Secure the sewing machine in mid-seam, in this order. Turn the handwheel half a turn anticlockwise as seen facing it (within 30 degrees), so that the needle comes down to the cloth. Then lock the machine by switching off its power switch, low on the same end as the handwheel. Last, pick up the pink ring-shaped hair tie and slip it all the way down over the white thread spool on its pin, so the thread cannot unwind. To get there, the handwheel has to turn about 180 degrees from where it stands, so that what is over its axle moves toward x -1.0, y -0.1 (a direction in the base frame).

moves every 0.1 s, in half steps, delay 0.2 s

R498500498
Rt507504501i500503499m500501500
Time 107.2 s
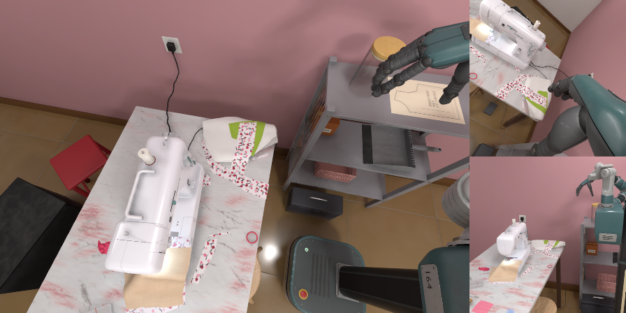C564 R577581319500600499402500522096t515488623i521606624m504606625r487607622l472604602e664580334

Rt537527501i501509496m500509499r500504499
Rt558557487i503525486m500522495r499513495l497504497
Rt551582467i505530479m500539482r497528485l494509493
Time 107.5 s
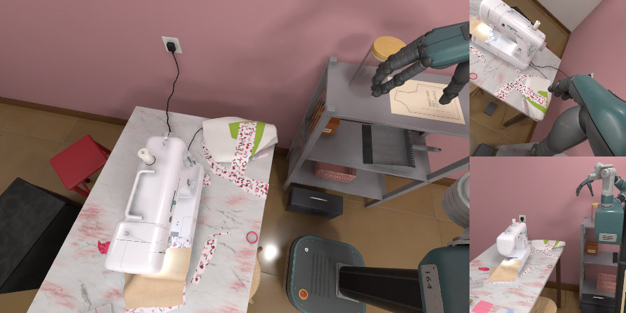C564 R577581319500600499402500522096t519490624i521607624m504607625r487607622l472604602e664580334

Rt511588453i505530475m500536479r496531480l490516486
Rt486562463i503516485r496522484l491516485
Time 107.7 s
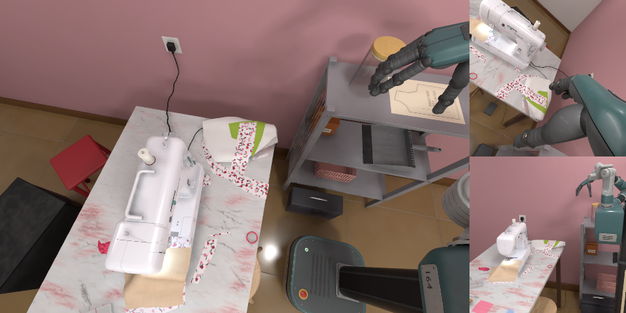C564 R577581319500600499402500522089t551511624i522615620m504616624r487612620l471605602e664580334

Ri501505495r498509492l494508492
Rt490509495i499499501m501499500
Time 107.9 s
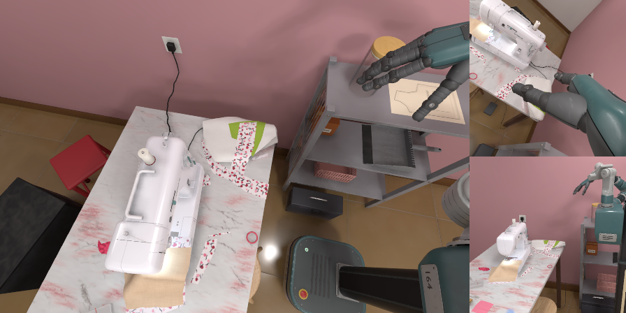C564 R577581319500600499402500522055t580569595i525635607m504644611r485633609l467611598e664580334

Rt495495505i493475519m500477515r500488509l499499500
Rt492480512i491442526m500425517r502445520l502477512
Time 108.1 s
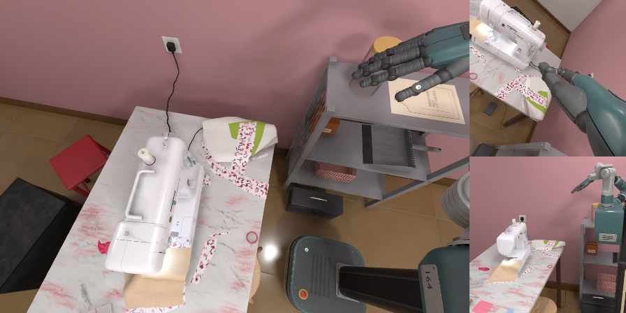C564 R577581319500600499402500522031t562600576i526640601m504652604r483642601l462618591e664580334

Rt482466511i493422519m501400482r506408495l510439505
Rt470456501i497439506m502421455r507417461l515425476
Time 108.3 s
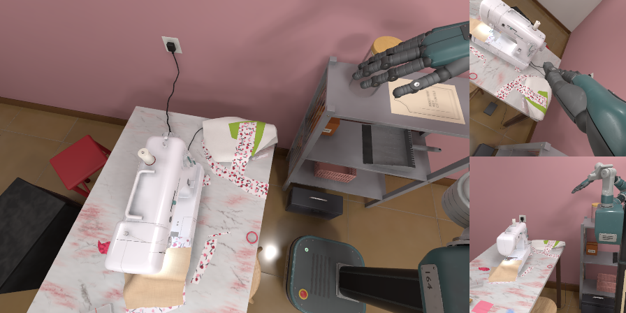C564 R577581319500600499402500522025t560599578i524634608m504646609r483640603l462617593e664580334

Rt470462494m502465455r504454448l512448456
Rt480476495
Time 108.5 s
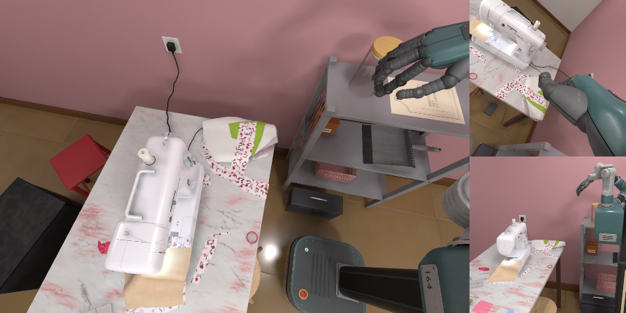C564 R577581319500600499402500522000t547576589i517570629m505560609r488566612l469573604e664580334

Rt492490497i500494498m501499494l503498487
Rt497497498m500500498r500499496l501500495
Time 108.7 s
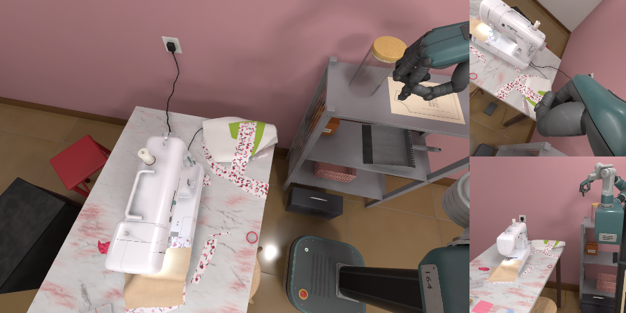C564 R577581319500600499402500522000t531555586i517555627m506545580r489542579l475540576e664580334

R496498497t498498497i500496499r500500498
R490494500495500503500i501496499
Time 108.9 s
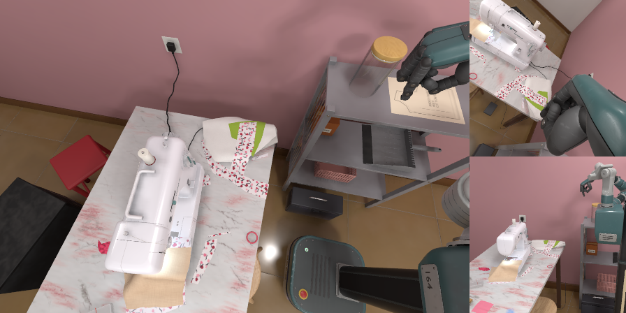C564 R577581319500600499402500522000t523546583i517552626m506543575r490540568l478538562e664580334

R477488506489500506500i500498499
R462484515482502511500i500499500e475514526
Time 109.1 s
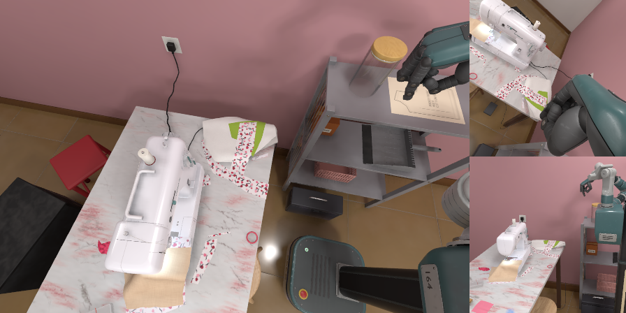C564 R577581319500600499402500522000t522545582i517549625m506544574r490540567l478538560e664580334

R446480524475504515500e462524538
R430474533468504520500i500499500e451528543
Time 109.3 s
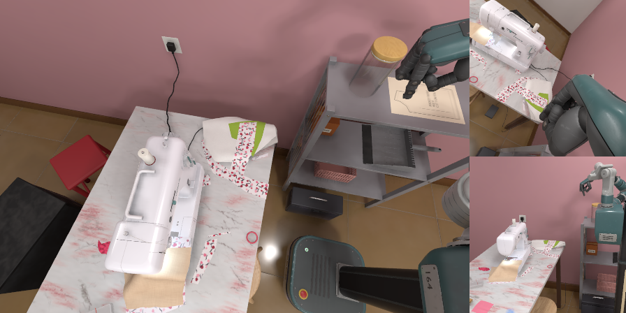C564 R575580320498600496402499522000t521544580i517547624m506544574r490540566l478538560e663580335

R415472541459506521500i500500501e444530546
R401476550453508522500e429534550
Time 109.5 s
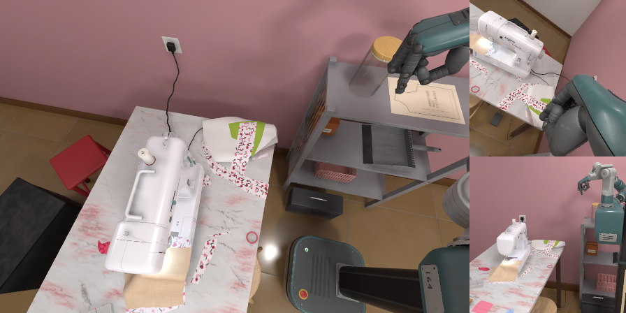C564 R570578322493599488403496523000t521544580i517548624m506544574r490540566l478538559e659582339

R387482560447510520500e421540550
R373492569443514520500e409544548
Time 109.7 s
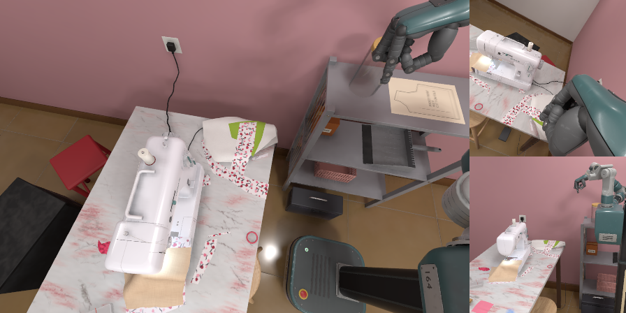C564 R562575326486596474404492526000t521544580i517547624m506544574r490540566l478538559e653585344

R360506573438518515500e404548543
R347526574437520510500e397550535
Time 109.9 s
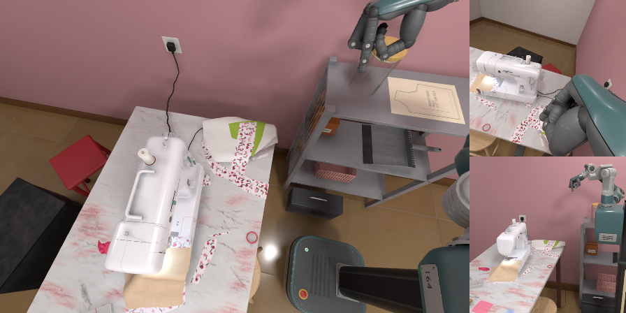C564 R547573333476585454406491532000t521544580i517547624m506544574r490540566l478538559e640591352

R339546575438522506500
R334570570439526500500
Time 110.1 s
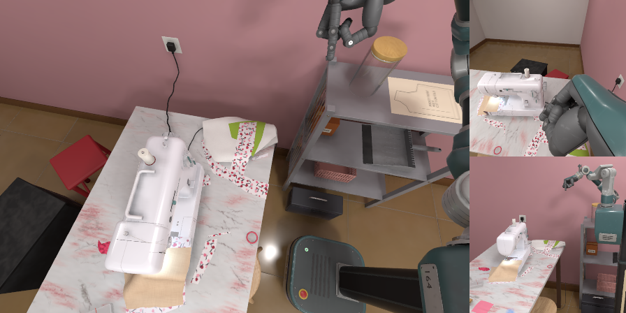C564 R536573338471576442408494538000t521544580i517547624m506544574r490540566l478538559e635594354

R333590562442528497500e395556508
R338610548447528492500e396556498
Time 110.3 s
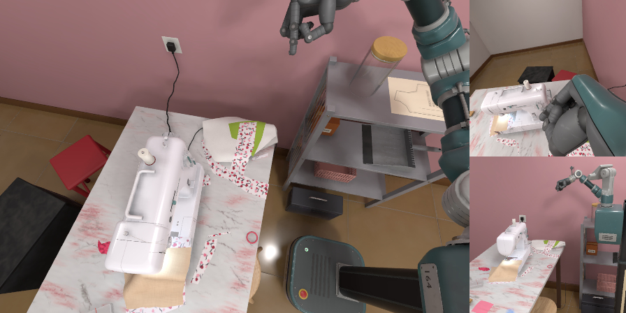C564 R520577346465561429410501545000t521544580i517547624m506544574r490540566l478538559e623599357

R347624534451526489500e398552491
R358632517456526485500e401552483
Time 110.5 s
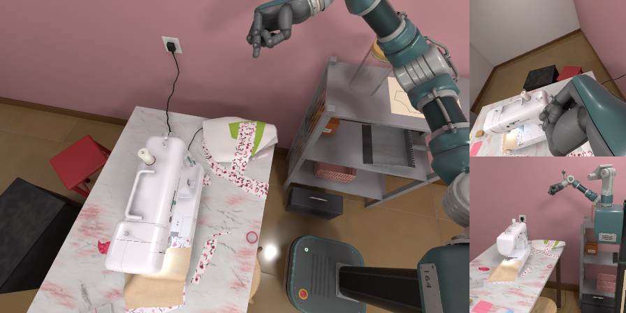C564 R502585352459546421415513551000t521544580i517547624m506544574r490540566l478538559e611605358

R373634506462526485500e409552476
R389632495470524484500e420548472
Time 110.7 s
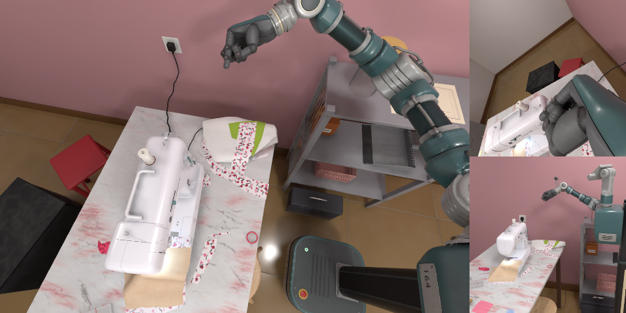C564 R486597356454533418420526555000t521544580i517547624m506544574r490540566l478538559e601610357

R407624486476520485500e424542471
R424608481480518486500e436534471
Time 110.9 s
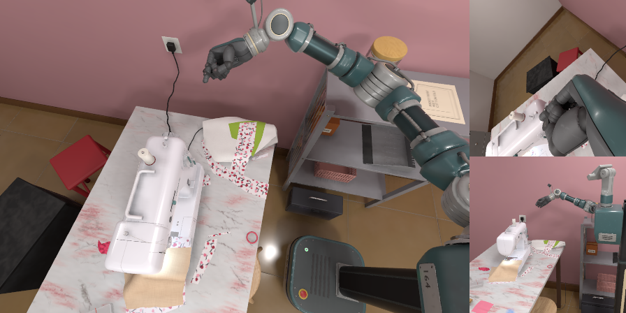C564 R469614356448523418428540557000t521544580i517547624m506544574r490540566l478538559e587618354

R443590481484514489500e448528474
R458568484489512492500
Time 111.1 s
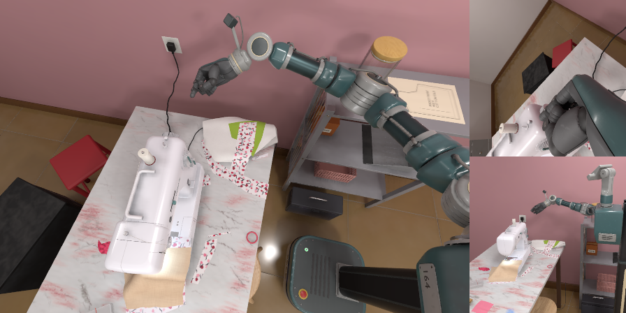C564 R462624355445520419433547558000t521544580i517547624m506544574r490540566l478538559e584620352

R474546487493508493500
R487524491
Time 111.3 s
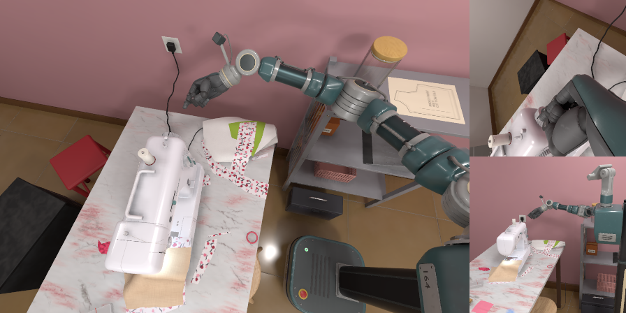C564 R455633353442518421438553558000t521544580i517547624m506544574r490540566l478538559e578623349

R497508493
hold
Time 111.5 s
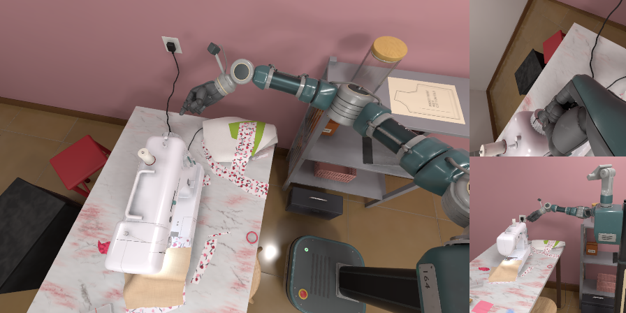C564 R452639352440517422441556558000t521544580i517547624m506544574r490540566l478538559e576624348

R503498496
hold
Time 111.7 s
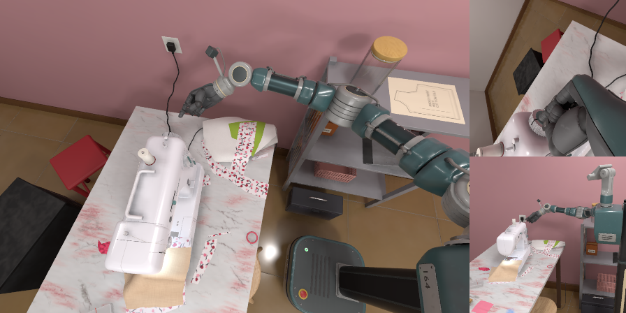C564 R451640352440517422442557558000t521544580i517547624m506544574r490540566l478538559e575625347

hold
hold
R503496496
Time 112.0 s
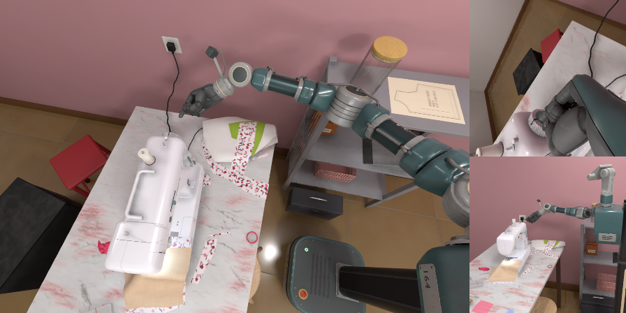C564 R451640352439517422442557558000t521544580i517547624m506544574r490540566l478538559e575625347

R503494494
hold
R503496494
hold
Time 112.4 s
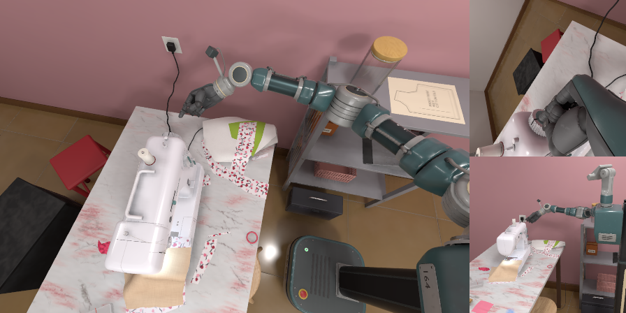C564 R451640352440517422442557558000t521544580i517547624m506544574r490540566l478538559e575625348

hold
hold
R487502485
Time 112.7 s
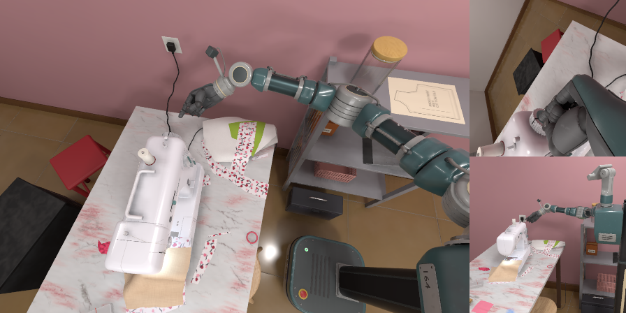C564 R451640352439517422442557558000t521544580i517547624m506544574r490540566l478538559e575625348

R470504474
R451508460
R443508456
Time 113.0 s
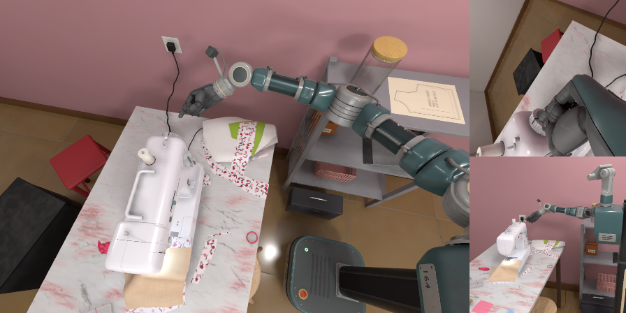C564 R451640351439517422442557558000t521544580i517547624m506544574r490540566l478538559e575625347

R447510457
R462512464
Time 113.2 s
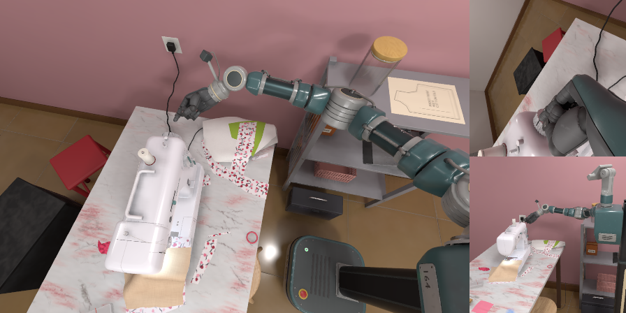C564 R446641348440517422441557558000t521544580i517547624m506544574r490540566l478538559e570625345

R483514474
R501516484
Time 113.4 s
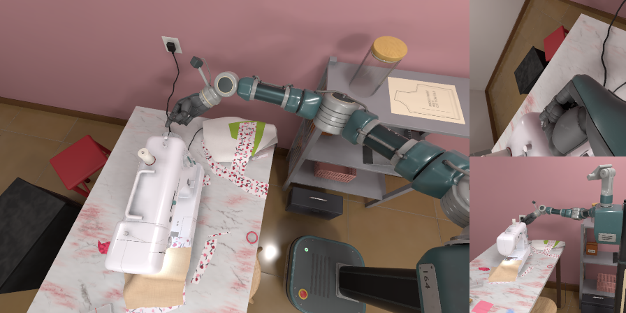C564 R440642343440517422441557558000t521544580i517547624m506544574r490540566l478538559e564625341

R512516490
R515514495
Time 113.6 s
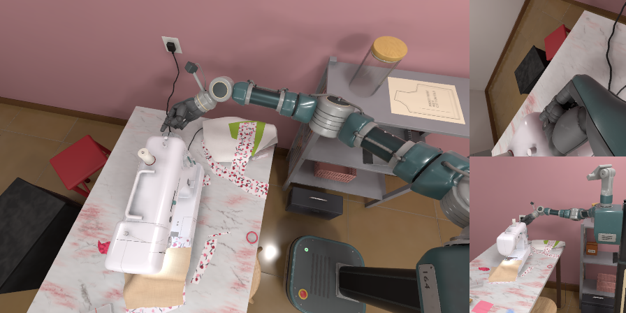C564 R437644340440517422441556558000t521544580i517547624m506544574r490540566l478538559e562627340

R517506495
R522508494
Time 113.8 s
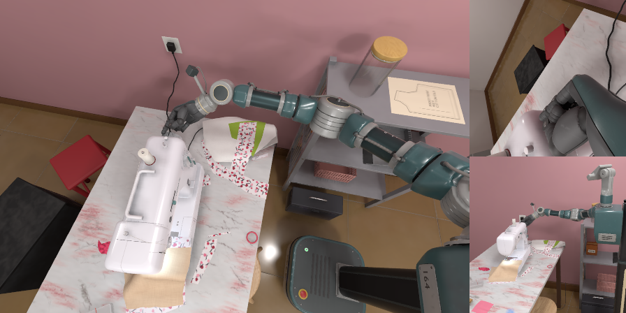C564 R438646340440517422442557558000t521544580i518547624m506544574r490540566l478538559e563627340

R526510493
R526512493i499503501
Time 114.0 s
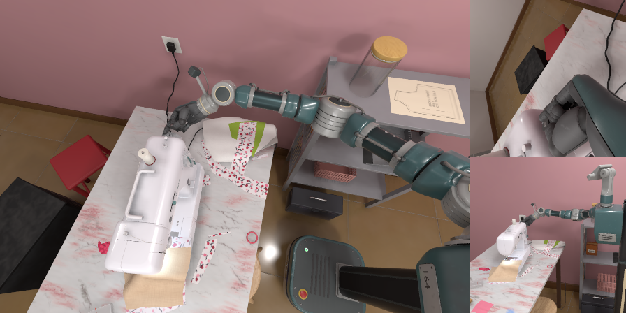C564 R439645340439517422441556558000t521544580i518546624m506544574r490540566l478538559e565628341

R524516492
R520518494
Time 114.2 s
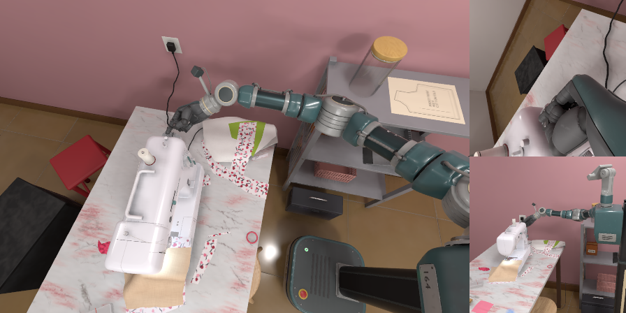C564 R441645340439517423441556558000t521544580i518544623m506544574r490540566l478538559e567628342

R516518493
R514520492i498507503
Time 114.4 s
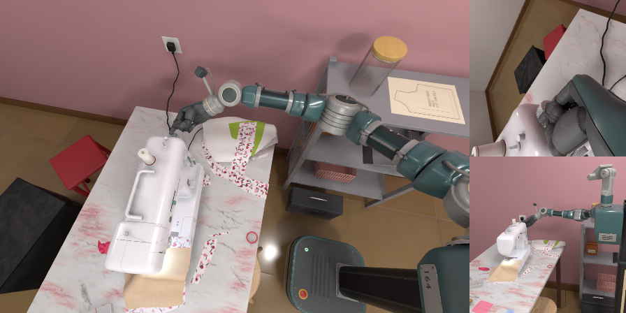C564 R444646340439517423441556558000t521543580i518542622m506544574r490540566l478538559e570629343

R514520492i498509503
R512520492
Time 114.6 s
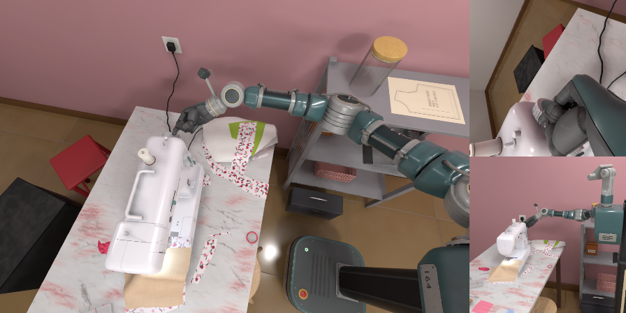C564 R445647340439517422441556558000t521543580i518541622m506544574r490540566l478538559e572629344

R512520492i497515505
R510520492i496517506
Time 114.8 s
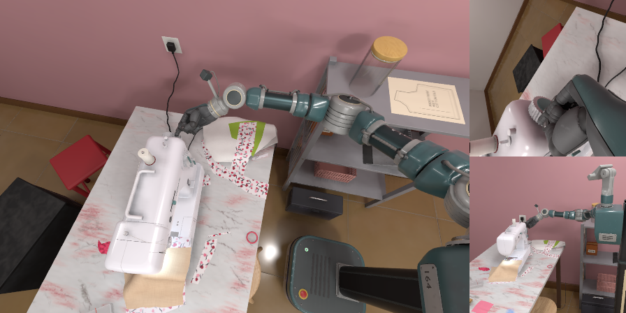C564 R447649340439517422441556558000t521543580i519539621m506544574r490540566l478538559e573630345

R507522493i496519506e506504501
R503524494i496519506
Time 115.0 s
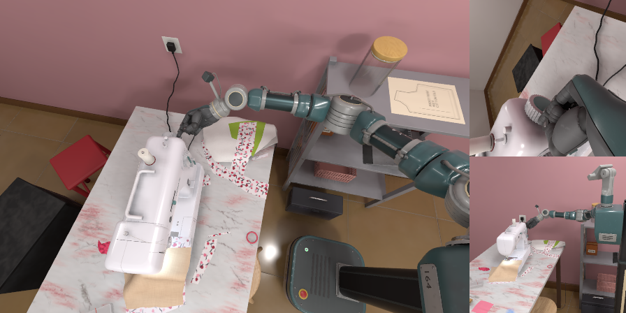C564 R449651339439517422441556558000t521544580i519539621m506544574r490540566l478538559e575631345

R501528494i496519506
R497526495i497517505
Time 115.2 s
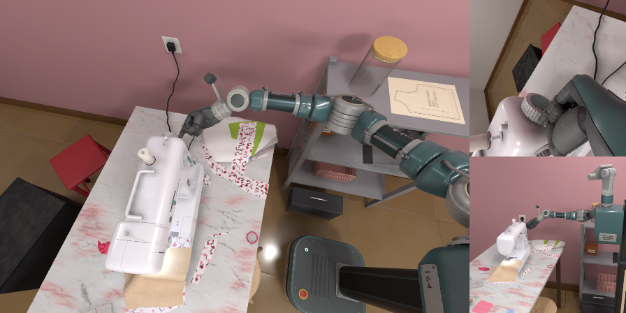C564 R450652339439517422441556558000t521544580i519540622m506544574r490540566l478538559e576631345

R501520496i496518505
R507512495i496521506
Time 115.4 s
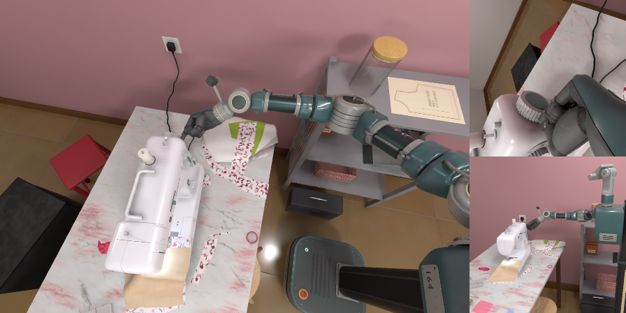C564 R451654339440517422441556558000t521543580i518541622m506544574r490540566l478538559e576632345

R507502495i496520505
Ri497518503
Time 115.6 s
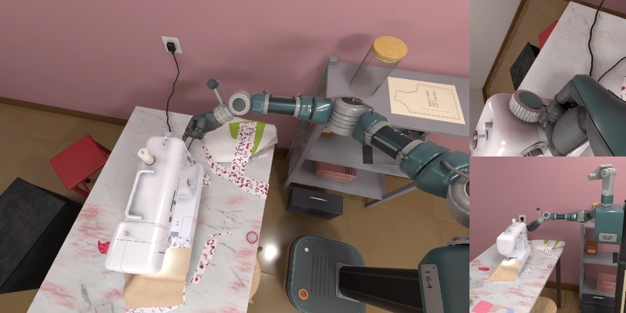C564 R451657339440517422441557558000t521544580i518544623m506544574r490540566l478538559e577633345

R502494498i498509501
R504494501i498506501
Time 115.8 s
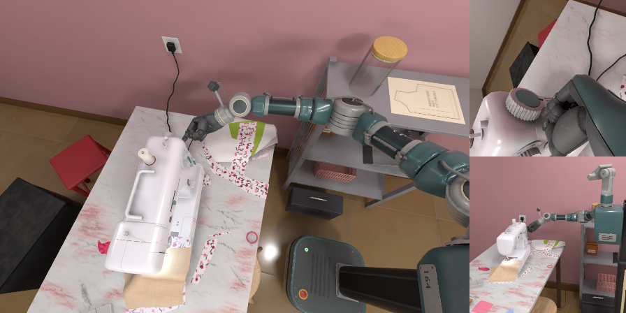C564 R451658338440517422441557558000t521544580i515559627m506544574r490540566l478538559e577633345

Ri499502500
R504498501502500500500i500499500
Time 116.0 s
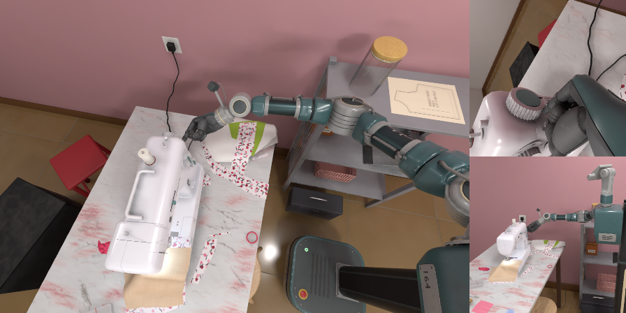C564 R451658338440517422441557558000t521544580i515562628m506544574r490540566l478538559e578633346

R513508507504500499500i500496499
R520522512511498498500i500494499
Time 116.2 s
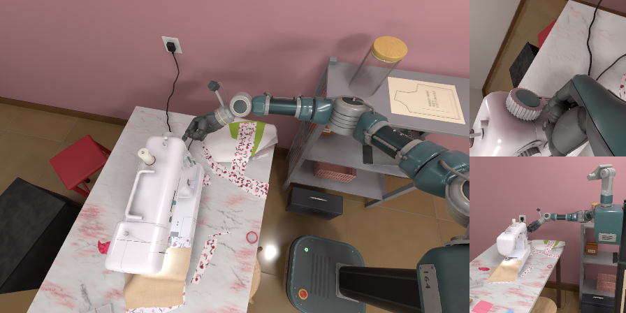C564 R452658338440517422442557558000t521544580i515565628m506544574r490540566l478538559e578633346

R513544515519494496500i501492498
R499558514526492493500i501492498
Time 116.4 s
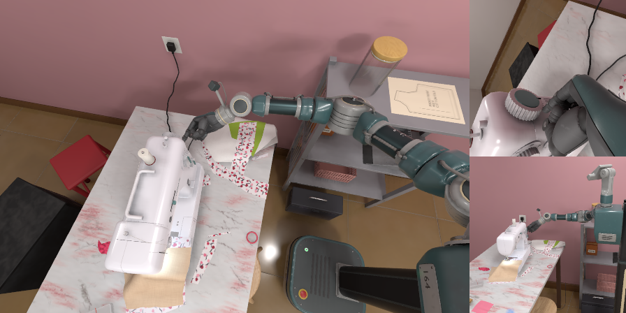C564 R452659339440518422442556559000t521544580i515563628m506544574r490540566l478538559e579633346

R491568513530490492500i501493499
R489570514534490490500i501495499
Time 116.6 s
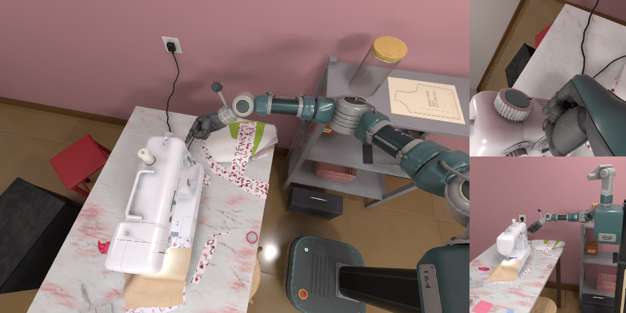C564 R454663341441524423441553561000t521544580i515558627m506544574r490540566l478538559e580634346

R491568515534490492500
R493562513530492492500i501496499
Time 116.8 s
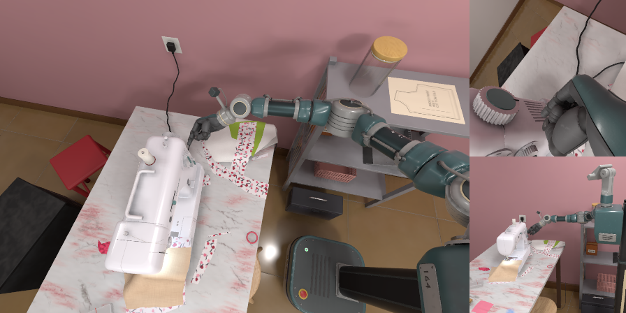C564 R453670343445533424441549564000t521544580i516554626m506544574r490540566l478538559e576635344

R496552509524494492500
R495538507520496494500
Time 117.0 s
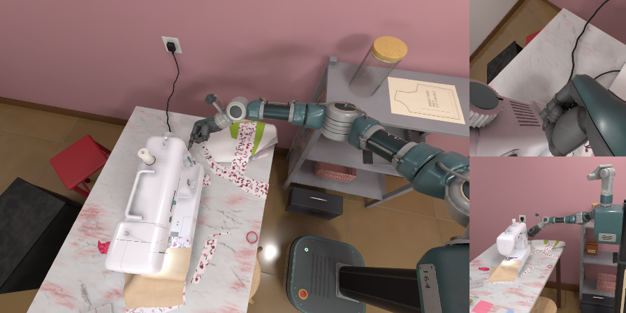C564 R452678345449544426439543567000t521544580i517551625m506544574r490540566l478538559e573636342

R497526506515496497500
R500518502511498498500
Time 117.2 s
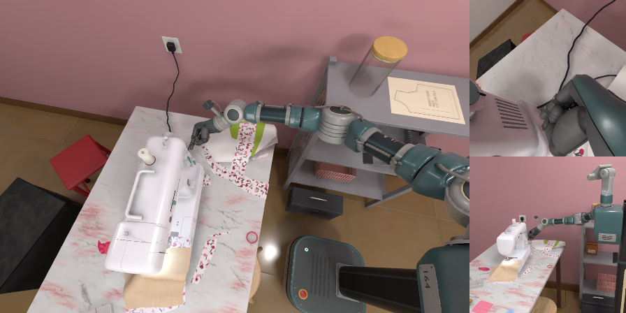C564 R452684346452551429439539569000t521544580i517549625m506544574r490540566l478538559e570637340

hold
hold
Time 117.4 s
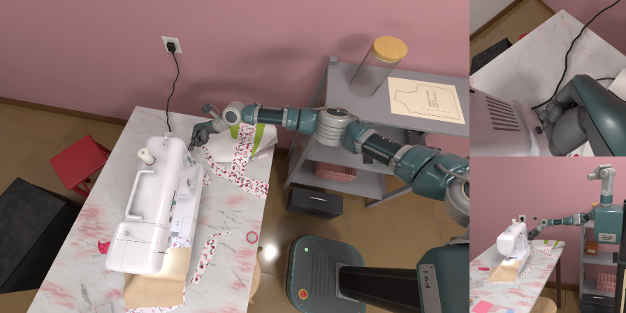C564 R451687347454556431438536570000t521544580i517548625m506544574r490540566l478538559e568637338

hold
R502498498
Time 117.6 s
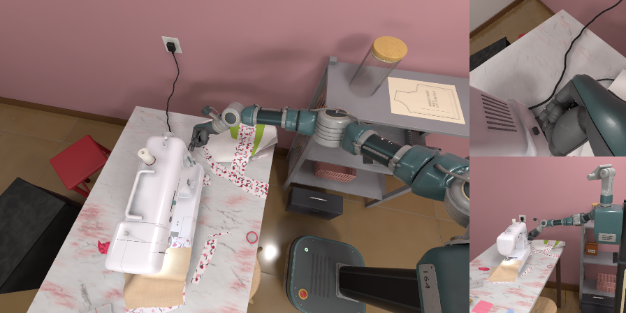C564 R451689347454558432438534571000t521544580i517548625m506544574r490540566l478538559e567637338

hold
R501502486
R498510469e496502497
R496520458
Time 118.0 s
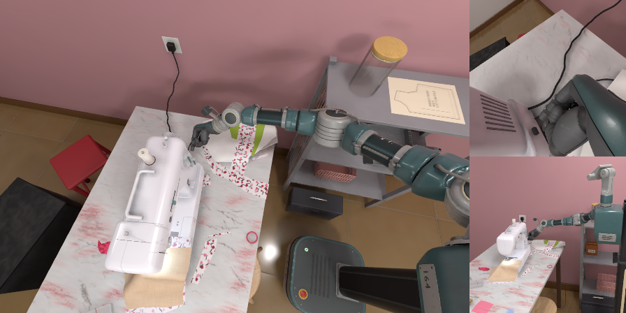C564 R451689348454558432438534571000t521544580i517548625m506544574r490540566l478538559e567637338

R494524456
R497526463
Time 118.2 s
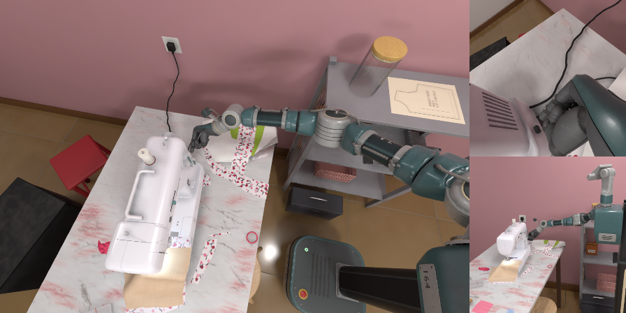C564 R451690345454557432438534571000t521544580i517548625m506544574r490540566l478538559e568637338

R499522475
R502518488
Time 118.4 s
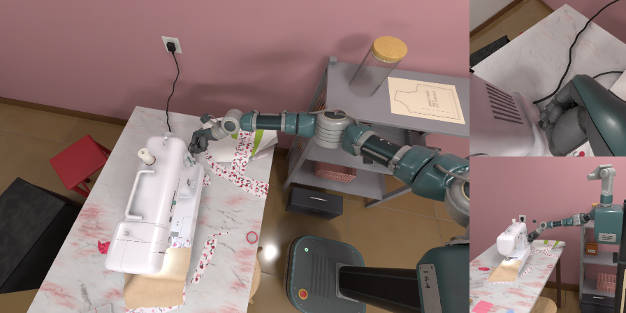C564 R450693341454558432438534571000t521544580i517548625m506544574r490540566l478538559e567638337

R503514496
R503518496i499500500
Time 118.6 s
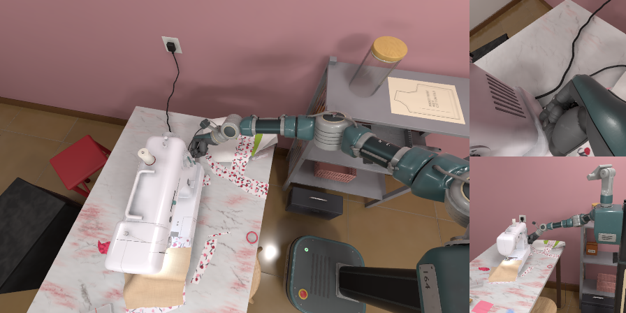C564 R450695338454558432438534571000t521544580i517548625m506544574r490540566l478538559e567640336

R505522495i499501500
R505520495
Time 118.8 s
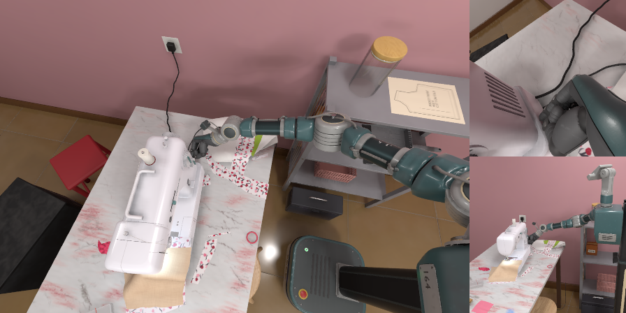C564 R449696339454557432438534571000t521544580i518546624m506544574r490540566l478538559e567640336

Ri499503501
Ri499502501
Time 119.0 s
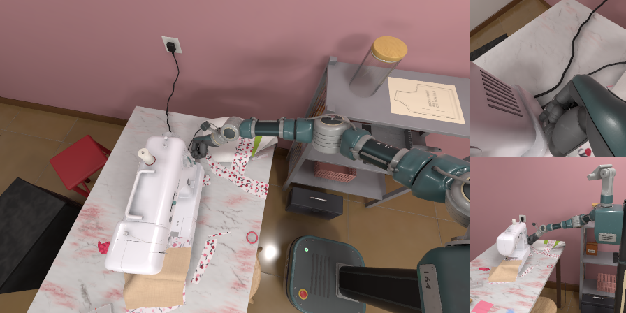C564 R449698339454557432438534571000t521544580i518545624m506544574r490540566l478538559e566641335

Ri499503501
Ri499504501
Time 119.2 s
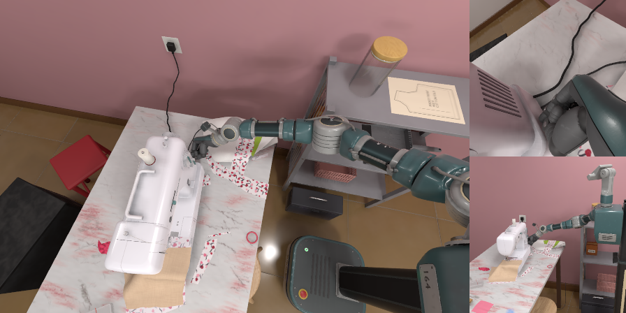C564 R449698339454557432438534571000t521544580i518544623m506544574r490540566l478538559e566641334

R507502497i499505502
R513486509i499505502
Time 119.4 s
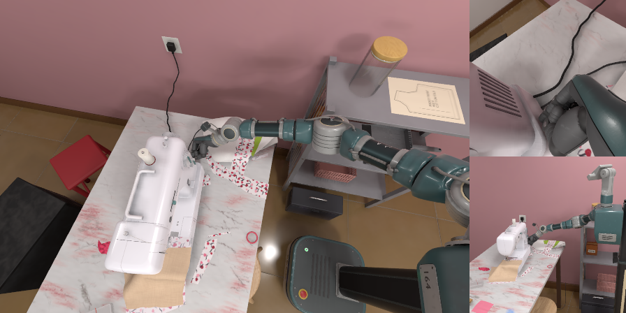C564 R449698339454557432438534571000t521544580i518543623m506544574r490540566l478538559e566641334

R526470521502498498500i499505502
R552456528508494500500i499505502
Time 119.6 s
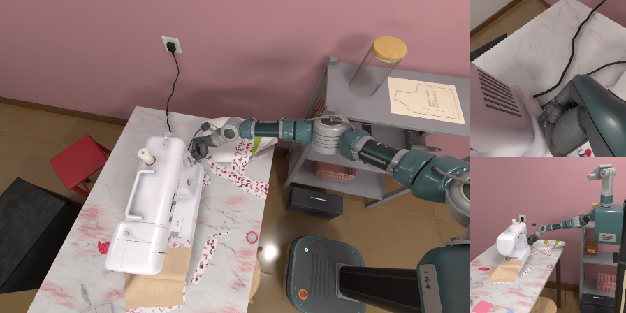C564 R449698339454557432438534571000t521543580i518544623m506544574r490540566l478538559e566641334

R575452525512490500500i500501500
R581460516515490499500
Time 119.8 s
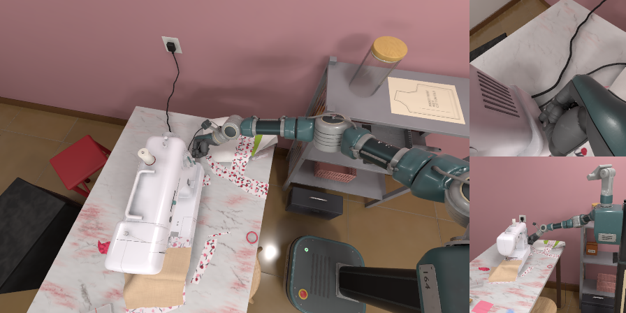C564 R451696341455558432438534571000t521544580i517548625m506544574r490540566l478538559e568640337

R570470507513492498500i500499500e563470541
R549480501510492500500i500499500e544476527
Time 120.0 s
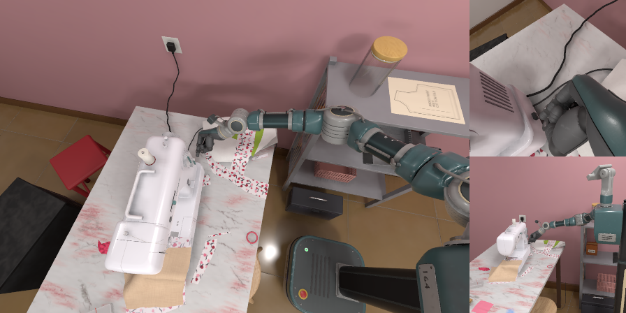C564 R458692344457561433436531570000t521544580i517549625m506544574r490540566l478538559e576637343

R533486500i500498500
R517494497502496500500i500499500
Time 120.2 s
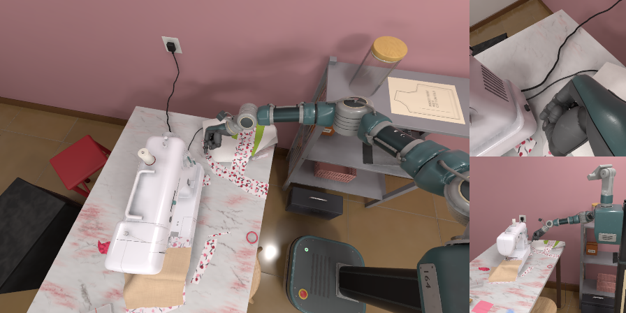C564 R466689345459564435434528570000t521544580i517549625m506544574r490540566l478538559e584634347

hold
hold
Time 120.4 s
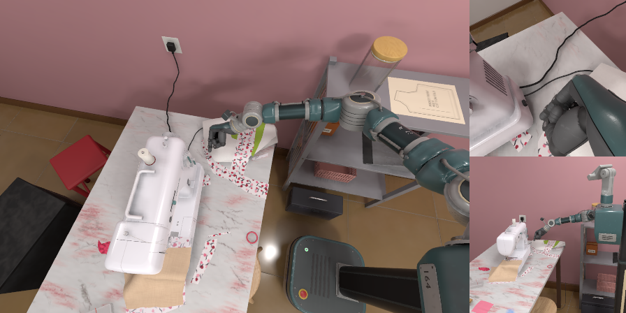C564 R470687346460565436433527569000t521544580i517547624m506544574r490540566l478538559e588632350

hold
hold
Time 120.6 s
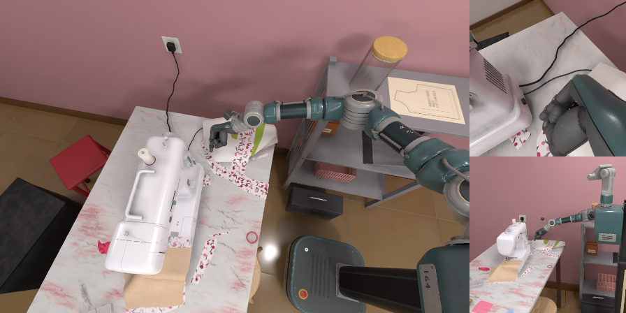C564 R470687346460565435432527568000t521544580i517547624m506544574r490540566l478538559e588632349

hold
hold
R502498500
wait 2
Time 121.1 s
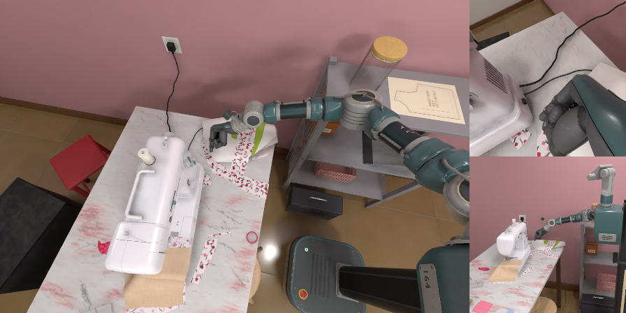C564 R470687345460565435432527568000t521544580i517547624m506544574r490540566l478538559e588632349

hold
hold
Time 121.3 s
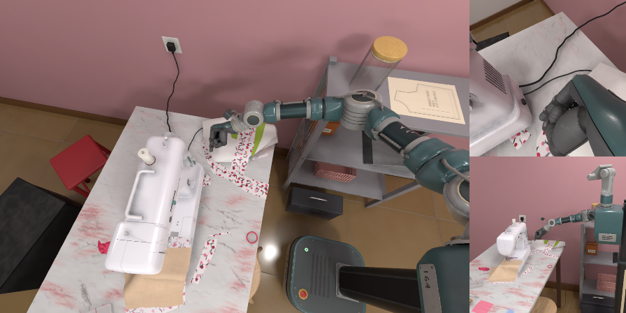C564 R470687346460565435432527568000t521544580i517547624m506544574r490540566l478538559e588632349

Rt500500510i499511503
Rt498490531i497531504
Rt496465543i498548502
Rt495447532i499546497l501501500
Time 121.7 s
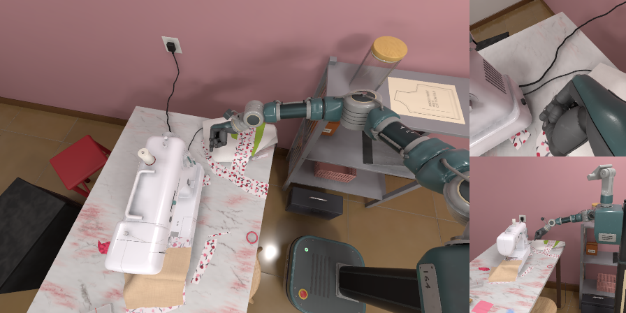C564 R470687346460565435432527568000t521544586i517552626m506544574r490540566l478538559e588632349

Rt497458514i500533495
Rt498475500
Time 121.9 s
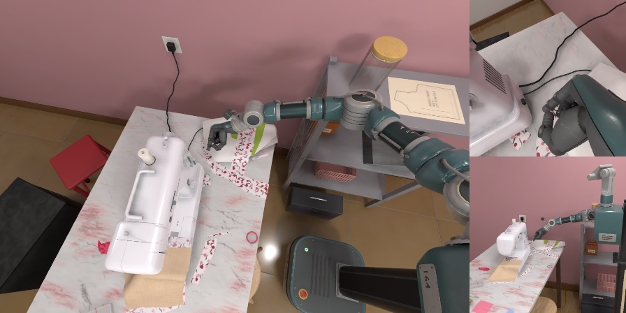C564 R470687346460565435432527568008t519535610i515573629m506544574r490540566l478538559e588632349

Rt499490498
hold
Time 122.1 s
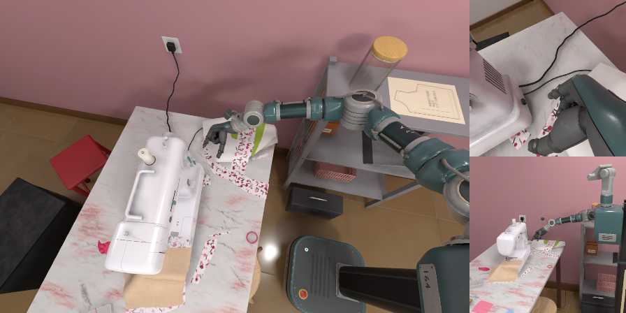C564 R470687346460565435432527568058t516498625i515598626m506544574r490540566l479539559e588632349

Rt500503501i500498501
R510496481504498499500t500511501i500492502
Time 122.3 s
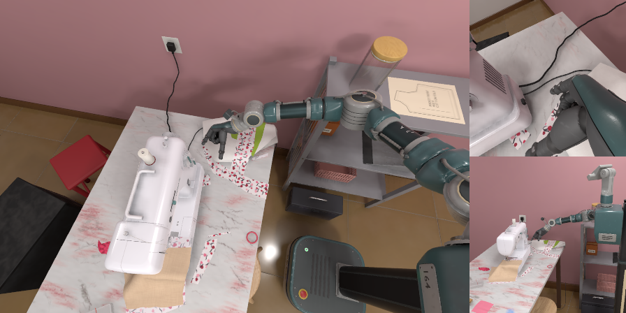C564 R470687346460565435432527568070t515489623i515605624m506544574r490540566l479539559e588632349

R521494463508496500500t500511501i500489501
R536490440512492500500t500511499i500487500
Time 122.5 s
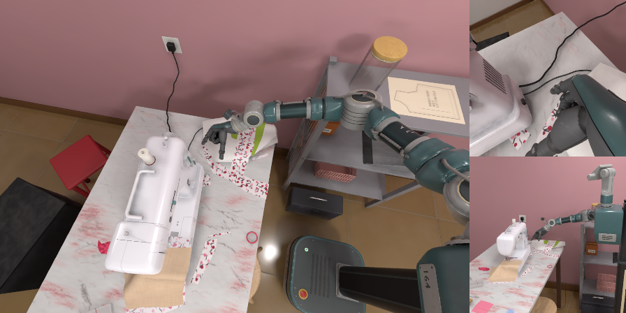C564 R470688345461566436432526568065t515493625i515602625m506544574r490540566l479539560e588632350

R547490424516488499500t500509495i500489494
R552496410519486498500t500510489i500488487
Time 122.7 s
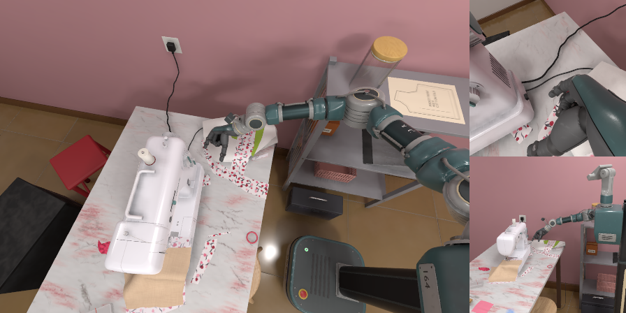C564 R472687342462568437431524568055t515499625i515595626m506544574r490540566l479539560e589631350

R551504404519486498500t501511483i501489483
R551514402516488499500t501509491i500495495
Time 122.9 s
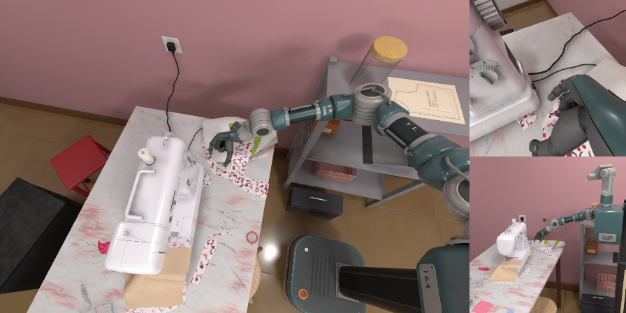C564 R477686334465572440428520566044t515506622i515587622m506544574r490540566l479539560e593629352

R550518402516488499500t500511498i501490496m500500498r500500498l500500499
R549524404516488499500t499501498i500500499m501500500r500499500l501500500
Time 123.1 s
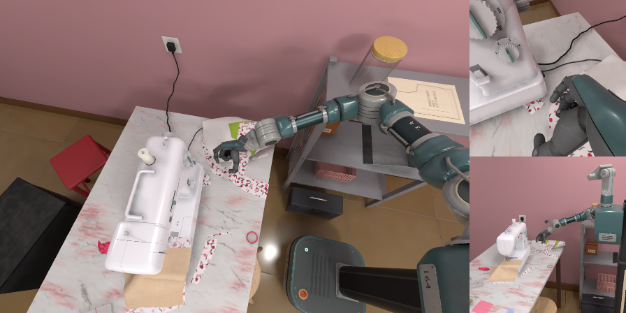C564 R483687324468575443425517564033t516513612i516579611m506544574r490540566l479539560e597628353

R547524403516488499500t499507498i501493496m500500499r500500499l500500499
R547526403516488499500t501514495i502488495m500500497r500500497l500500497
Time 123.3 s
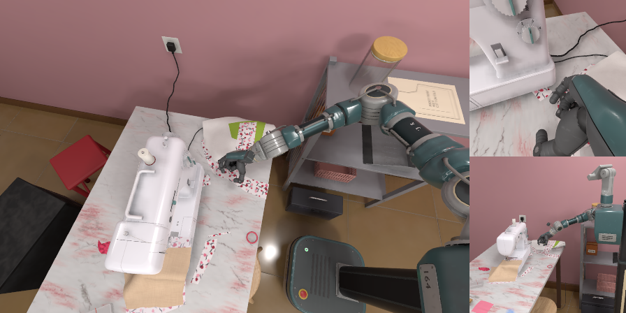C564 R488689315470579446423513562026t516519612i516575611m506544573r490540565l479539559e599630353

R547526403515488499500t502518495i503483494r500500497l501500497
R549528406515490499500t500493498i499508499m500500502r500500502l500500501e493532484
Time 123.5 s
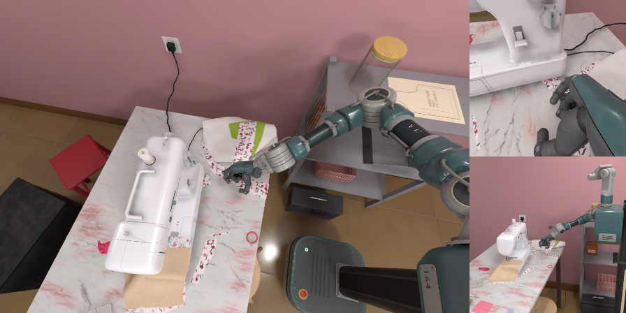C564 R493692305472582449420510560023t515520609i516573609m506544573r490540565l479539559e600632352

R549530406515490499500m500500502r500500502l500500502
R546528407515490499500t499485501i498514502m500500502r500500502
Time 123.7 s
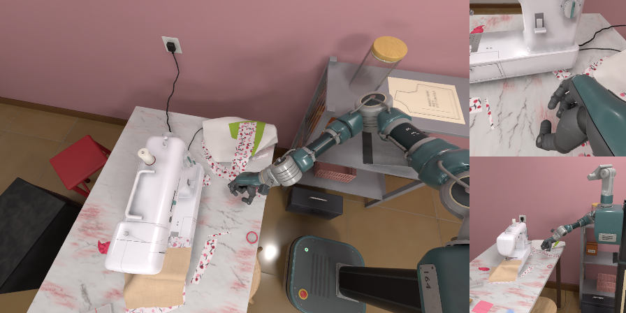C564 R497695296474584453418507557005t517532606i518562605m506544571r490540563l479539557e599636350

R544526411515490499500m500500501r500500501l500500501
R537522422513490498500
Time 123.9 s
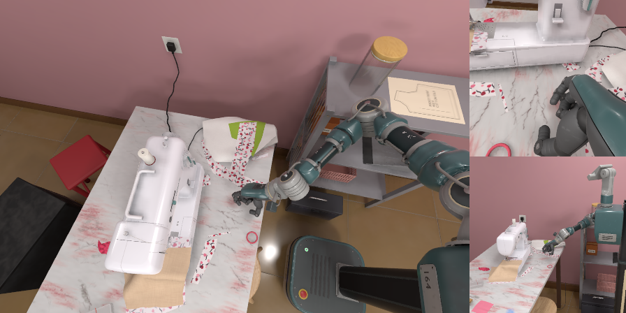C564 R503698285476587457416504554027t516518607i516577607m506543573r490540565l478539559e598642347

R533518435511492498500
R523514454508494500500
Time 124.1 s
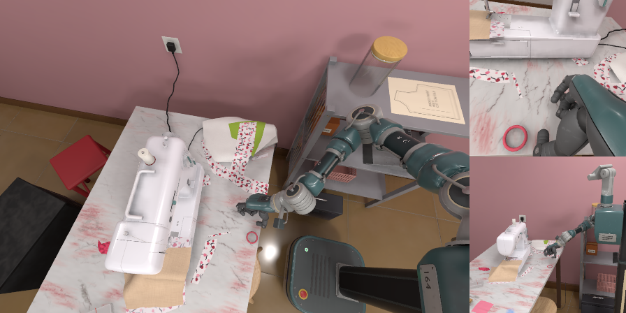C564 R507700277478589460414502551029t516516607i516577607m506543574r490540566l478539559e596647344

R517510467506496499500
R510504481
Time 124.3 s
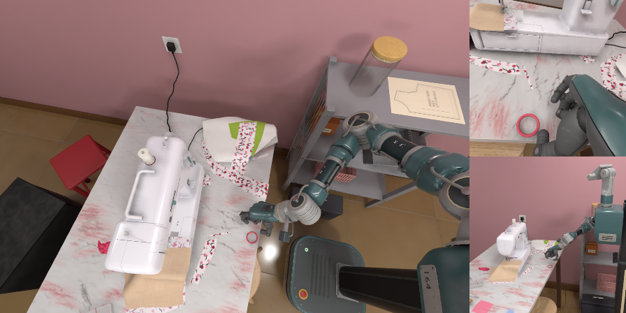C564 R510702272479590463413500549029t516516607i516577607m506543574r490540566l478539559e595650342

hold
hold
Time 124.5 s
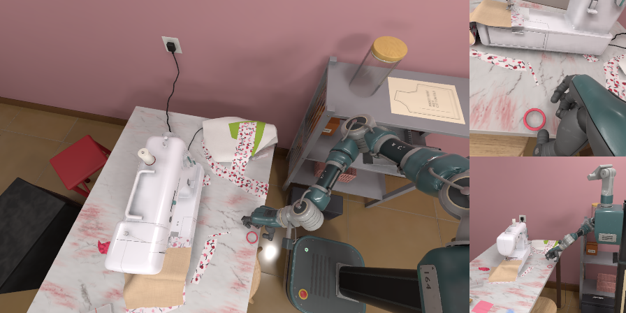C564 R511703270480591464413500549029t516516607i516577607m506543574r490540566l478539559e595652340

hold
R500500498
hold
R500502498
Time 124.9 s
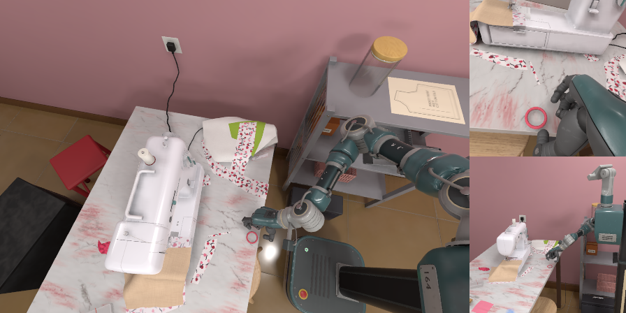C564 R511703270480591464413500549029t516516607i516577607m506543574r490540566l478539559e595652340

R500502498
hold
hold
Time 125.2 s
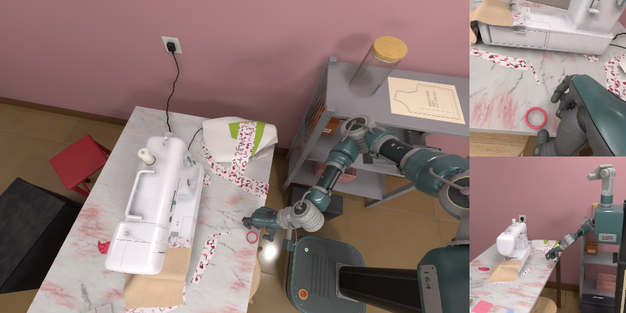C564 R511703270480591464413500548029t516516607i516577607m506543574r490540566l478539559e595652340

R493512493
R486526487e488512489
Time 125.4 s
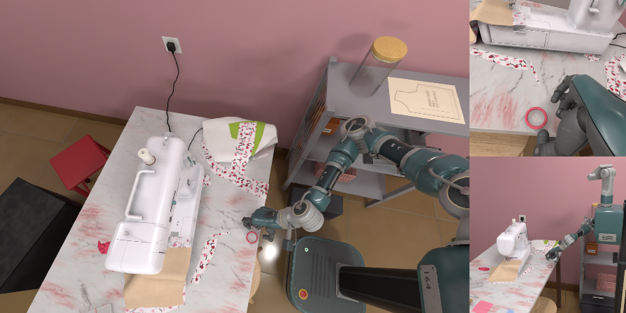C564 R511703270480591464413500548029t516516607i516577607m506543574r490540566l478539559e595652340

R483536482e485516485
R483534484500500502500
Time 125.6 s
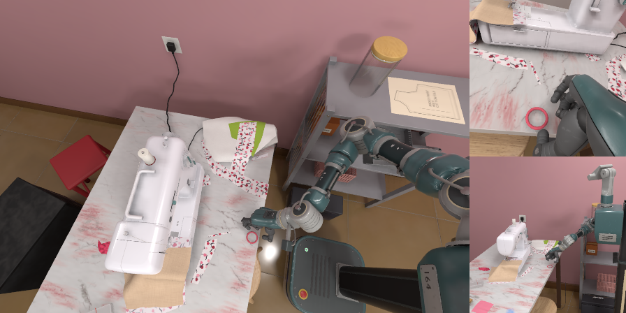C564 R510705269480591464413500548029t516516607i516577607m506543574r490540566l478539559e595652340

R490530488
R497524495
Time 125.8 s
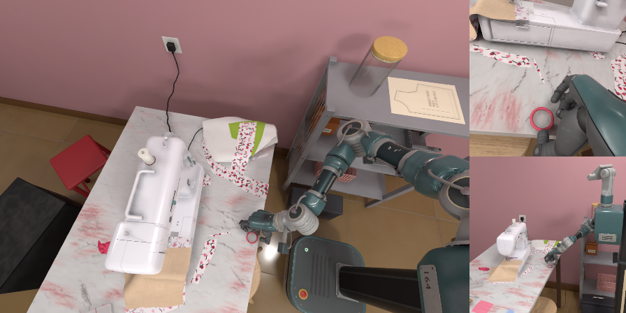C564 R508708267480591463412500548029t516516607i516577607m506543574r490540566l478539559e593654338

R498516498
R500512500
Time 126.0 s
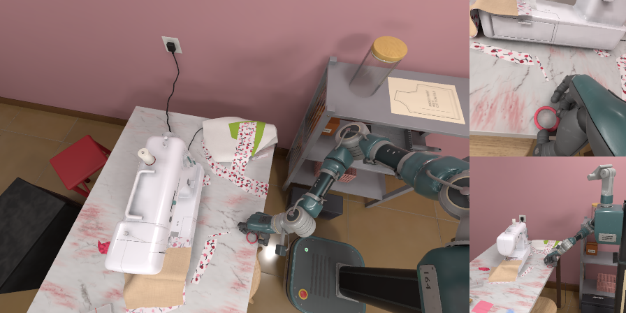C564 R507712266479591463412500548029t516516607i516577607m506543574r490540566l478539559e592656336

R500508498
hold
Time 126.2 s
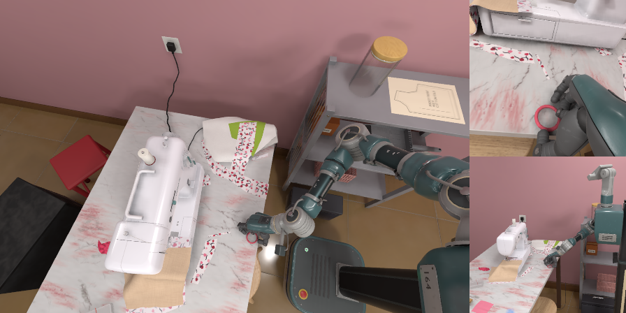C564 R507713266479591463412500548029t516516607i516577607m506543574r490540566l478539559e592657336

hold
R500506498t500505500i501495501
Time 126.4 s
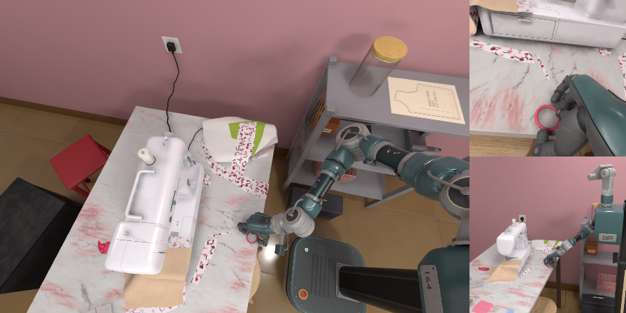C564 R507713266479591463412500548029t517516607i516577607m506543574r490540566l478539559e592657336

R500504498i501495500
Ri501495500
Rt499504500i500495500
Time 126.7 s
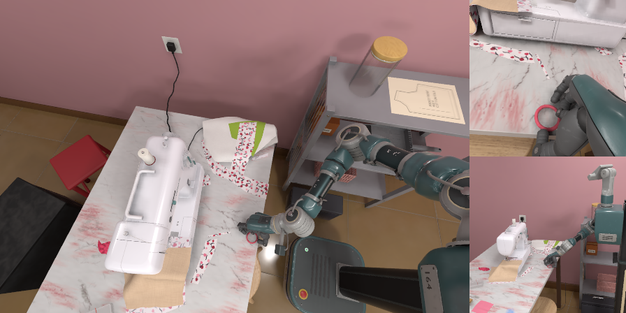C564 R507713266480591463412500548028t517517607i516577608m506543574r490540566l478539559e592657336

R502502498i500495500
Rt499501500i500498500
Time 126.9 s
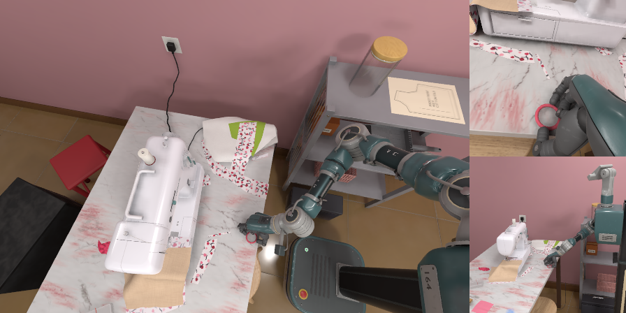C564 R507713266480591463412500548023t517520607i517573608m506543574r490540566l478539559e592657336

R502500498t499503499i500496498m500500498r500500498l501500499
R502496498t500504499i501496498m500500497r500500497l501500497
R502486498t500507498i501493498m500500497
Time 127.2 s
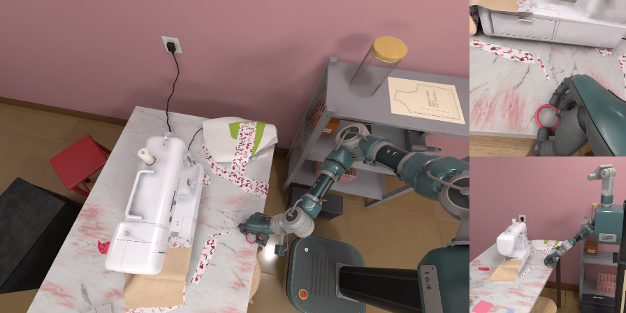C564 R507713266479591463412500548023t517519607i517571608m506543574r490540566l478539559e592657336

R502476498m500500497r500500497
R502464498t500506498i501494498m500500497r500500497l500500498
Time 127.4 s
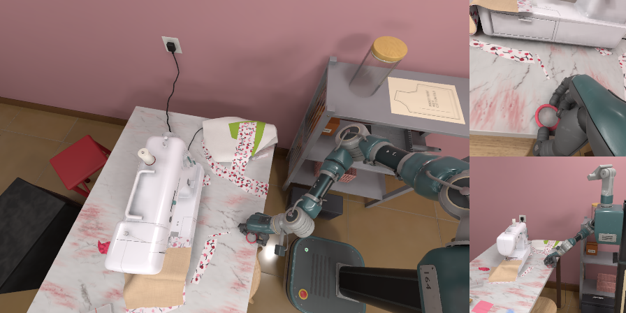C564 R507712266480591463412500548023t517520607i517572608m506543572r490540564l479539557e592657336

R500454498m500500497l500500498
R500452498i501493498m500500497r500500497l501501498
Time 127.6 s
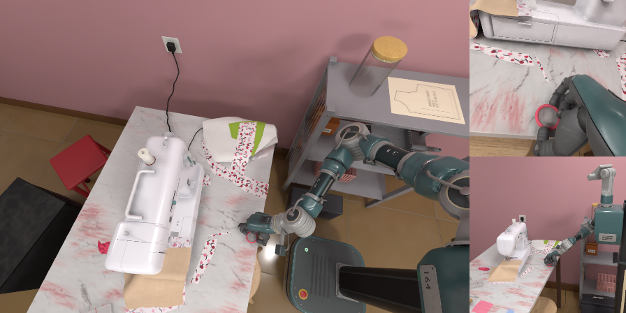C564 R507710266479591463413500548023t517520607i517572608m506544570r490540562l479539556e592656336

R501458496m500500497r500500497l501501498e491482513
R503476496
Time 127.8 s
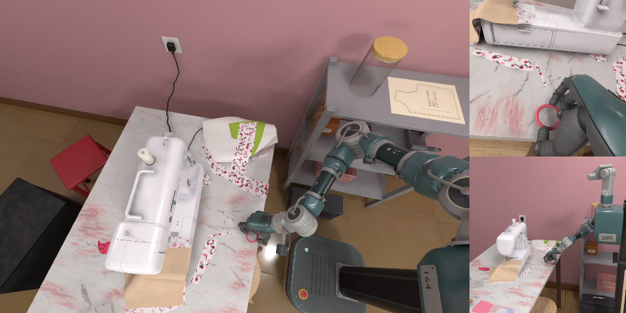C564 R507705266479591463413500548023t517520607i517572608m506544568r490540561l479539555e592655337

Rm500500497r500501498l500500498
hold
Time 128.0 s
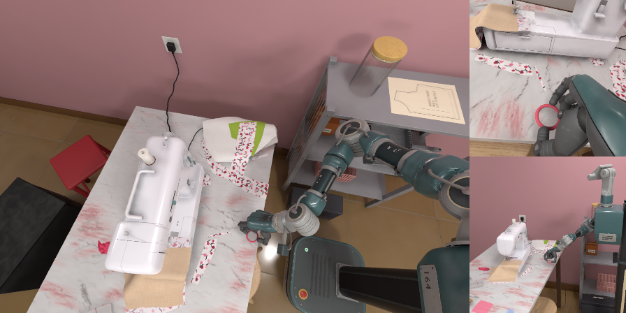C564 R507701266479591463412500548023t517520607i517572608m506544566r491540559l479540554e591654338

hold
R491480504m500501498r499501499l500501499
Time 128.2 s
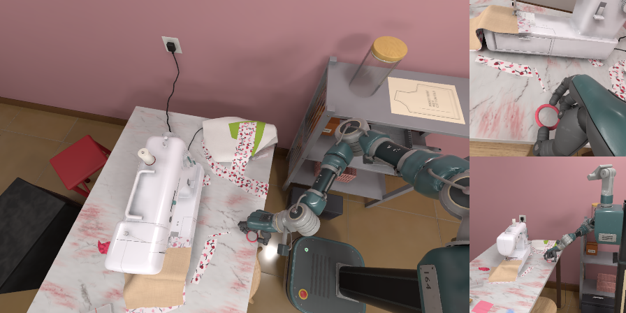C564 R507701266479591463413500548023t517520607i517572608m506544565r491540558l479540553e590653338

R480460510500498500500
R466436518m500501499r499501499
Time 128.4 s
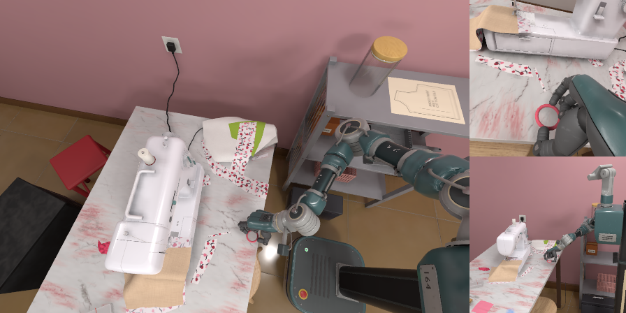C564 R507701266479591463412500548023t517520607i517572608m506544564r491541558l479540552e590653338

R459422523r500501499l500501499
R452410527498498502500e470452521
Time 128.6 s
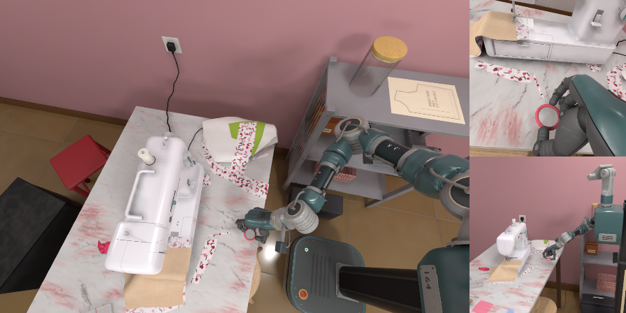C564 R504696268480591463412500548023t517520607i517572608m506545563r490541557l479541552e589651339

R452406527r500502499
R450406529
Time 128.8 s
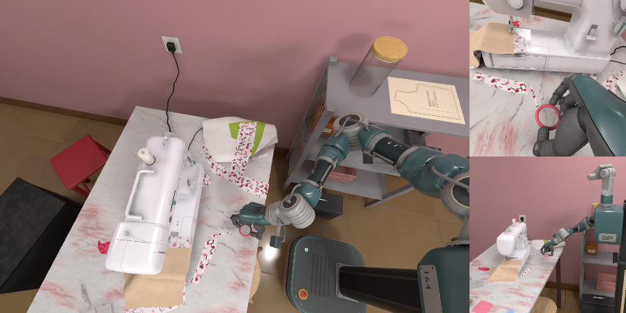C564 R498685272480590463412500547023t517520607i517572608m506545563r490542556l478542551e585646342

R450406527
R450406527500498500500
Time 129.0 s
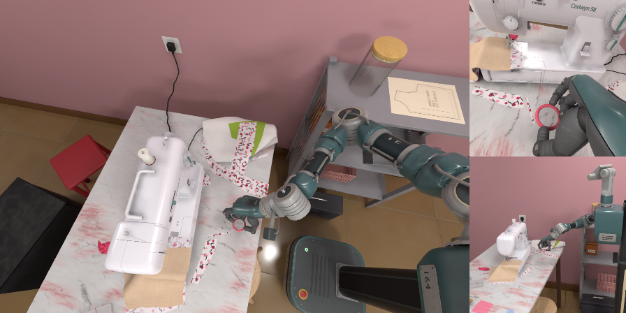C564 R494678274480590462412500547023t517520607i517572608m506545563r490543556l478542551e583643343

R452404527498498502500
R452406529e468454506
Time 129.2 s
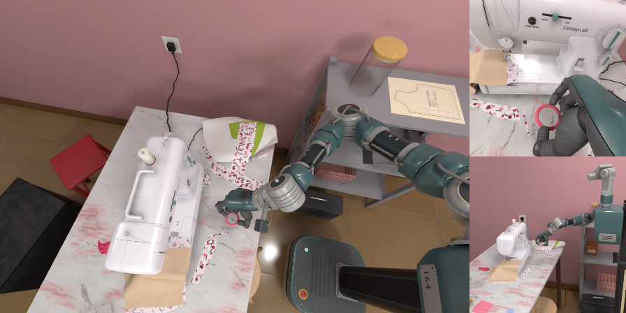C564 R489669277480590462412500547023t517520607i517572608m506545563r490543556l478542551e580639343

R452406529
R450406529500498500500
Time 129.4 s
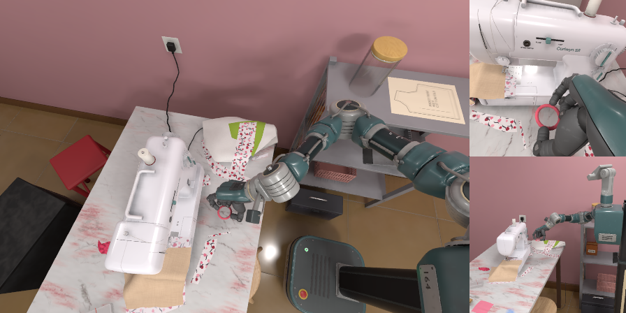C564 R483657281480590461411500546023t517520607i517572608m506545563r490543556l478542551e575633344

R448408529
R445410532498498502500
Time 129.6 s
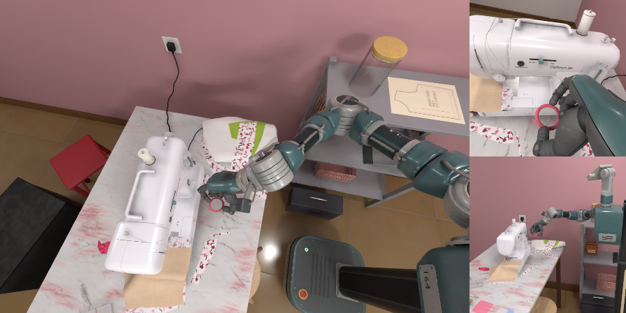C564 R479650284480590461411500546023t517520607i517572608m506545563r490543556l478542551e573630344

R442416536
R436422539500498502500
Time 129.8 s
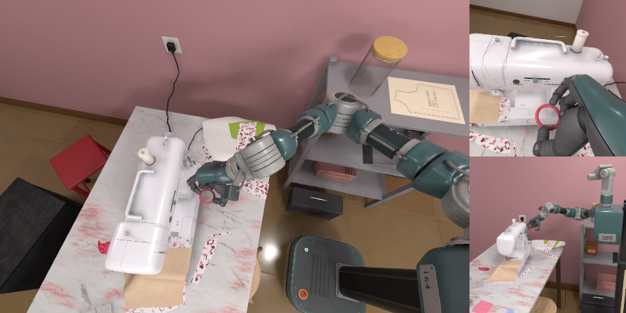C564 R472639288480590460411500545023t517520607i517572608m506545563r490543556l478542551e567625343

R429432541500498502500
R420448546498498502500e456466475
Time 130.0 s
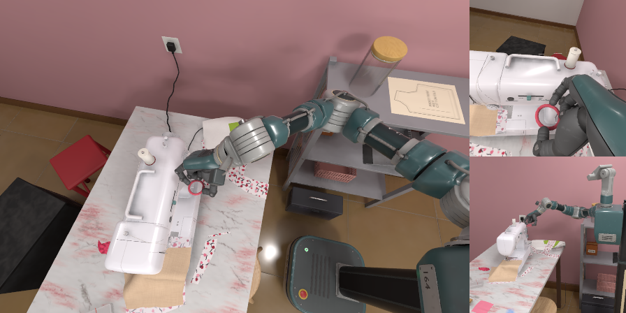C564 R467633291480589460411500545023t517520607i517572608m506545563r490543556l478542551e565623342

R415464549498498502500i501492497e455468471
R415482551t500507498
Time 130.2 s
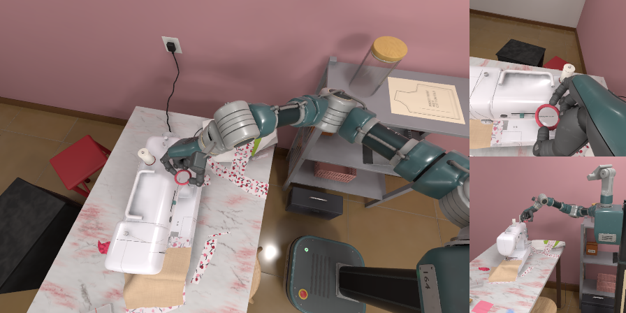C564 R459626295481589459410500544023t517520607i517572608m506545563r490543556l478542551e560619340

R417498549499498504500t500508498i502490496
R429506541t500509498i502489496
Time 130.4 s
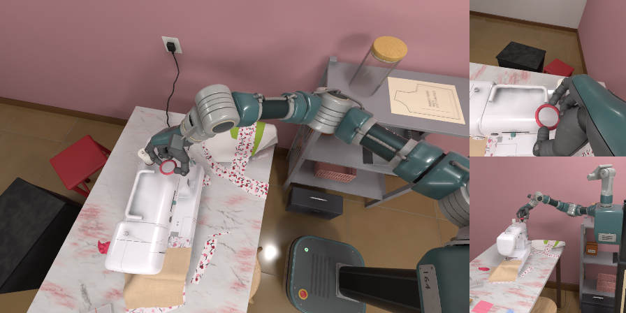C564 R450623301481589458410501543023t517520607i517572608m506545563r490543556l478542551e555616337

R443508534500500502500t500511497i502488495
R459502523t501512496i502487495
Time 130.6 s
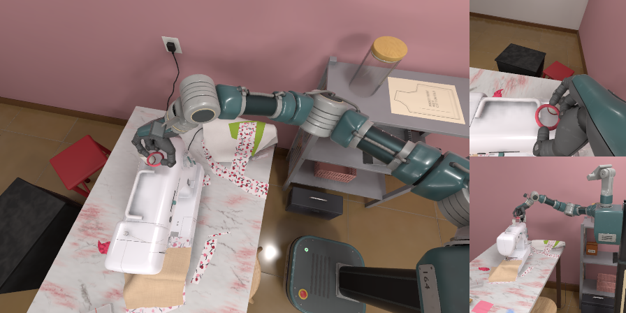C564 R442623306481589458409500542023t517520607i517572608m506545563r490543556l478542551e550614333

R475502515500500502500
R489500506
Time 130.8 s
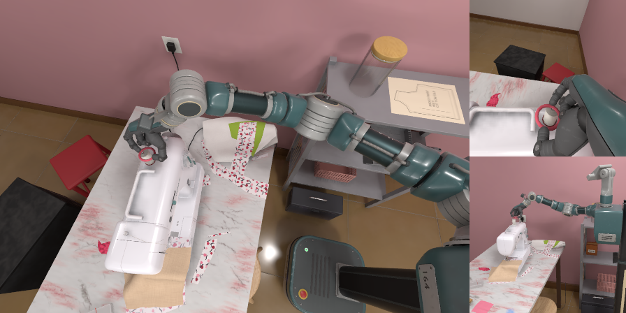C564 R436624309481588457409501542023t516520607i517572608m506545563r490543556l478542551e547612330

R498500502t501508497i502491496
Rt500505498i501494498
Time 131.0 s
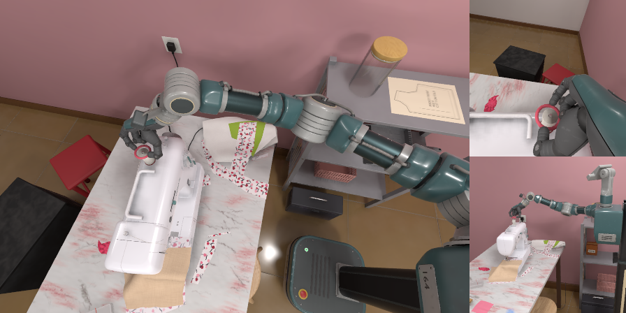C564 R434624310481588457409500541023t516520607i517572608m506545563r490543556l478542551e545611328

hold
hold
hold
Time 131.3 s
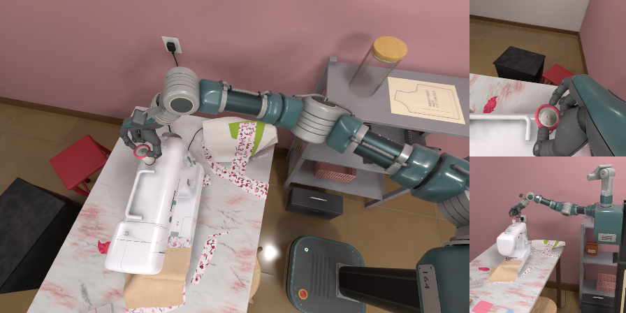C564 R433624311480588457409500542023t517520607i517572608m506545563r490543556l478542551e544611327

hold
R505498497
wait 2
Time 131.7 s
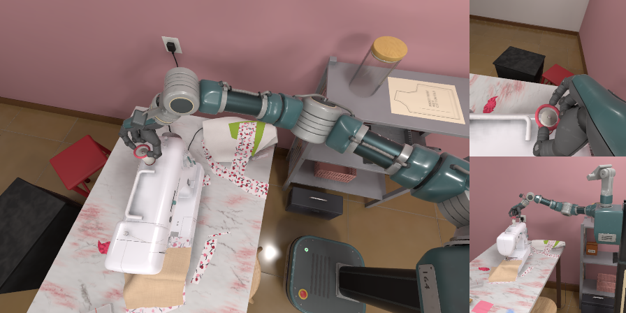C564 R433624311480588457409500542023t517520607i517572608m506545563r490543556l478542551e544611327

hold
R498506502
R493512505502500498500
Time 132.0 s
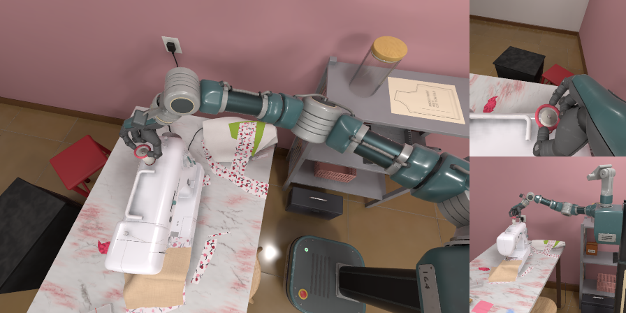C564 R434624311480588457409500542023t517520607i517572608m506545563r490543556l478542551e544611327

R493516505
R496514499
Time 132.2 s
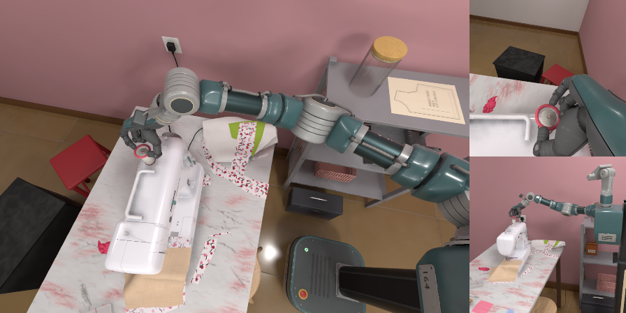C564 R433626312481589458409500542023t517520607i517572608m506545563r490543556l478542551e544611327

R500514498
R501514496
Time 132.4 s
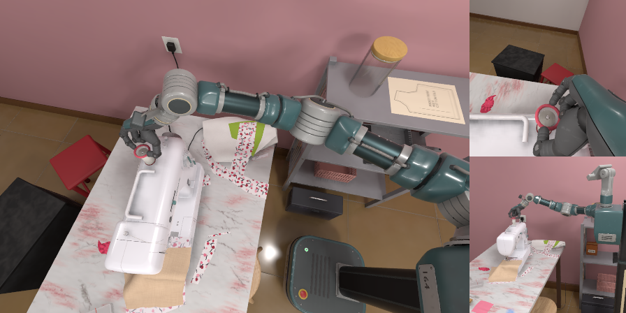C564 R432627312481589458409500542023t517520607i517572608m506545563r490543556l478542551e544611326

R503518496
R503522496
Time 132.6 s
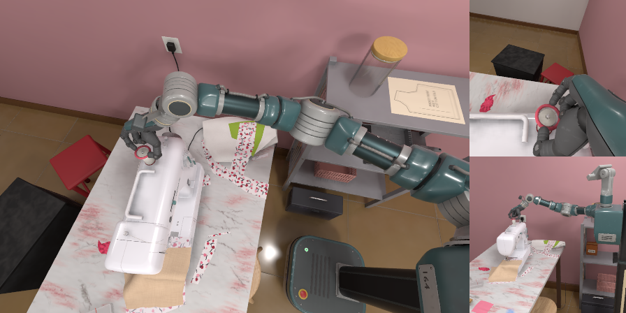C564 R432628312481589458409500542023t517520607i517572608m506545563r490543556l478542551e544612326

R502526498
R502526498
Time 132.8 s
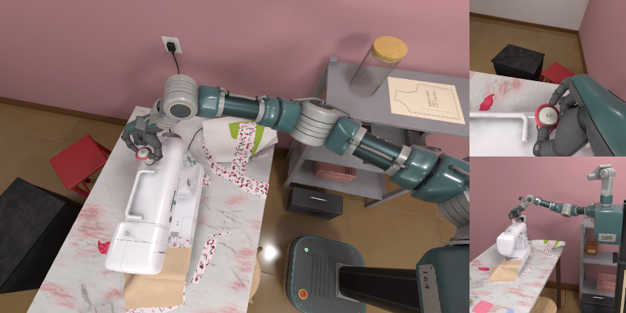C564 R432631312481589458409500542023t517520607i517572608m506545563r490543556l478542551e544614326

R503528496
R503530496
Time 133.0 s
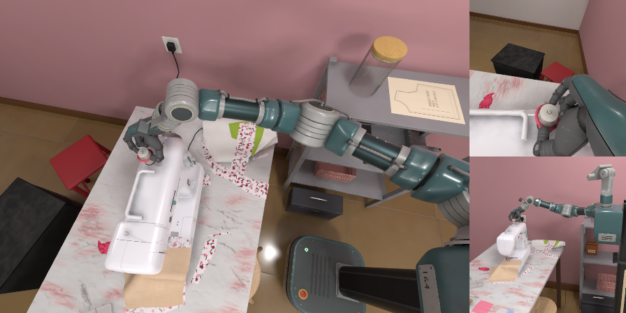C564 R432634312481589458409500542023t517520607i517572608m506545563r490543556l478542551e544615326

R502526498
R502522498
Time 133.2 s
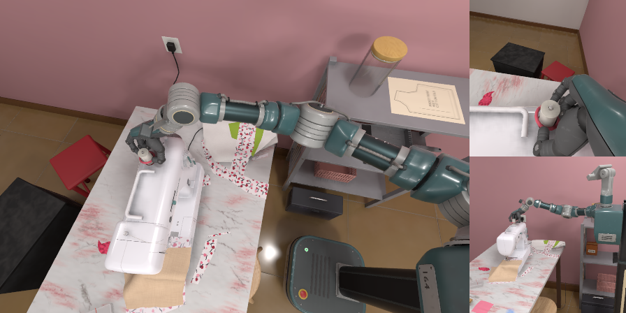C564 R432637312481589458409500542023t517520607i517572608m506545563r490543556l478542551e545617327

R502512498
hold
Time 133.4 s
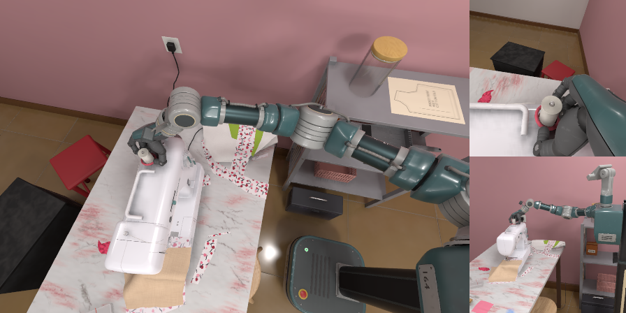C564 R432639312481589458409500542023t517520607i517572608m506545563r490543556l478542551e545618327

Rt500506498i501493497
Ri501494498
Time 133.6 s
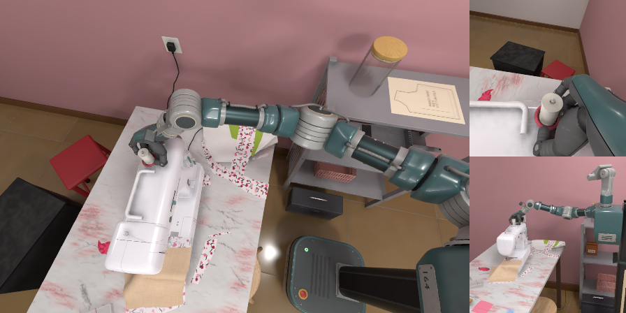C564 R432640312481589458409500542023t517520607i517572608m506545563r490543556l478542551e545619327

hold
Rt500501500i500503498l501500500
Rt499500500
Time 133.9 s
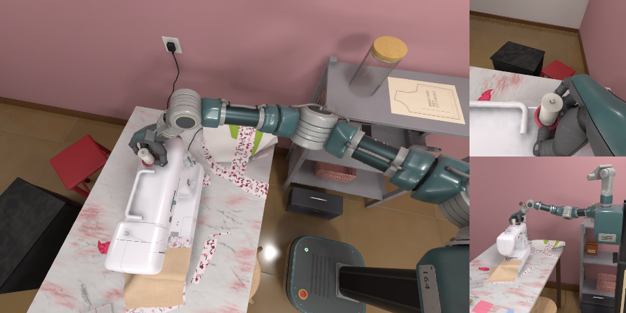C564 R432640312481589458409500542023t517520607i517572608m506545563r490543556l478542551e545618327

Rt499500500i499507502
Rt500499500i499506502
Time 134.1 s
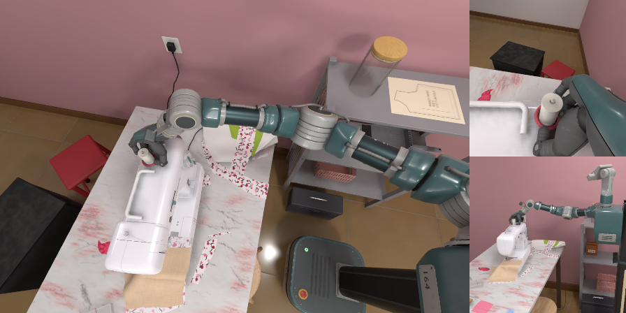C564 R432640312481589458409500542024t517521607i517573606m506545563r490543556l479542551e545618327

Rt501500500i499507501
Ri502507501
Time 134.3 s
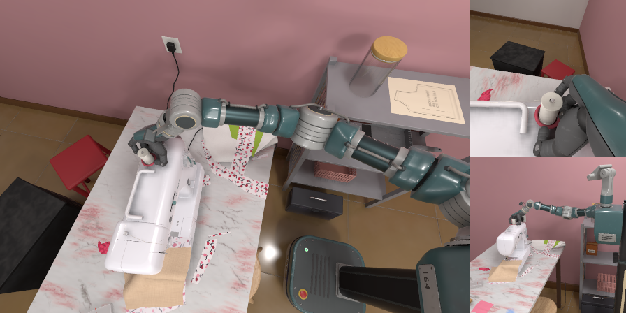C564 R432640312481589458409500542025t516520607i516577608m506545563r490543556l479542551e545619327

R503498496i502507501
Ri503507501
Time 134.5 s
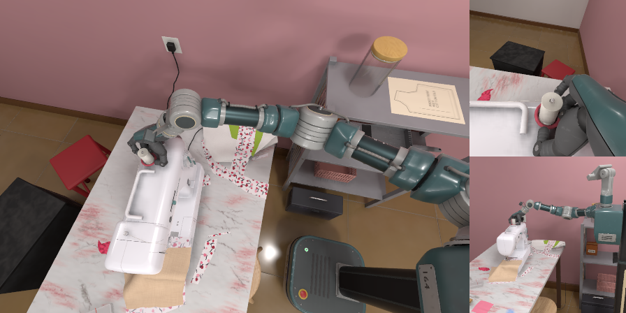C564 R432640312481589458409500542028t517520607i516581608m506545563r490543556l479542551e545619327

Ri503507501
Rt499500500i502507500
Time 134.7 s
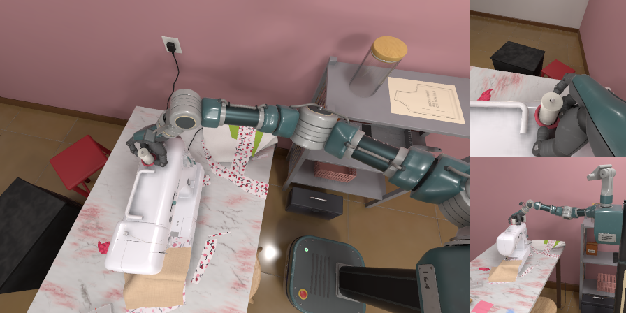C564 R432640312481589458409500542030t517520607i518585609m506545563r490543556l479542551e545619327

Ri501507500
Ri500507500
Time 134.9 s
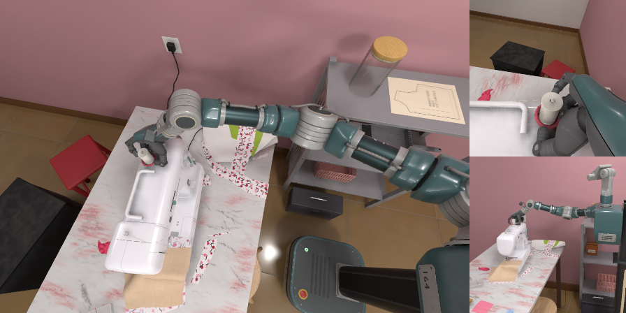C564 R432640312481589458409500542032t517520607i519590610m506545563r490543556l479542551e545619327

Ri500507499
Ri500507499
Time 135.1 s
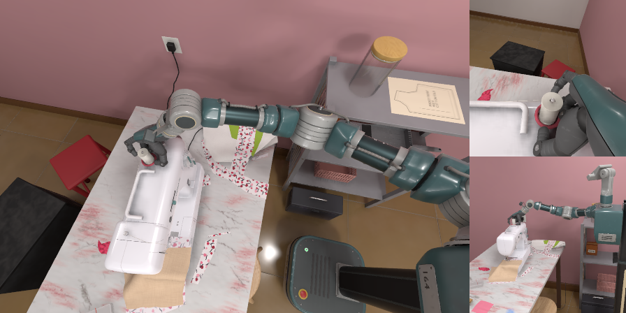C564 R432640312481589458409500542034t517520607i520594610m506545563r490543556l479542551e545619327

R507496497i500506499
R511492498i500504500
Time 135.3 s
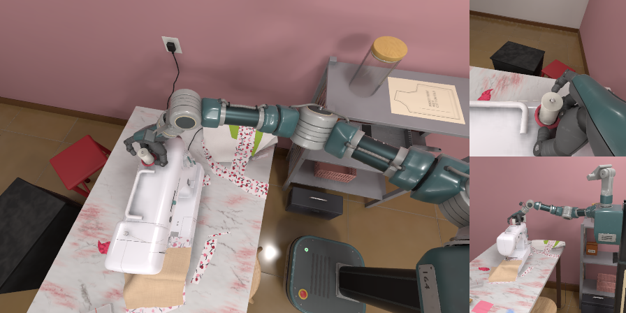C564 R432640312481589458409500542037t516520607i520598609m506545563r490543556l479542551e545619327

R512476502i501500502e504486509
R509456504i502497503
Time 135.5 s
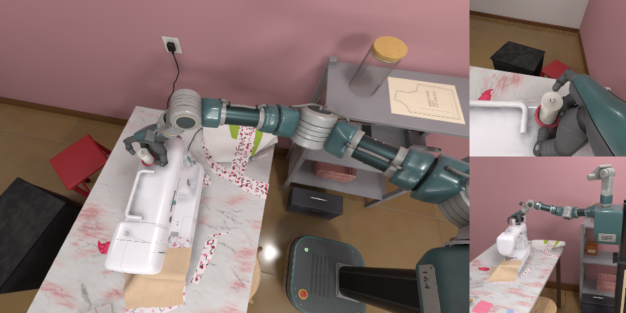C564 R432640312481589458409500542038t516520607i520602609m506545563r490543556l479542551e545619327

R507432505i502497503
R508416502i501497503
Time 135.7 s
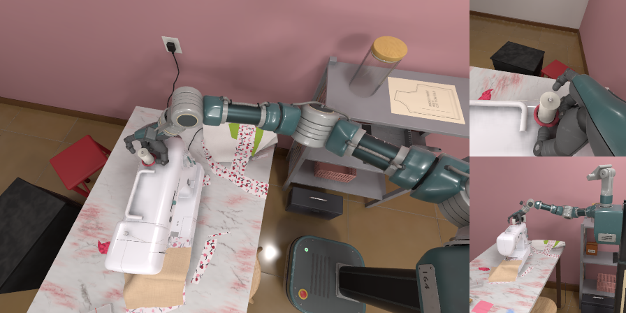C564 R433638313481589458409500542038t516520607i520603610m506545563r490543556l479542551e546618328

R525406499i501498502
R546410495i501499502
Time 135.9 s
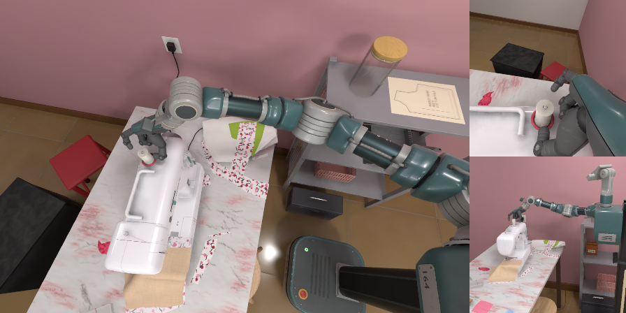C564 R434631314481589458409500542037t516520607i522600612m506545563r490543556l479542551e546615328

R575432492
R592456489i500501501e557504554
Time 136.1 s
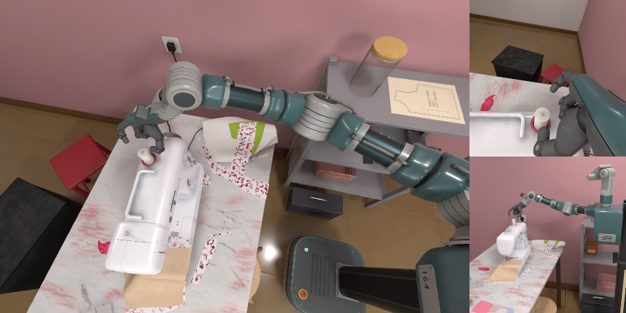C564 R438619313481589458409500542037t516520607i522599614m506545563r490543556l479542551e547609330

R590474489i500502501e559504552
R573482490e546504537
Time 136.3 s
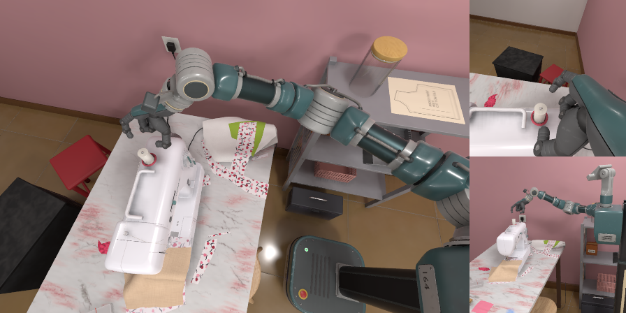C564 R444615313480589458409500542037t516520607i523599614m506545563r490543556l479542551e549609333

R553488490i500502501
R534492490i500502501
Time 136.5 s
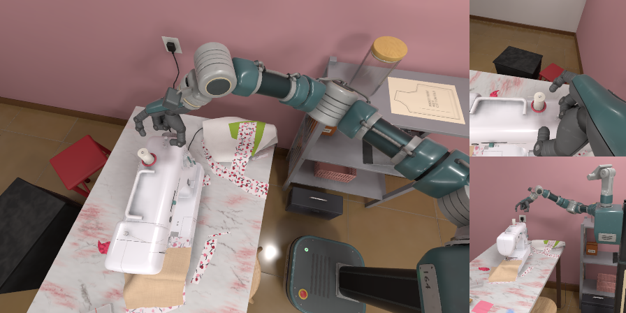C564 R453612312480589458409499542038t516520607i523601615m506545563r490543556l479542551e556610339

R520496494i500503500
Ri500503500
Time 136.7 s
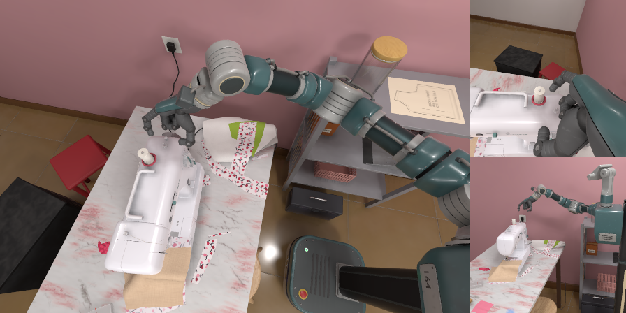C564 R458611312480589458409500542038t516520607i523602615m506545563r490543556l479542551e559610341

Ri500503500
hold
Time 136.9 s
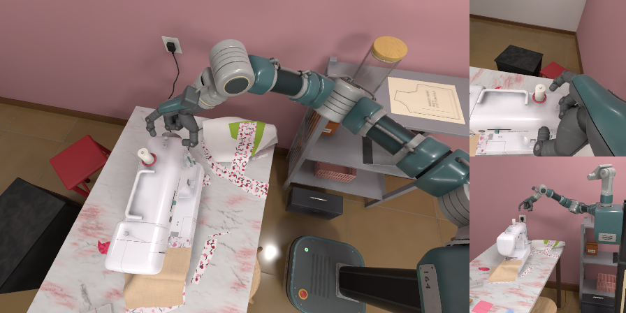C564 R459611311481589458409500542039t516520607i523604615m506545563r490543556l479542551e561610342

Ri500502500
Ri500502500
Ri500502500
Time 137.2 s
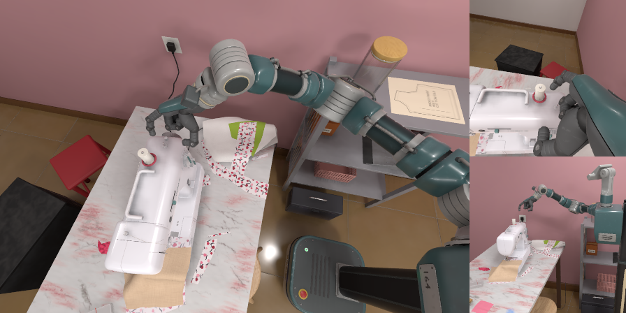C564 R459611311481589458409500542041t516520607i523607616m506545563r490543556l479542551e561610342

R500498498i500502500
Ri500502500
Ri500502500
Ri500502500
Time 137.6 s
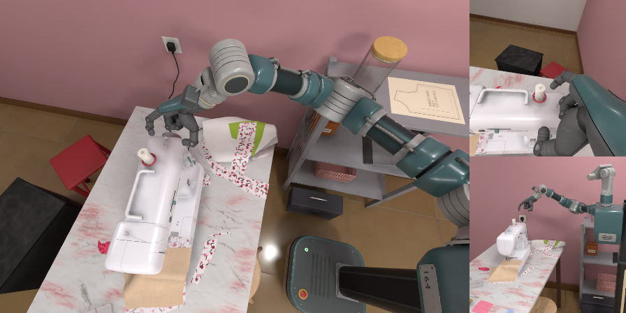C564 R459611311481589458409500542042t516520607i523609616m506545563r490543556l479542551e560610342

Ri500502500
Ri500502500
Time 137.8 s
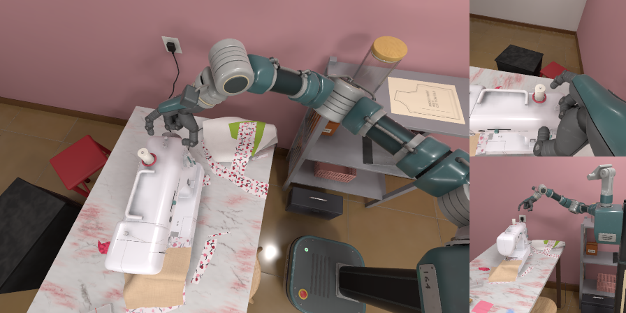C564 R459611311481589458409500542042t516520607i523610616m506545563r490543556l479542551e560610342

Ri500502500
Ri500502500
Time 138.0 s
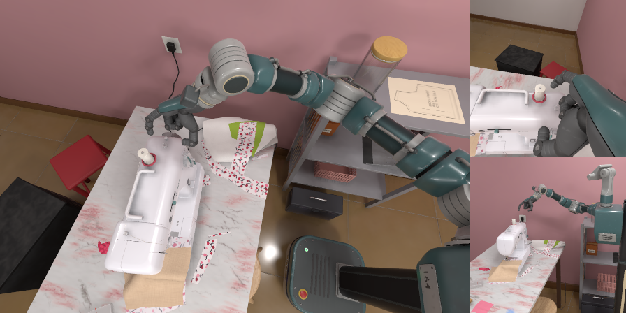C564 R459611311481589458409500542043t516520607i523611616m506545563r490543556l479542551e560610342

Ri500502500
Ri500502500
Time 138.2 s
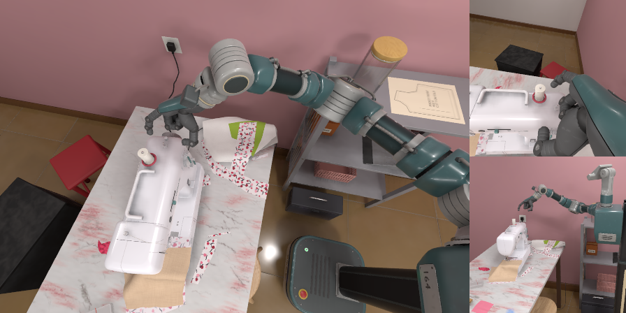C564 R459611311481589458409500542043t516520607i523612616m506545563r490543556l479542551e560610342

Ri500502500
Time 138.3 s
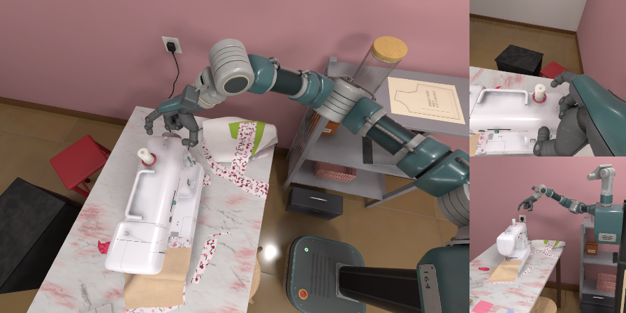C564 R459611311481589458409500542044t516520607i523613616m506545563r490543556l479542551e561610342

Ri500502500
Ri500503499
hold
Ri500503499
hold
hold
Ri500502500
hold
Ri501502500
Ri501503499
Ri501503499
Ri500503498
Ri500503498
Ri500503498
Ri500501500
Ri500501500
Ri500501500
Ri500502499
Ri500503498
Ri500503498
hold
Ri500502499
Ri500502499
done
